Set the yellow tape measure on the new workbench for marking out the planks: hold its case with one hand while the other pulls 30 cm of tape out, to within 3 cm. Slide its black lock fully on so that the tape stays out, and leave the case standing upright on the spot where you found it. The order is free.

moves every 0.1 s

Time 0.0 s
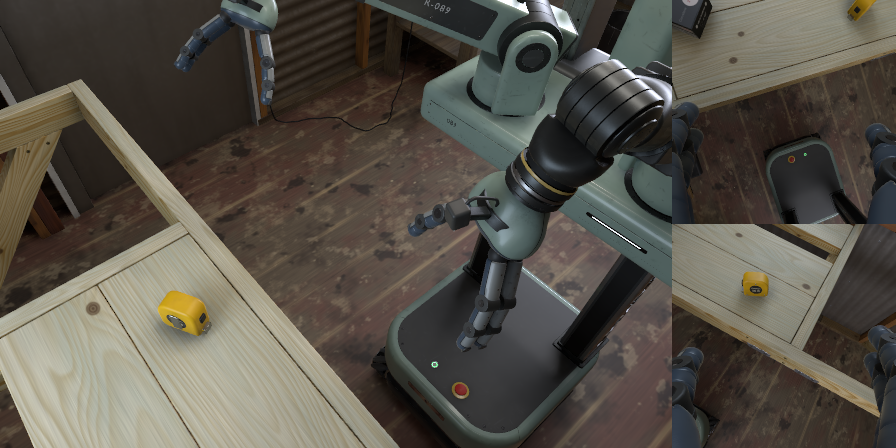C550 R457624430462569439409481536126t500425646i512574647m488574647e504590466 L531622331461592495468492594126t500575645i512426647m488426647e573577347

R500499500
L500499500
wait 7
R500501497t500501500i500499500m500499500 L498501499t500499500i500501500m500501500
R497507488500500498500t500505500i500495500m500495500 L490509501498502503500t500488500i500512500m500512500
R494514476501500495500 L479519502496504505500i500512500m500512500
R490521466501500493500t500504500i500496500m500496500 L468529504494506508500t500489500i500511500m500511500
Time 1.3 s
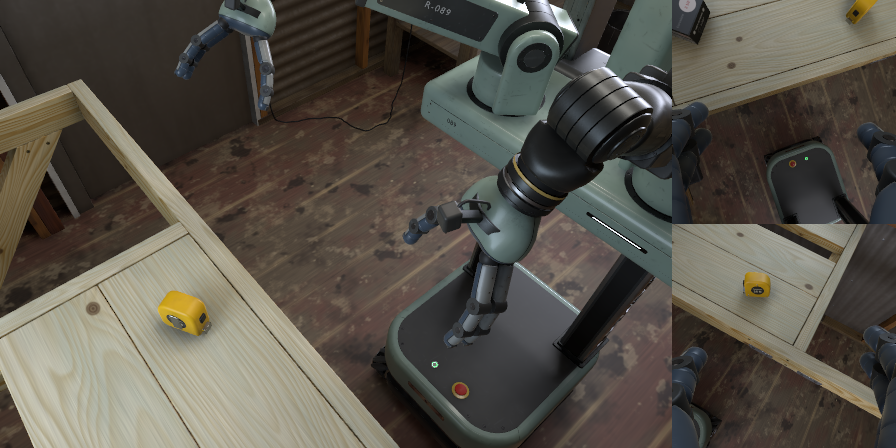C550 R456626427464570439408483536123t500429646i512569647m488569647e502591463 L528625332458591494471493595113t500566646i512436647m488436647e572580348

R488524461501500493500t500503501i500498501m500498501 L460535504492507509500t500493499i500511499m500511499
R488526459501500492500t500510503i500493502m500493502 L457538505492508510500t500494500i500511500m500511500
R488526459501500492500t500502500i500498500m500498500 L456538505491508511500t500494500i500511500m500511500
R489526458501500492500t500507501i500494501m500494501 L457538505492508511500t500494500i500512499m500512499
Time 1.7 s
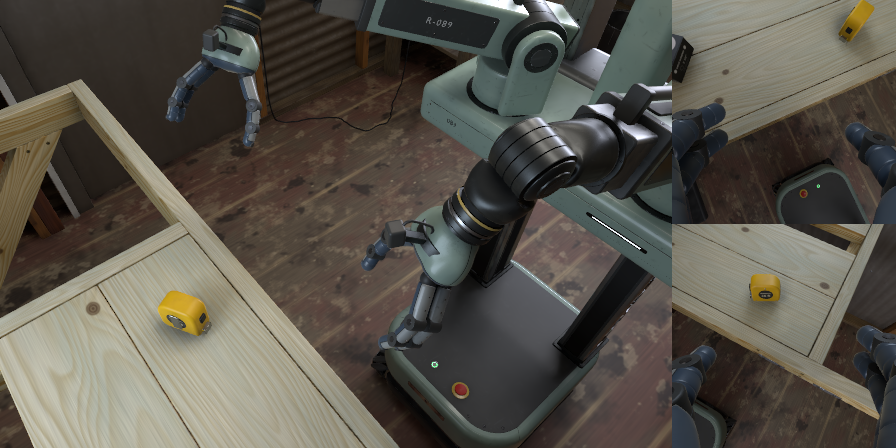C550 R452635413471574440407492535111t500436648i512564648m488564648e494596451 L513638333448585490480499598093t500558646i512448647m488448647e566593351

R489526458501500492500t500495498i500504498m500504498 L457538505491508511500t500493500i500512495m500512495
R489526458502500492500i500503499m500503499 L456539505491508511500t500492500i500512491m500512491
R489526459502500492500 L456539505491508512500t500491499i500513485m500513485
R488525459501500493500t500498499 L456539505492508512500t500491496i500511488m500511488
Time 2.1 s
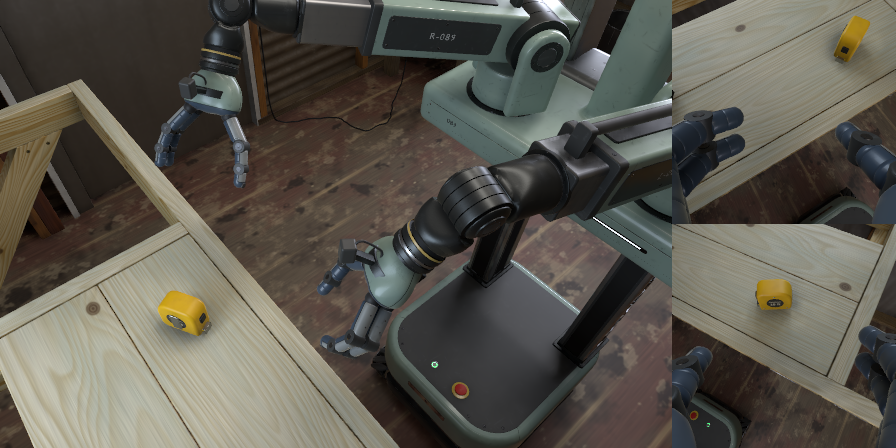C550 R448645398478578441406501535118t500432646i512567647m488567647e485602439 L497651335436576488489507599068t500549646i512464638m488464638e559608354

R488526459501500493500 L457538505492509511500t500491493i500510493m500510493
R488526458501500492500 L456539505492509511500t500491490i500510498m500510498
R488526458501500492500 L456539505491508511500t500487487i500505499m500505499
R489526458501500492500 L456539505491508511500t500489491i500505500m500505500
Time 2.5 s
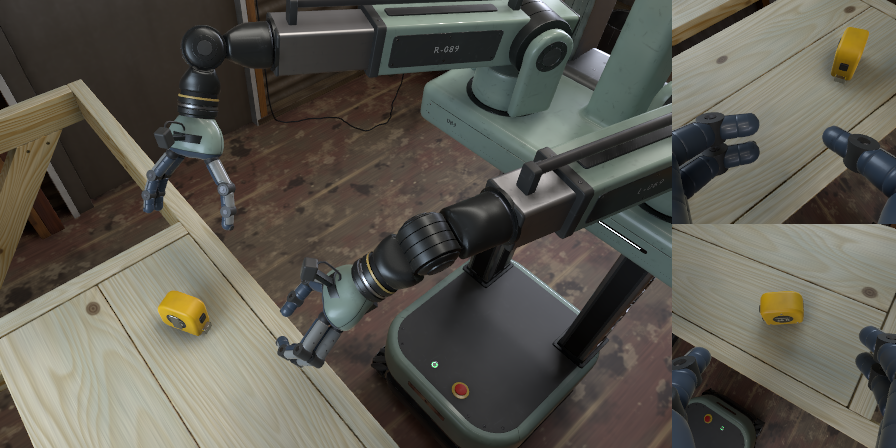C550 R443655383486580442407510535118t500432645i512567647m488567647e476608426 L481665337425565488498516599043t500536635i512476631m488476631e550624355

R489525459501500492500 L457539504491508511500t500491494i500504500m500504500
R489525460501500492500 L458537504492508511500t500494498
R489524461501500493500 L460535504492507510500t500495500
R491522465501500494500 L466530503493506509500t500496500i500500499m500500499
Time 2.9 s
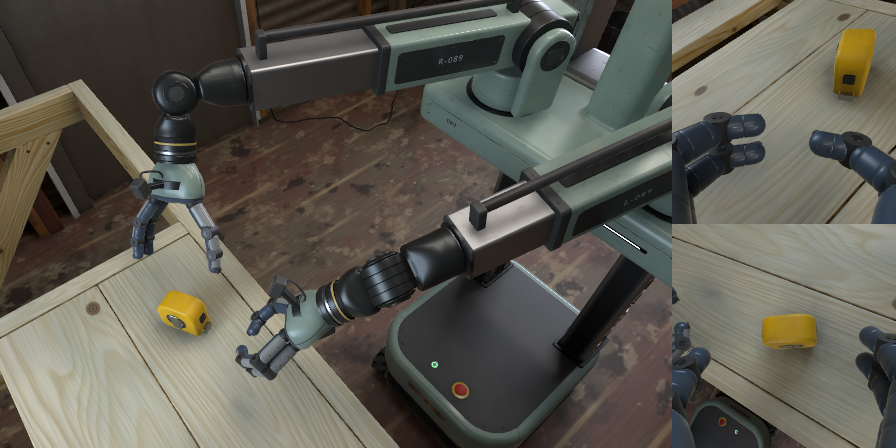C550 R439664369494582443408518535118t500432645i512567647m488567647e466615413 L466678339416554490505526596030t500526629i512479631m488479631e540640355

R492518471501500495500 L474524503495505507500t500495499i500501499m500501499
R495511482 L484514501t500497500i500501500m500501500
R498504492 Lt500499499i500502500m500502500
Lt500501501i500499501m500499501
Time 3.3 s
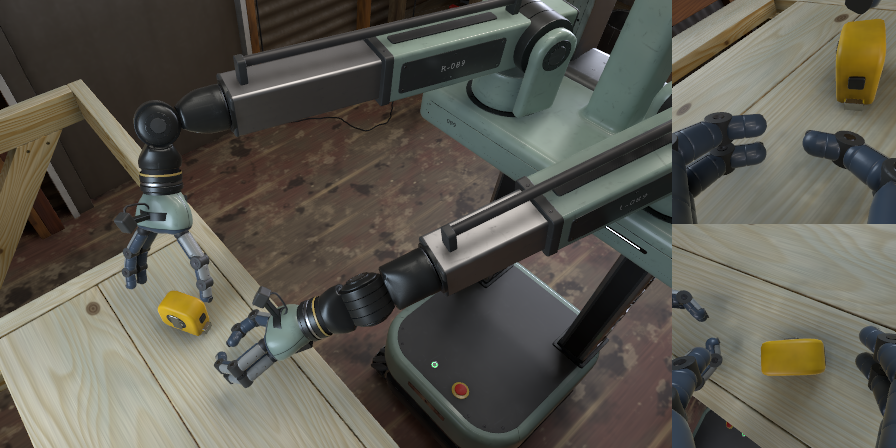C550 R437669361498583444409522535118t500432645i512567647m488567647e461619405 L459685340413548491507531595025t500522629i512480630m488480630e534648354

Lt500500501i500499500m500499500
L501499500
Lt500499500
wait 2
R500498500 L501498500
hold
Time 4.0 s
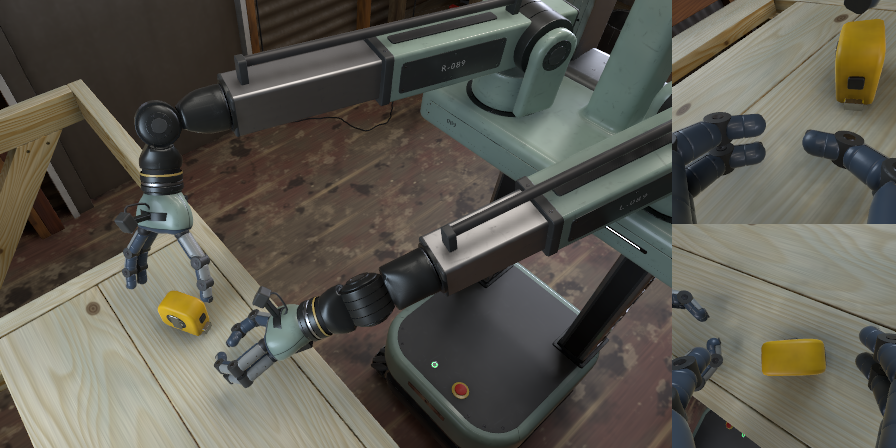C550 R437669361498583444409522535118t500432645i512567647m488567647e461619405 L459685340413548491507531595026t500522630i512479630m488479630e535648354

hold
hold
R501510500t500507500i500495500m500495500
R502522501t500513500i500489500m500489500
R502531501t500512500
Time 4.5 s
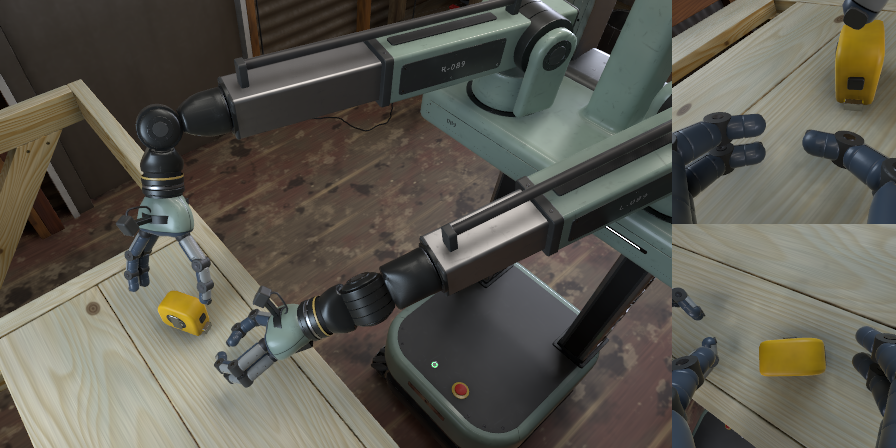C550 R437672361498583444409522535107t500438646i512562647m488562647e462621405 L459684340413548491507531595026t500522630i512479630m488479630e535648354

R501532501t500508500i500490500m500490500
R500528500t500505500i500489500m500489500
R500523500t500504500i500489500m500489500
R501514500t500505500i500489500m500489500
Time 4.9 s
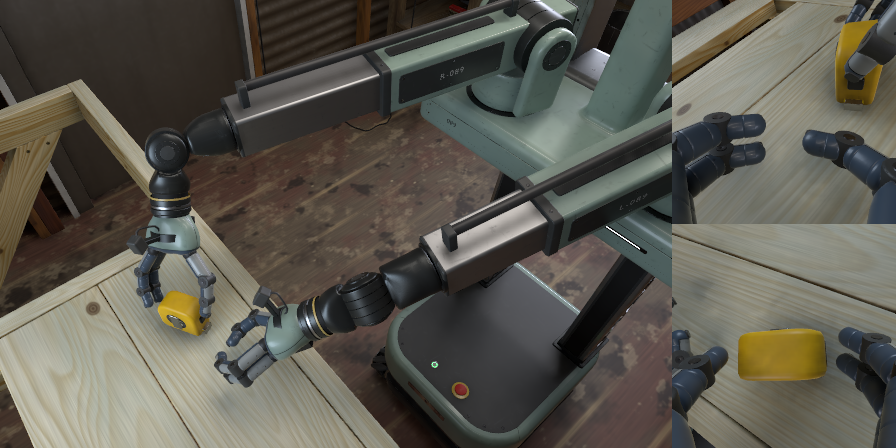C550 R437683361498583444409522535085t500447646i512549647m488549647e462630406 L459684340413548491507531595026t500522630i512479630m488479630e535648354

Rt500507500i500489500m500489500
Rt500508500i500489500m500489500
Rt500508500i500488500m500488500
Rt500496500i500488500m500501500
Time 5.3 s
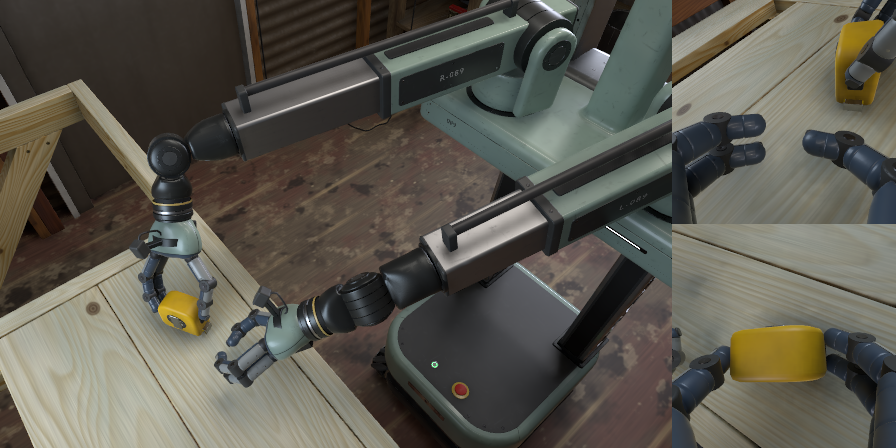C550 R438685361498583444409522535070t500452646i512538647m488540647e462632406 L459684340413548491507531595026t500522630i512479630m488479630e535648354

Rt500509500i500494499m500494499
Rt500522498i500489497m500486497
R500498499t500532495i500484496m500479496 L500500501
R500494500500501500500i500482495 L495503504
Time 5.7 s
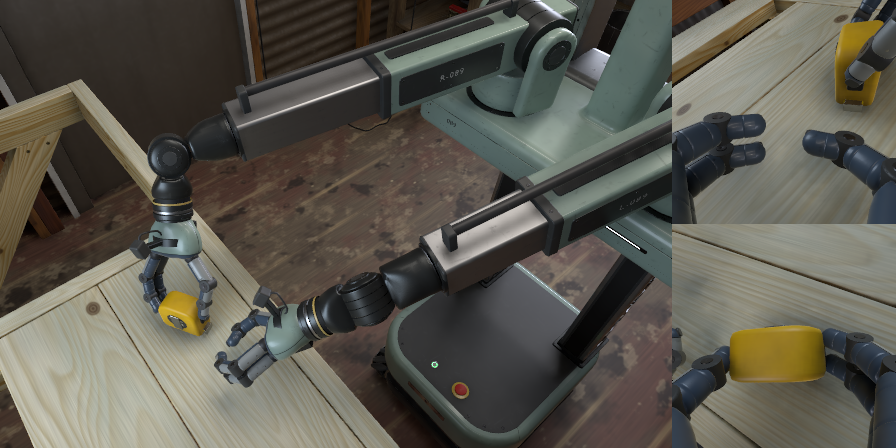C550 R438685361498583444409522536068t500453645i512537647m488539647e462632406 L459685340413548491507531595026t500522630i512479630m488479630e535648354

R500489500500503500500t500531495i500477495m500476495 L490507508
R501485500500507500500t500530495 L486509510
R502484500500511500500 L486509511
R502484500500513500500 L486509511
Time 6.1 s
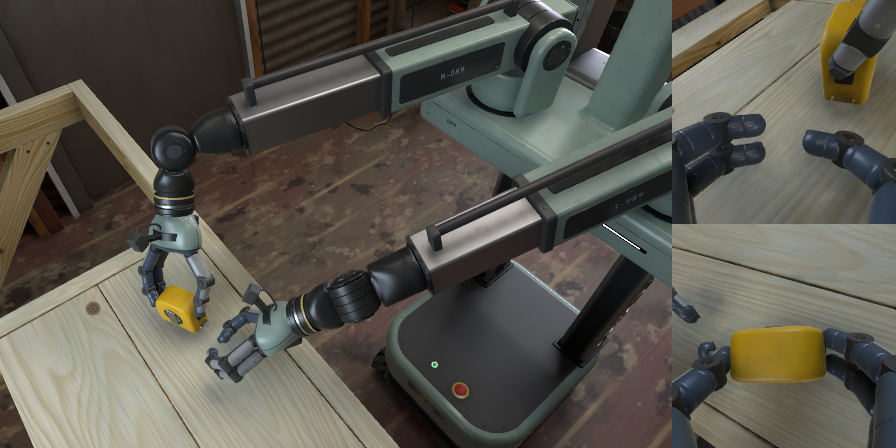C550 R438680361493583445413522544067t500453645i512537647m488539647e464628406 L454688344413548491507531595026t500522630i512479630m488479630e531651356

R502485500499513500500 L488508510
L492505506
R501494501
R501497501500501500500
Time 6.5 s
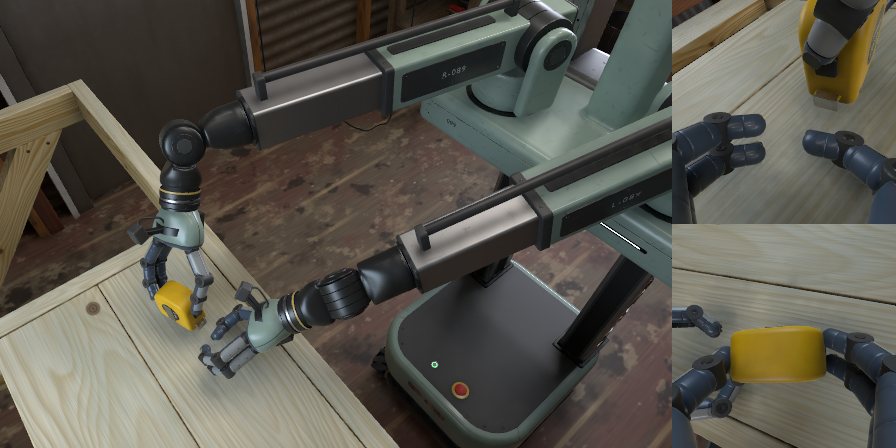C550 R438678361488582445417522552067t500453645i512537647m488539647e468626406 L451690346413548491507531595026t500522630i512479630m488479630e527653358

hold
hold
L494501503
R500498500 L487503507
L482503510
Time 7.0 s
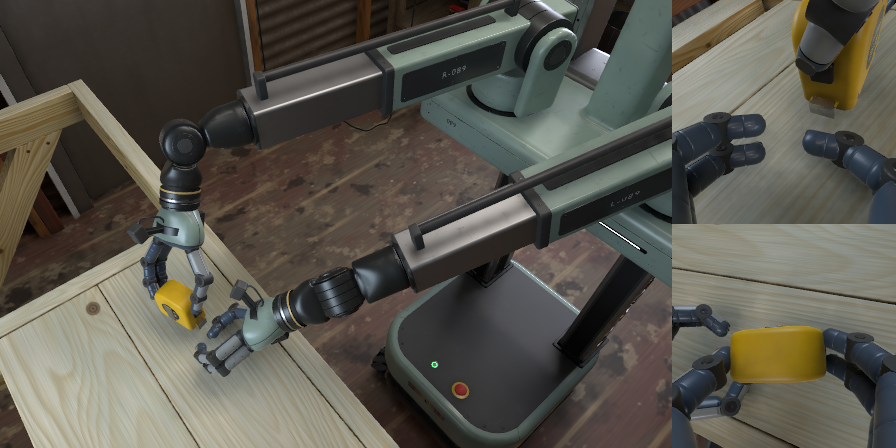C550 R438678361488583445417522552067t500453645i512537647m488539647e468626406 L448691347413548491507531595026t500522630i512479630m488479630e525654359

L483502510
L487499508
L492498506
L496496503
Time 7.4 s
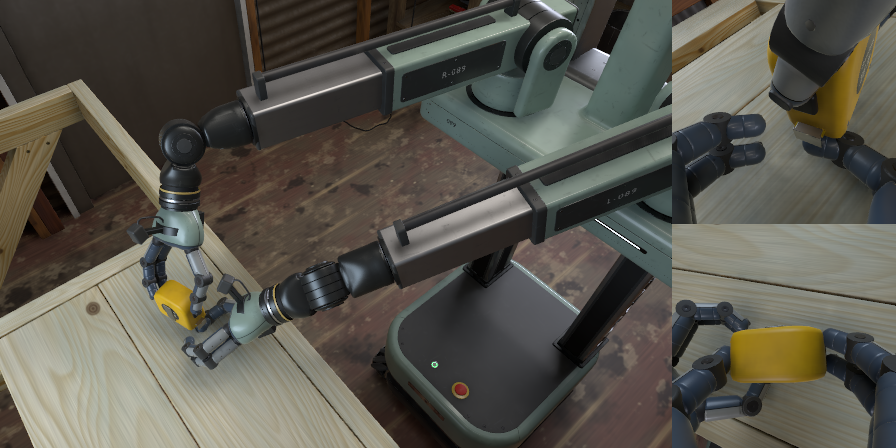C550 R438678361488583445417522552067t500453645i512537647m488539647e468626406 L444691350413548491507531595026t500522630i512479630m488479630e520654362

R501498500 L499494501
L502493499
L503492498
L504492498
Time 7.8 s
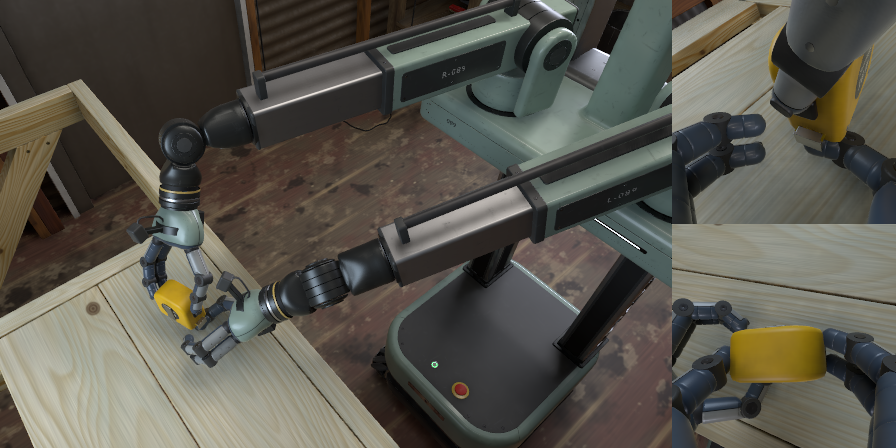C550 R438677361488582445417523552067t500453645i512537647m488539647e468625406 L444690350413549491508531595027t500523630i512479630m488479630e520653362

L504492498
L504493498
L504493497t500497498
L505494497
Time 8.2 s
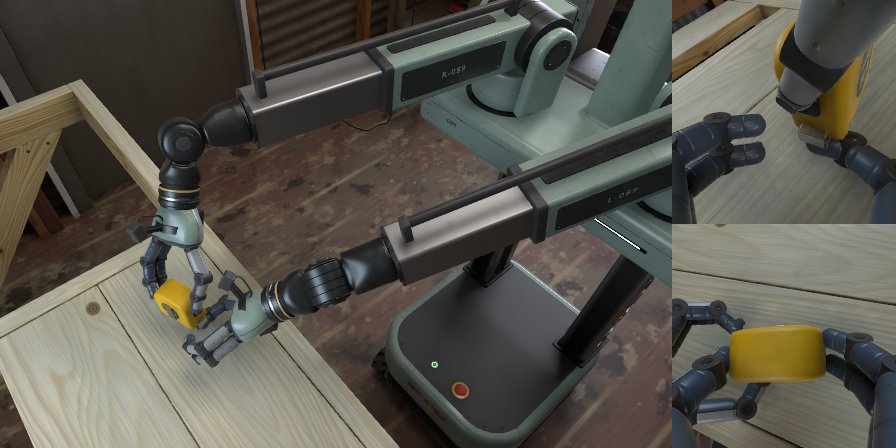C550 R438677361488582444418523552067t500453645i512537647m488539647e468625406 L445688349413548491507531595028t500524631i512479630m488479630e521652361

L507495496t500496497
L509496495t500495497
L512498493
L514499492t500495496
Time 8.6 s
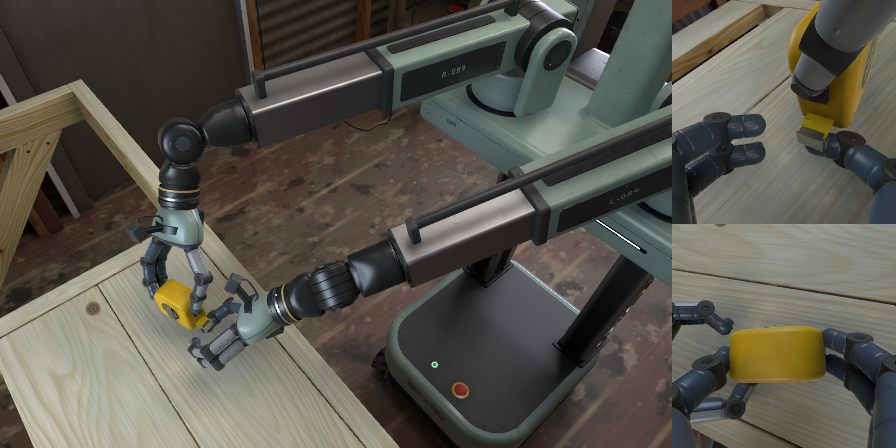C550 R438677361489582444418524552067t500453645i512537647m488539647e468625406 L448688347413548491507531595027t500523630i512479630m488479630e524652360

L514500492500500500500
L510499494t500495497
Lt500496498
hold
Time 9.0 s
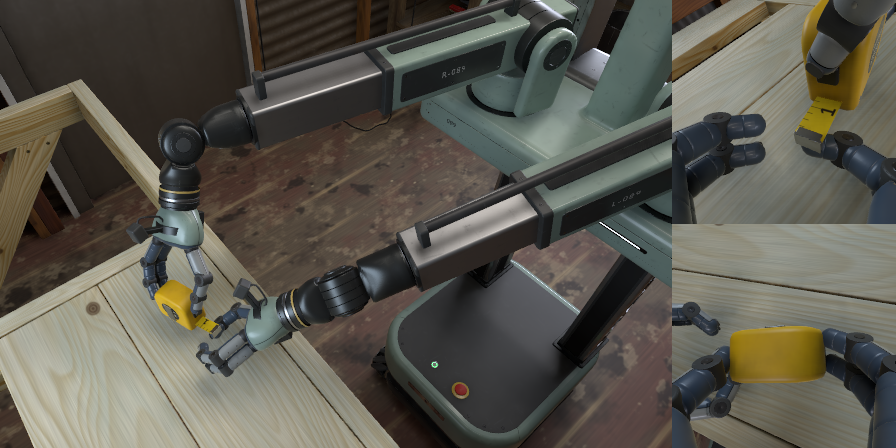C550 R438677361488582444418523552067t500453645i512537647m488539647e468626406 L451688345413548490507532595025t500521629i512479630m488479630e527652358

hold
R500500500 L508499497500501499500t500499499i500505500m500505500
R500501500 L515499494t500501500
R501502500 L523500488500501498500
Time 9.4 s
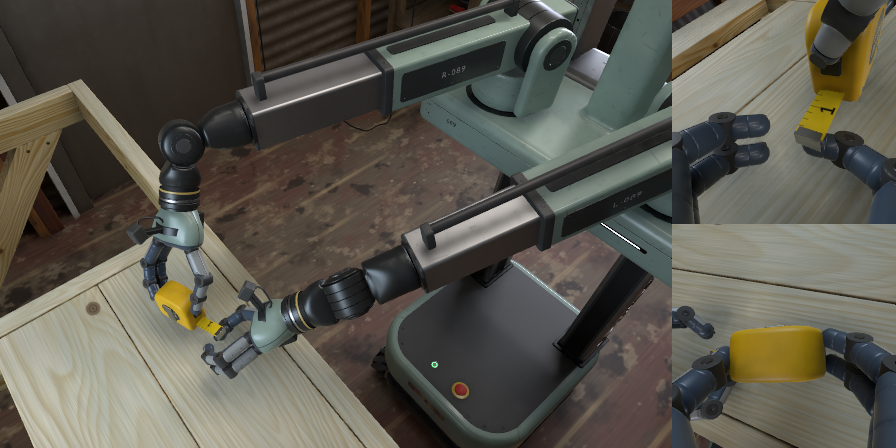C550 R438678361488582444418523552067t500453645i512537647m488539647e468626406 L454688344413549491508532595022t500522629i512483630m488483630e529652358

R501502500 L530500484500501497500i500505500m500505500
R500503500 L537500480500501497500t500499500i500505500m500505500
R500504500 L542501477500502496500
R500505500 L544501475499502496500i500505500m500505500
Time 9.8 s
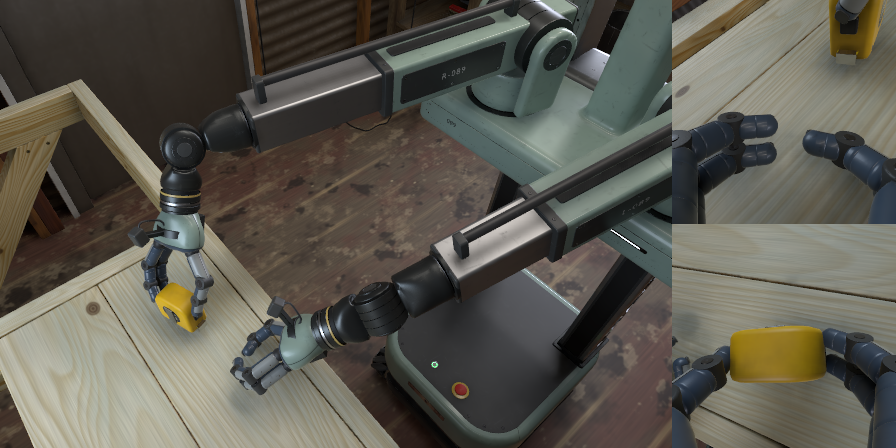C550 R438680361488583445417523552067t500453645i512537647m488539647e468627406 L466689337415552492510532594017t500522630i512488630m488488630e539650352

R501504500 L545501474499502496500t500494498i500502499m500502499
R501504500 L545501474499502496500t500494500i500502500m500502500
R501504500 L546502474499502496500t500494500
R501505500 L545502474499502496500t500495501
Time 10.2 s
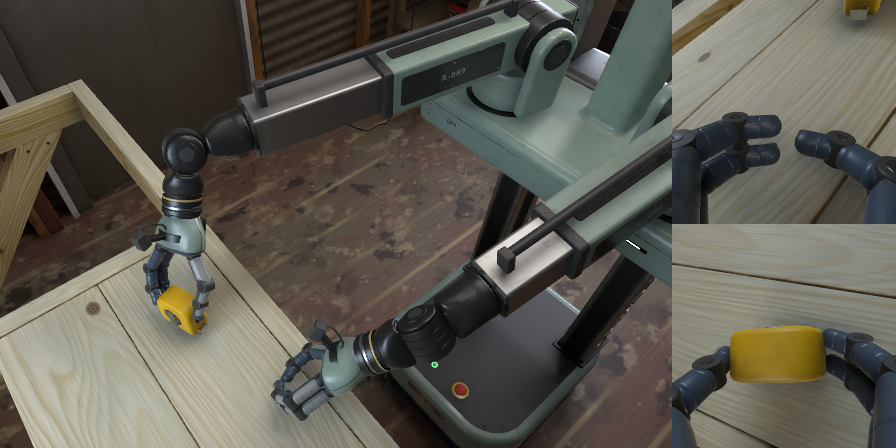C550 R438682361488583445417522552067t500453645i512537647m488539647e468629406 L482690327417556493514532593009t500516629i512490630m488490630e552648345

R501504500 L545502475499501496500t500495500
R501504500 L543501475500501496500t500498499i500501500m500501500
R500503500 L540500476500501496500t500494496i500506497m500506497
R500503501 L535500478499502497500t500499500i500500501m500500501
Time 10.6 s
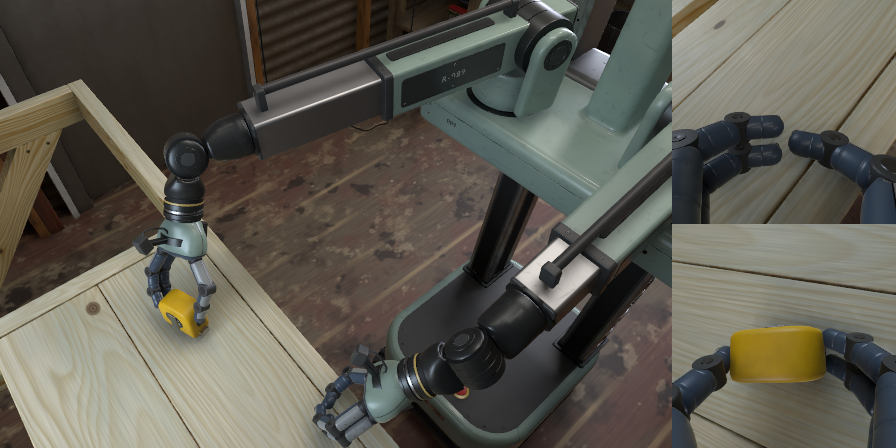C550 R438684361488583445417522552067t500453645i512537647m488539647e468631405 L497690319420559494517532593001t500511628i512493629m488493629e564647338

R500502501 L530500481t500496499i500502499m500502499
R501502501 L525500484499501498500t500500502i500497501m500497501
R501501500 L520499487500500498500i500498501m500498501
L512499492
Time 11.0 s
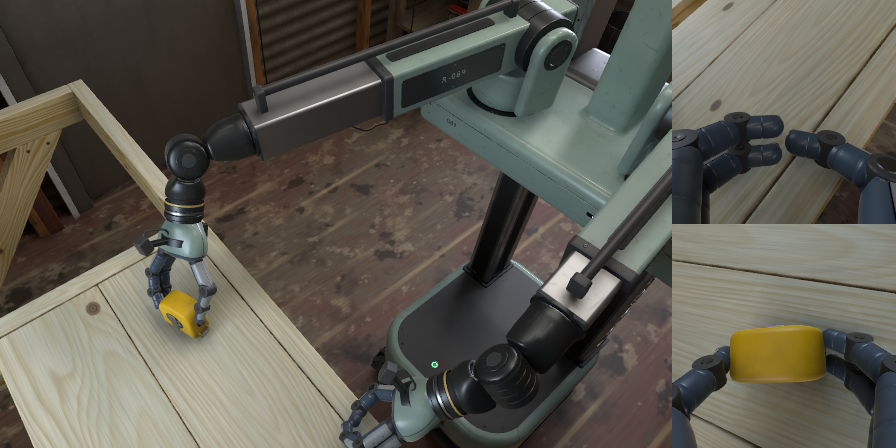C550 R438685361487582445417522552067t500453645i512537647m488539647e468632406 L506691313421561495519533593002t500510629i512491630m488491630e571646333

L505499496500500499500
L501500500
R500501500
hold
L500499500
hold
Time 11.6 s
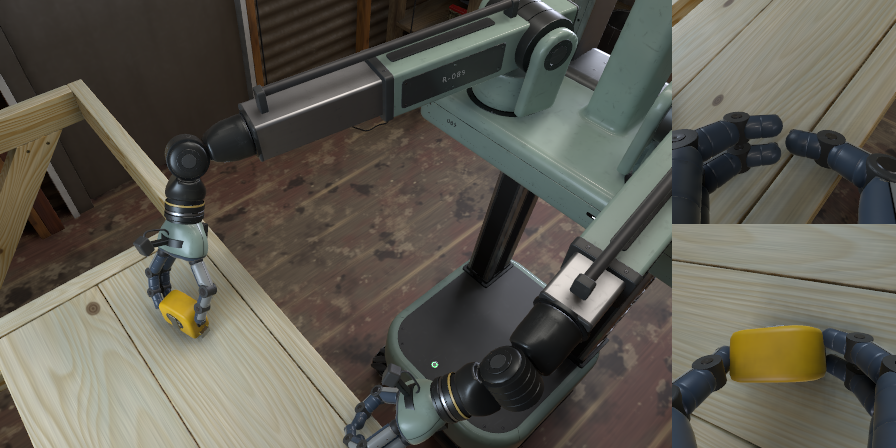C550 R438685361487583445417522552067t500453645i512537647m488539647e468632405 L507691313421561495519533593002t500510629i512491631m488491631e572646332

R500498500 L493499504500500501500t500512501i500489500m500489500
R501494500 L480499512500499502500
R500488500 L465499521501499503500
R500483500 L455499527501498504500
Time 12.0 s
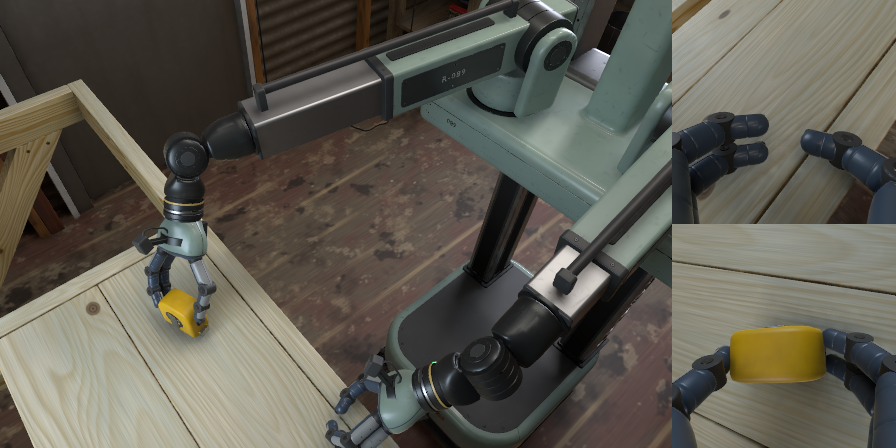C550 R438683361488583445417522552067t500453645i512537647m488539647e468631405 L499691317420560494518532593024t500521630i512481631m488481631e568647335

R500482501 L451499530501498504500t500501499
R501483501 L449499531501498504500
R501487500 L448498531501498505500
R500491500 L448498531501498505500
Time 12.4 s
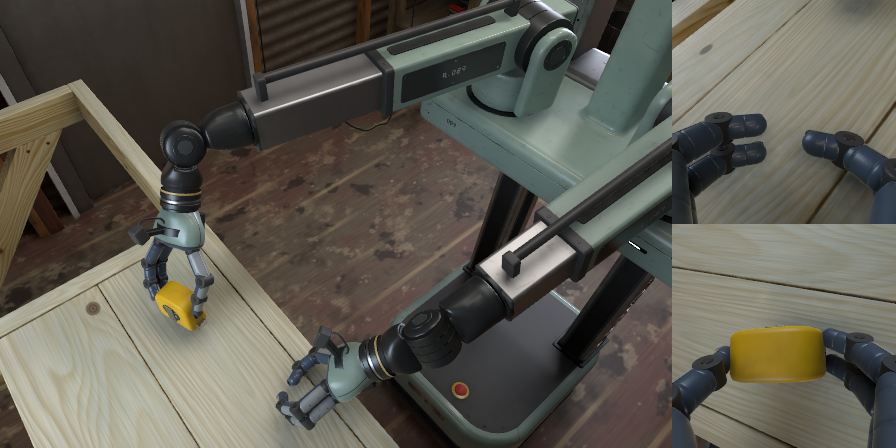C550 R438678361488583445417522552067t500453645i512537647m488539647e468626406 L480690328417556493514532594025t500522629i512480631m488480631e553649343

L449498531501498505500
L449498531501498505500
R501498500 L450498530501498505500
L454498528501498504500
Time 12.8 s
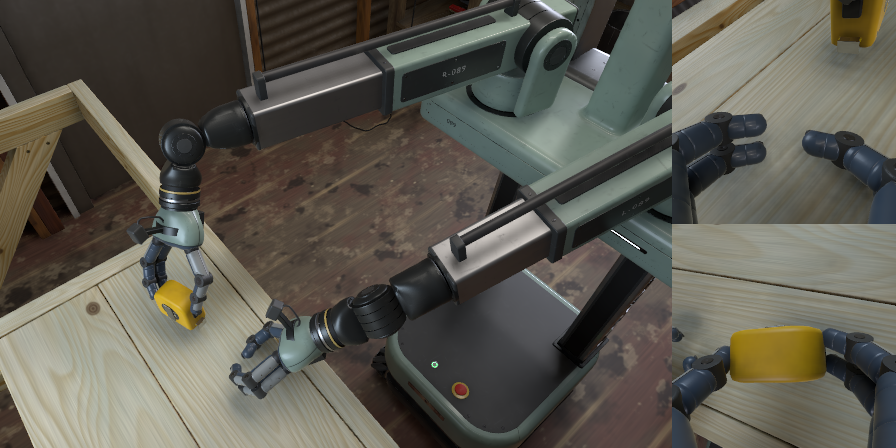C550 R438677361488583445417522552067t500453645i512537647m488539647e468626406 L462690339414551492510532594025t500522629i512480631m488480631e538651352

L461498524501499504500
L470498519
L481499512500500502500
L491499506
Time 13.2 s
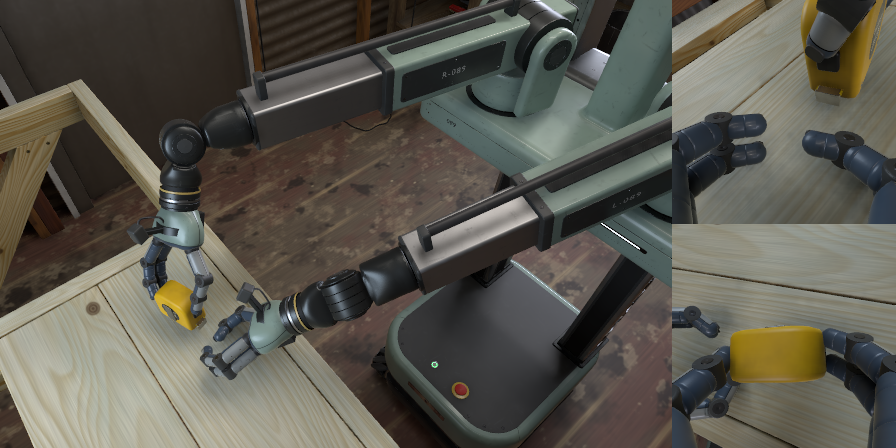C550 R438678361488583445417522552067t500453645i512537647m488539647e468626406 L452690345413549491508531595025t500522629i512480631m488480631e528653358

hold
hold
hold
L494501504
L487503508
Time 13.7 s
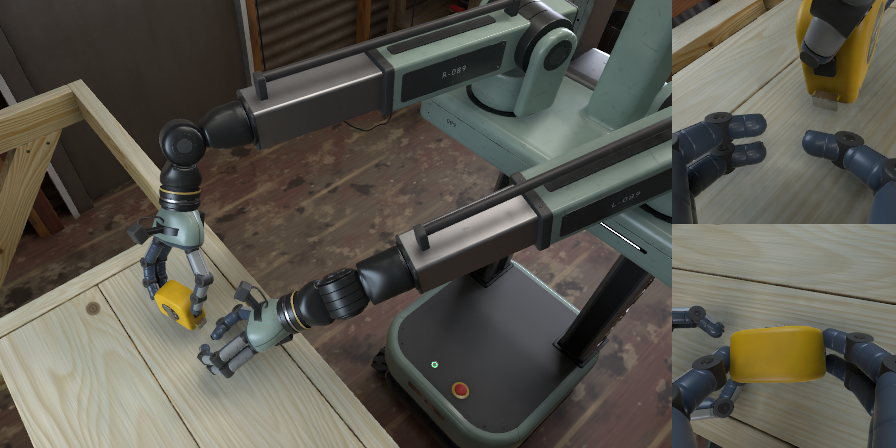C550 R438677361488583445417522552067t500453645i512537647m488539647e468626406 L450690346413548491508531595025t500522629i512480631m488480631e527653358

L482503511
L482501511
L487499508
L491498506
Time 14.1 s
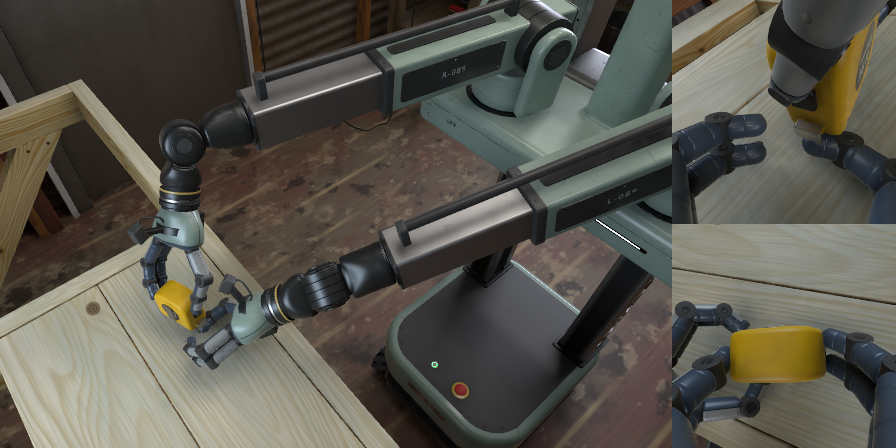C550 R438678361488583445417522552067t500453645i512537647m488539647e468626406 L444691350413548491508531595025t500522629i512480631m488480631e521654361

L496496503
L499494501
L502492499
L503492498
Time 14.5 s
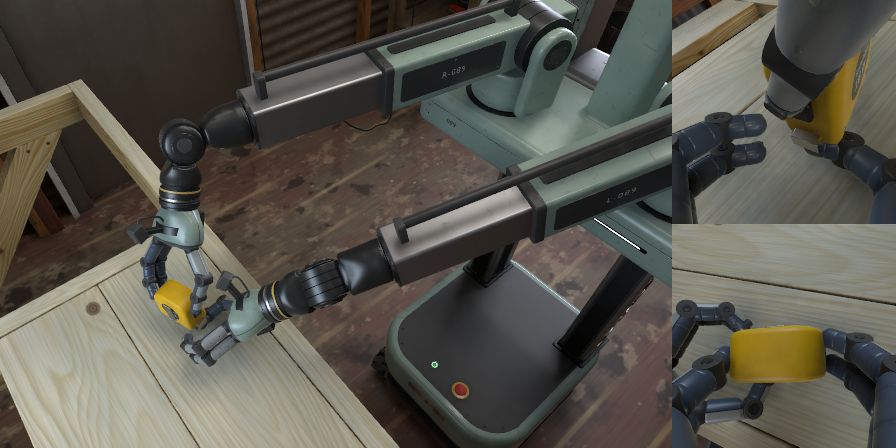C550 R438677361488582445417522552067t500453645i512537647m488539647e468626406 L444690350413549491508531595026t500522630i512480631m488480631e520653362

L504492498
L504492498
L504493498502500502500t500498499
L504493497503500504500
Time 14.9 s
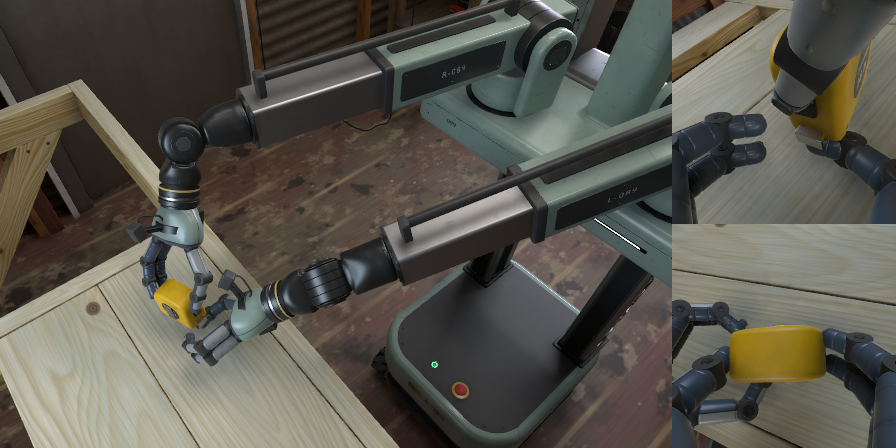C550 R438677361488582444418523552067t500453645i512537647m488539647e468625406 L445689350412548491508531595028t500524631i512480631m488480631e521652361

L505495498504500506500t500496498
L505495497505500508500
L505497498507500509500t500495497
L506497497507500510500t500494496
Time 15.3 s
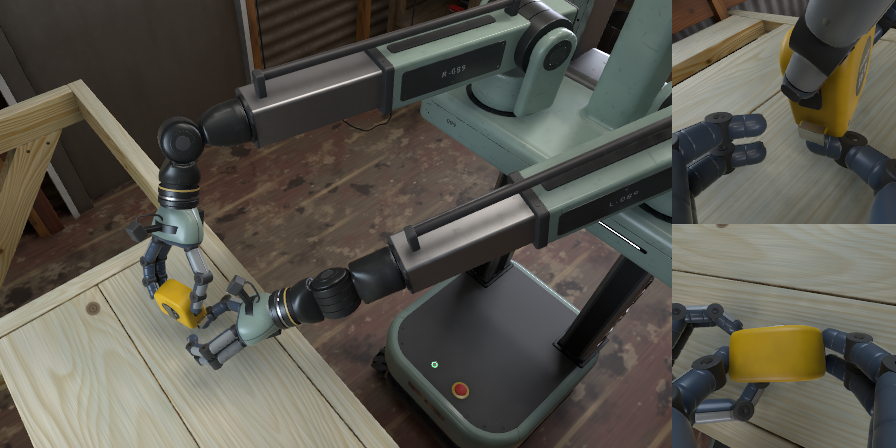C550 R438676361489582444418524552067t500453645i512536647m488539647e468625406 L446688349408539494505526596028t500524631i512480631m488480631e524656360

L506498496507500510500
L507498495507500510500t500494496
L508499495507500509500t500494497
L509499495506500508500t500495497
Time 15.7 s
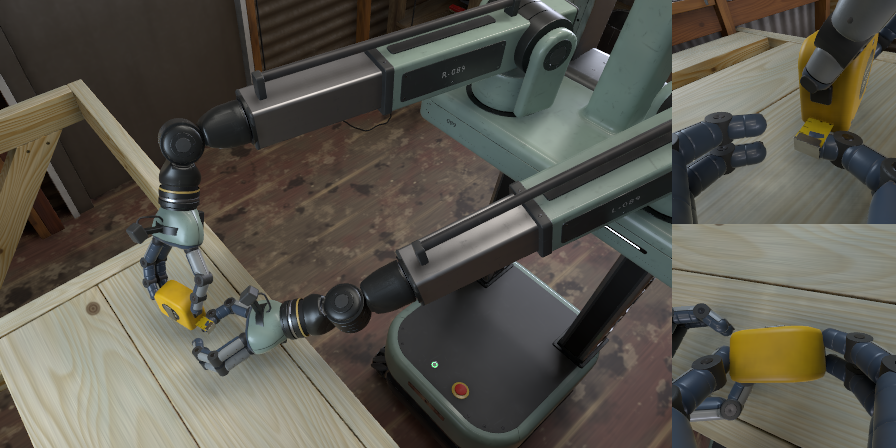C550 R438677361488582444418523552067t500453645i512536647m488539647e468626406 L448688348404529496502519598023t500520629i512480631m488480631e528660358

L511500494504500506500
L512500492503500504500t500498499
hold
Lt500499500
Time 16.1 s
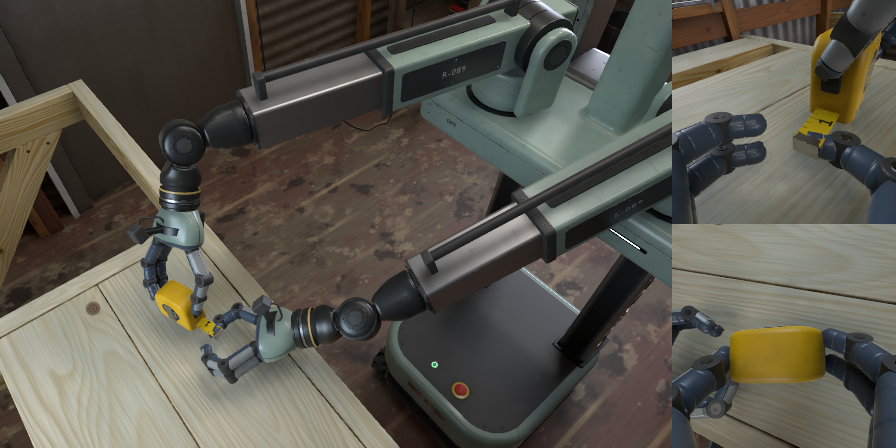C550 R438677361488582445418523552067t500453645i512537647m488539647e468626406 L451688345403525497501516599023t500519628i512480631m488480631e532663355

Lt500500499
Lt500500499
hold
L503499499t500499500i500505500m500505500
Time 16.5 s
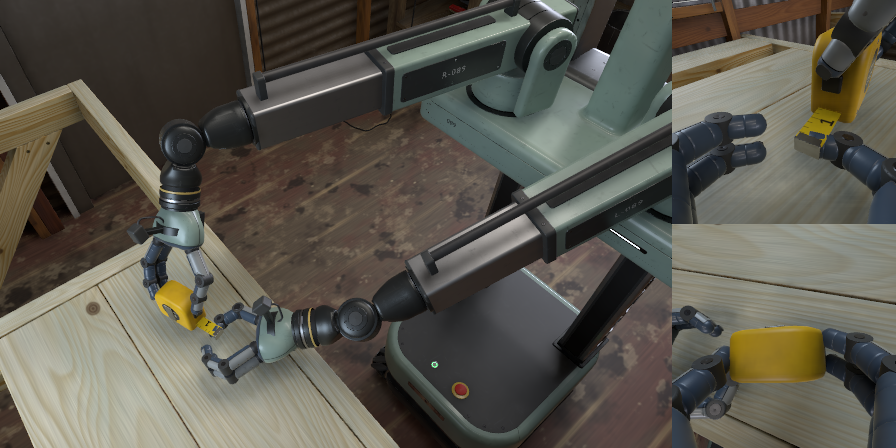C550 R438677361488582445418523552067t500453645i512537647m488539647e468626406 L451688345403525497501516599024t500521629i512480631m488480631e532663355

R500499501 L507500497t500500501
R500500500 L513500494499501499500i500505500m500505500
R500501500 L521500490499501498500i500505500m500505500
R500501500 L527500486499501498500i500505500m500505500
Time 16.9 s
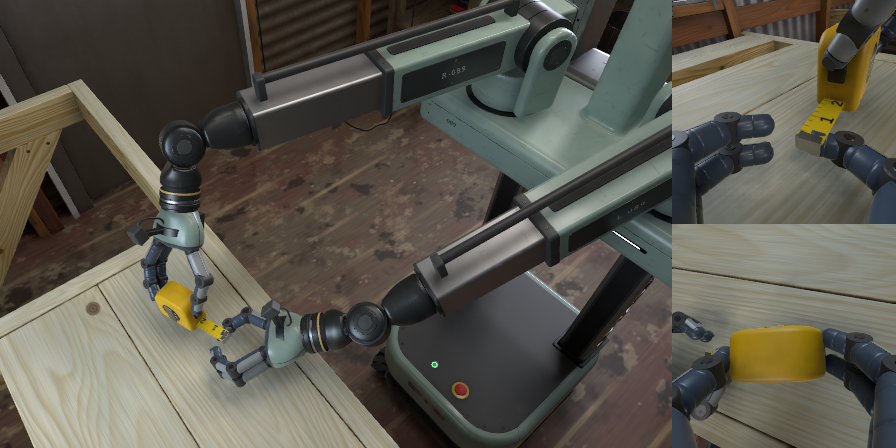C550 R438678361488582445418523552067t500453645i512536647m488539647e468626406 L456688343403526497502517599019t500522631i512486631m488486631e535663354

R500502500 L533500483499501497500i500505500m500505500
R500503501 L536500480499501497500t500496498i500501499m500501499
R500503501 L538500479499501497500t500491495i500503497m500503497
R500503501 L539501478499501497500t500485492i500507495m500507495
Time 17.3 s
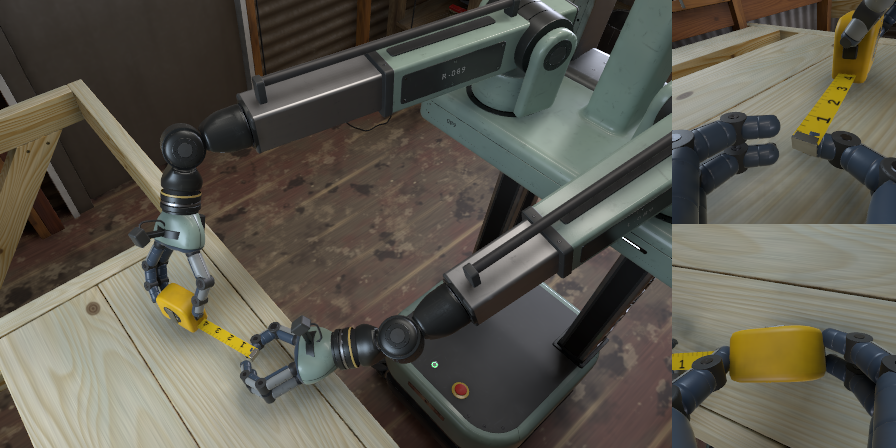C550 R438680361488582445417523552067t500453645i512536647m488539647e468627406 L468689336404529498503518598011t500518629i512490629m488490629e546661349

R500504500 L540501478498501497500t500484490i500510494m500510494
R500504500 L539500478498501497500t500489493
R500504500 L539500478498501497500t500491497i500507498m500507498
R500503501 L539500478499501497500t500496501i500505500m500503501
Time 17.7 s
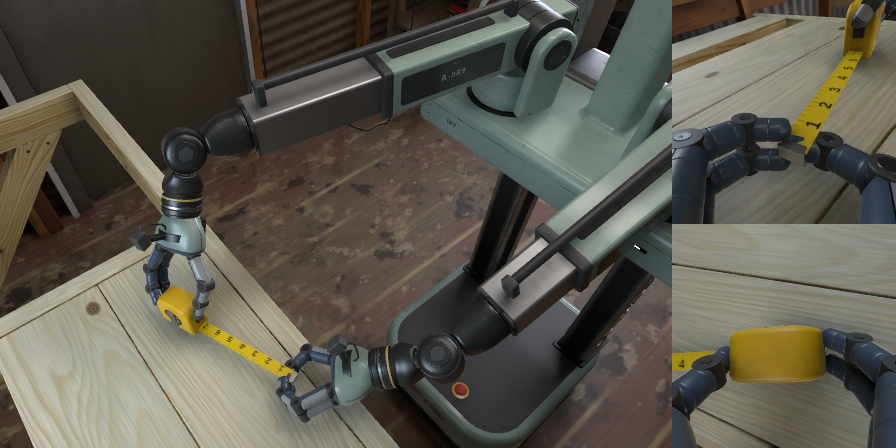C550 R438682361488582445417523552067t500453645i512536647m488539647e468629406 L482689328405533498505520598000t500506624i512497626m488498625e557660343

R500504501 L539500478499501497500i500502501m500500502
R500504501 L539500477499501497500t500499501i500499501m500498502
R500503501 L537500477498501496500t500499501i500498501m500497502
R500503500 L536500477t500501501i500497501
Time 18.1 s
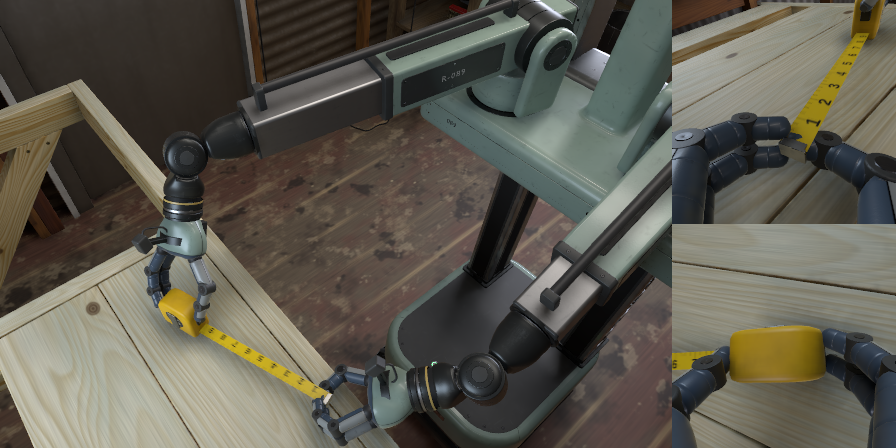C550 R438683361488582445417523551067t500453645i512536647m488539647e468631406 L495690320407536499507522597000t500507627i512496628m488496628e568658337

R500502500 L532500480499501497500t500501501i500501501m500501501
R500502500 L529500482499501498500t500502501m500501501
R500501501 L523500485499501498500i500497501m500497501
R500501501 L519499488499501498500m500496501
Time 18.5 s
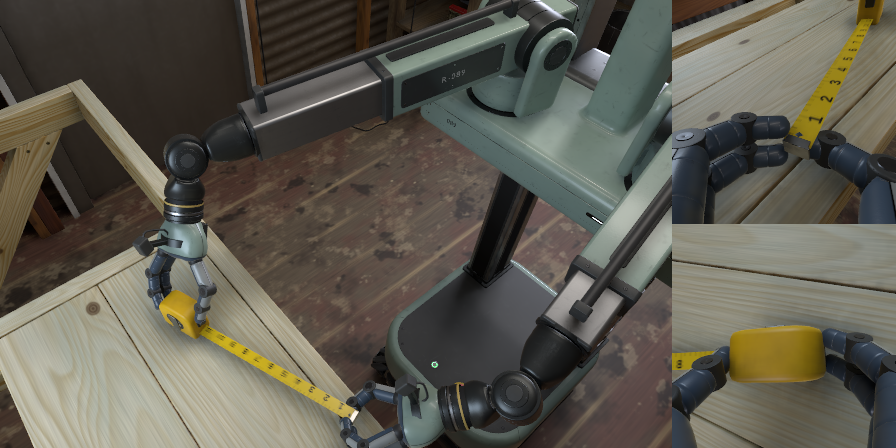C550 R438684361488582445417523552067t500453645i512536647m488539647e468632406 L504690314408539499509523597000t500510629i512495630m488495629e576657331

L512499493m500496501
Lt500500501i500497501m500497501
Lt500500501
Lt500499500
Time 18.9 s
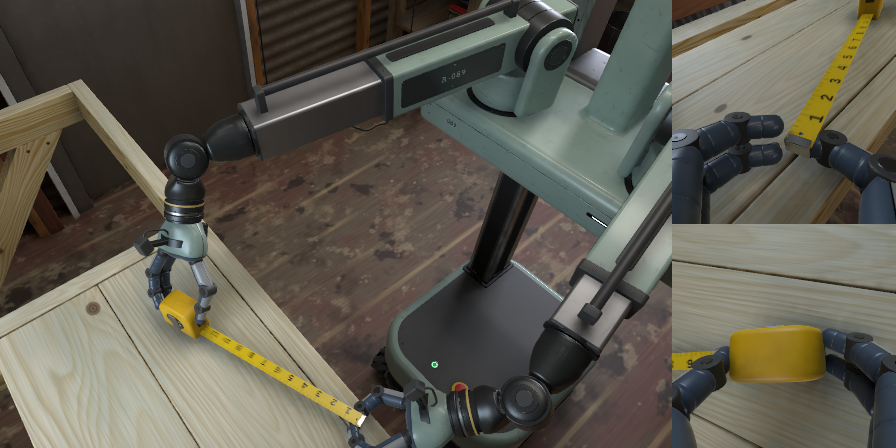C550 R438685361488582445417523552067t500453645i512536647m488539647e468632406 L506690313408539500509523597003t500512631i512491630m488491630e578656330

hold
R500501501t500528496i500480495m500479497 Lt500498498
R500502501501501501500t500523497i500483496m500482497
R500504501502501503500t500520498i500485497m500484498
R500506501503500504500t500518498i500487497m500486498 Lt500498498
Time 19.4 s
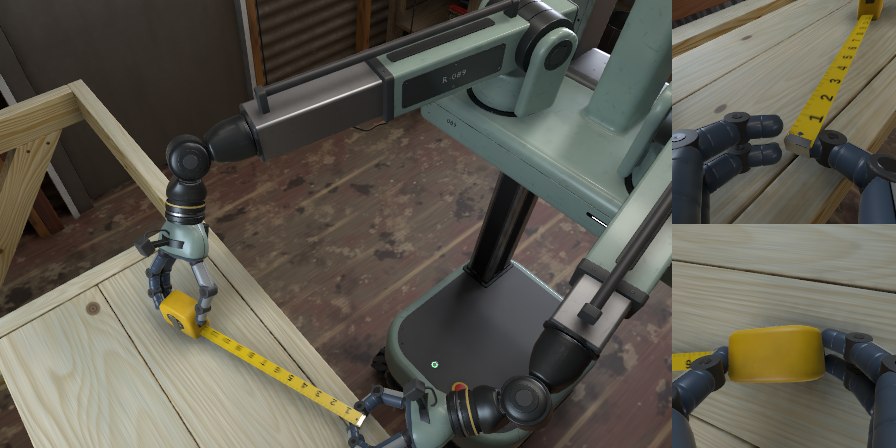C550 R438685361486583445417520552068t500452645i512536647m488538647e469632405 L506690313408539500509523597003t500511630i512491630m488491630e578656330

R500508501504500505500t500517499i500489498m500487499
R500510501504500504500t500517499i500490498m500489499 Lt500498497
R500511501503500504500t500516499i500491498m500491499
R500511501503500503500t500516500i500492499
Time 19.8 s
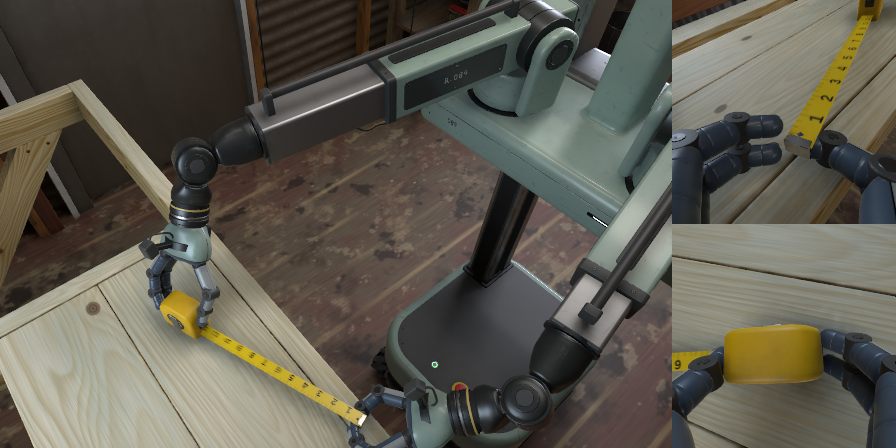C550 R438686361482583448416515552068t500451645i512535646m488537646e471632404 L506690313408539500509523597003t500511629i512491630m488491630e578656330

R500511501503500503500t500515500i500493499m500493500
Lt500497498
Rm500494500
R500508500i500492499m500492499
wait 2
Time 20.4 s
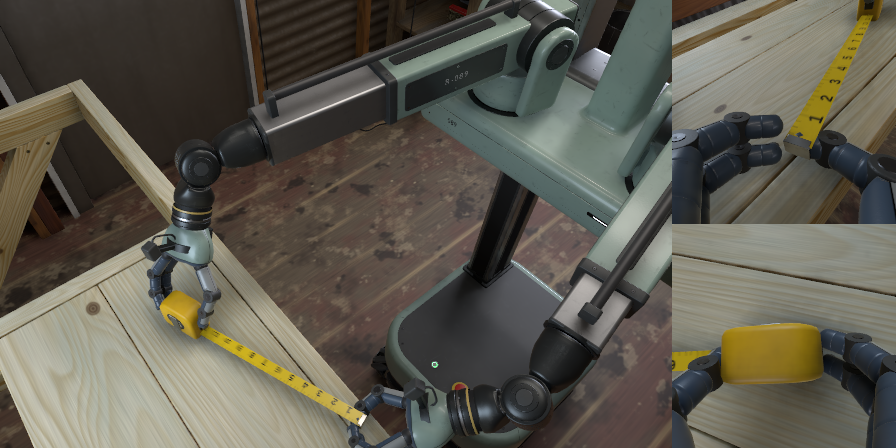C550 R438686361480584449416513553068t500450645i512535646m488536647e472633404 L506690313408539499509523597003t500511629i512491630m488491630e578656330

R500507500t500507501i500496500m500496500 L501501498t500510500i500488500m500487500
R500505500t500501500i500500501m500500501 L501502498t500525500i500481502m500479501
R500503500t500498500i500502500m500502500 L501503498t500528504i500477505m500477505
R500501500t500496500i500504500m500504500 L502503500t500528503i500482505m500482505
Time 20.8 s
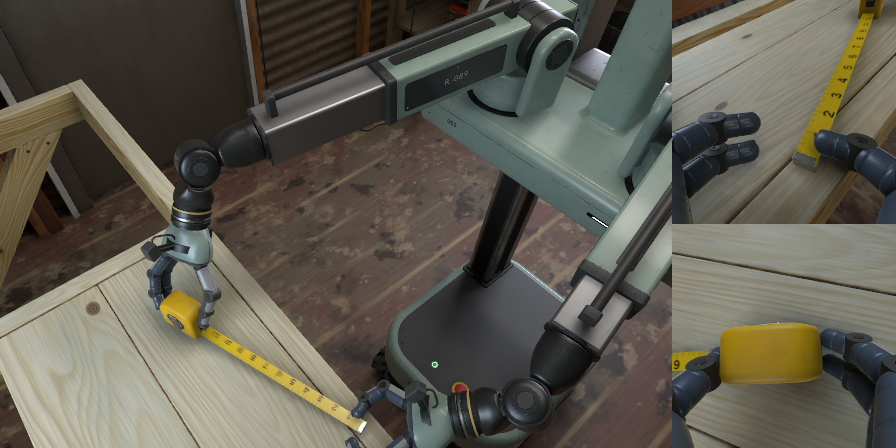C550 R438686361481584449416513553072t500448645i512536646m488538647e472633404 L507691312408539500509523597046t500534632i512472634m488471633e578657330

R501499500t500491500i500517499m500516499 L503502501t500514503i500489503
Rt500479499i500526500m500526499 L503501502t500501502
R501498499t500480499i500523500 L504499502t500494501
R500497500t500492500i500515500 L504499503t500493501
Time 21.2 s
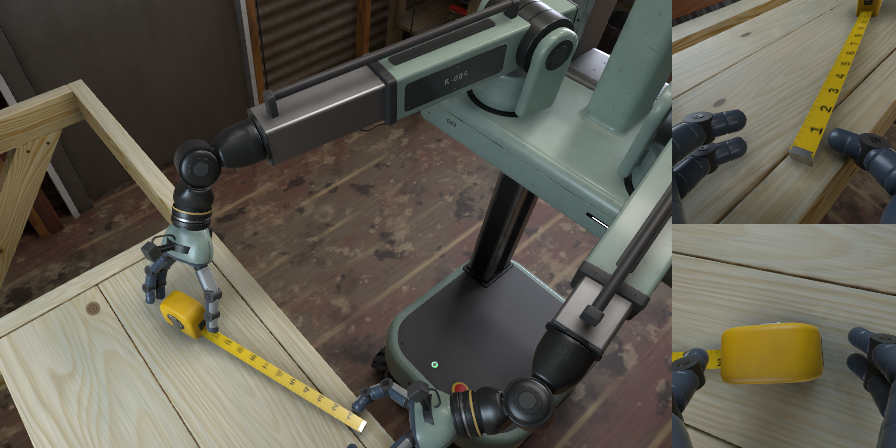C550 R438686361480584450416512553116t500428644i512560647m488561646e472632403 L508691313408539500509523597058t500540634i512465636m488464636e579657330

R500497500t500503501m500505500 L505498503
R500495500 L504497503
R500487500t500505501 L503487502
R500477500 L501476501
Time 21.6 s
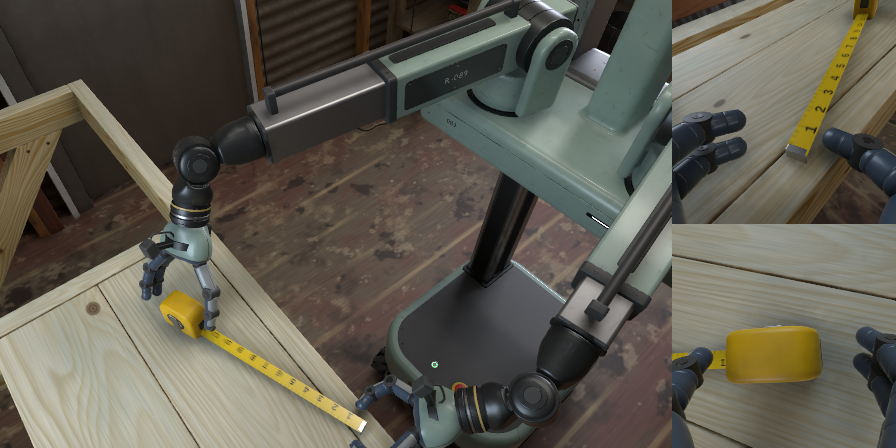C550 R438684361480584450416512553113t500434645i512564647m488564647e472631403 L509689314408540500509523597055t500537634i512465636m488464636e581656331

R501463500 L500469501499502495500
R501453500 L499467501497503490500
R500449500 L499469501495504485500
R500450500 L499471500494505482500
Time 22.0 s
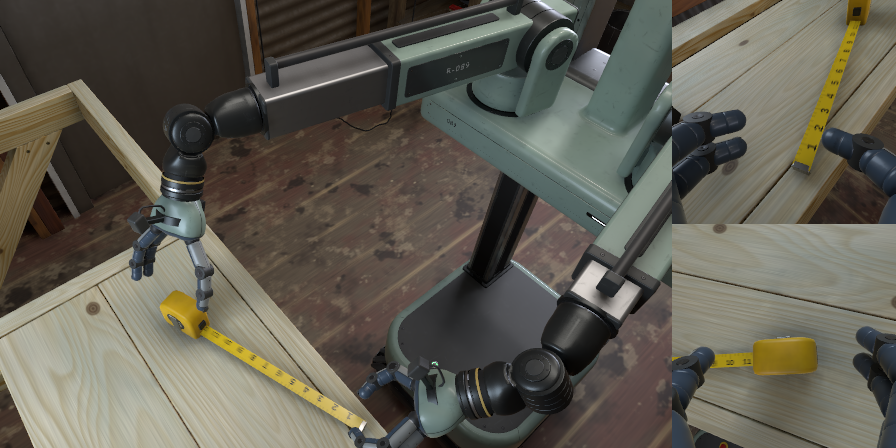C550 R438668361480584450416512553112t500435646i512564647m488564647e472619403 L509678314414551501516525595055t500537634i512465636m488464636e579643331

R500456500 L499472500494505480500
R500465500 L499472499494505479500
R500478500 L499473499494505480500
L499473499494505481500
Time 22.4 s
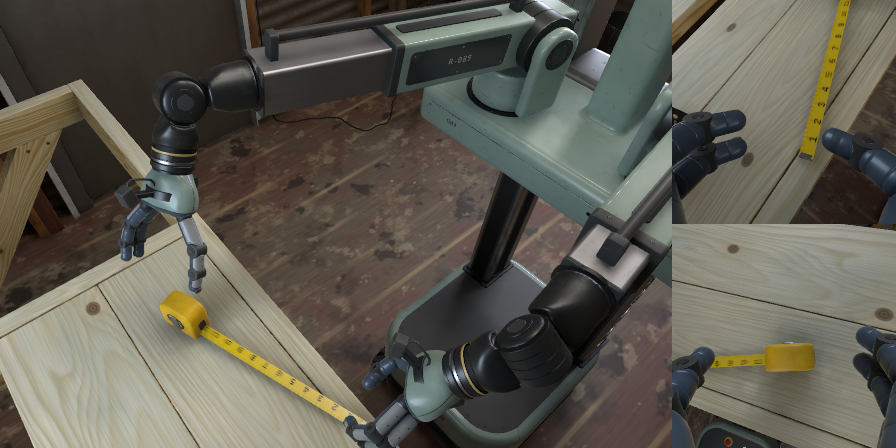C550 R438656361480584450416512553112t500435646i512564647m488564647e472608403 L509669314429570502529527592055t500537634i512465636m488464636e572627330

L499476499495505483500
L500480500496504486500
L500488500497502491500
hold
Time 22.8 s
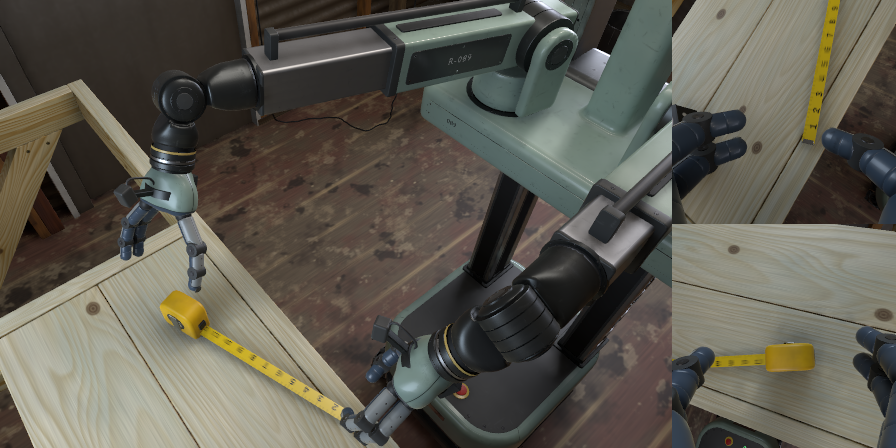C550 R438656361480584450416512553112t500435646i512564647m488564647e472607403 L509664314441581501536526589055t500537634i512465636m488464636e564615330

hold
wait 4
L499500500
hold
hold
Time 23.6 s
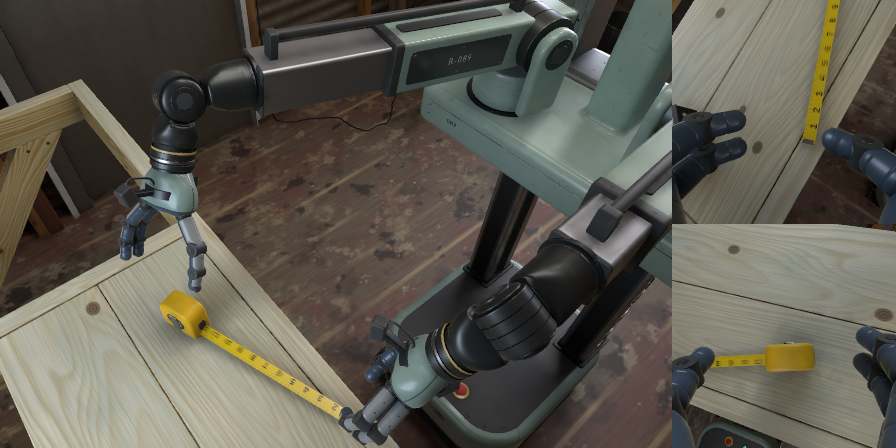C550 R438656361480584450416512553112t500435646i512564647m488564647e472607403 L509664314441581500536526589055t500537634i512465636m488464636e564615330

hold
hold
hold
hold
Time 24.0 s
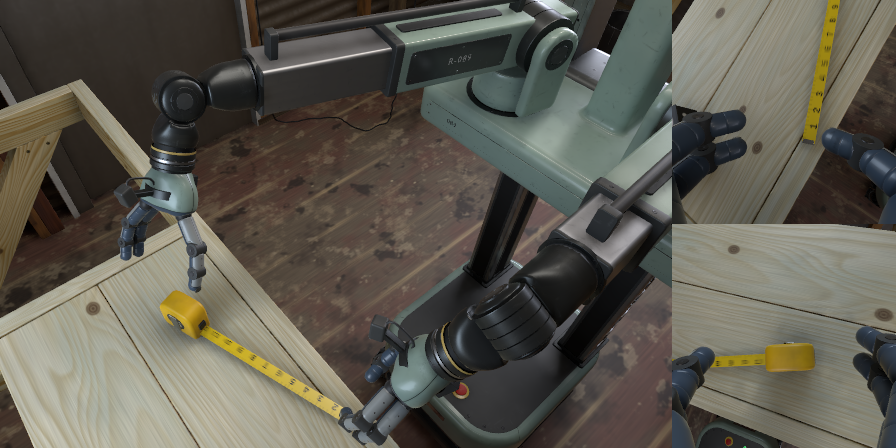C550 R438656361480584450416512553112t500435646i512564647m488564647e472607403 L509664314441581500536526589055t500537634i512465636m488464636e564615330

hold
hold
hold
hold
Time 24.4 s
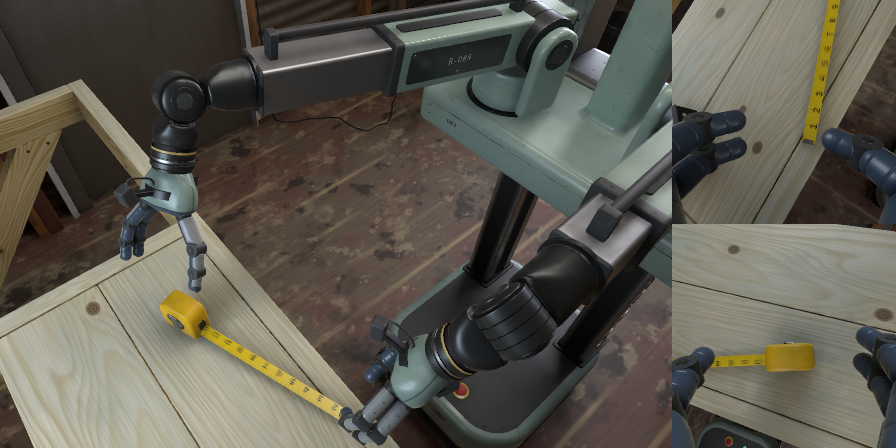C550 R438656361480584450416512553112t500435646i512564647m488564647e472607403 L509664314441581500536526589055t500537634i512465636m488464636e564615330

done
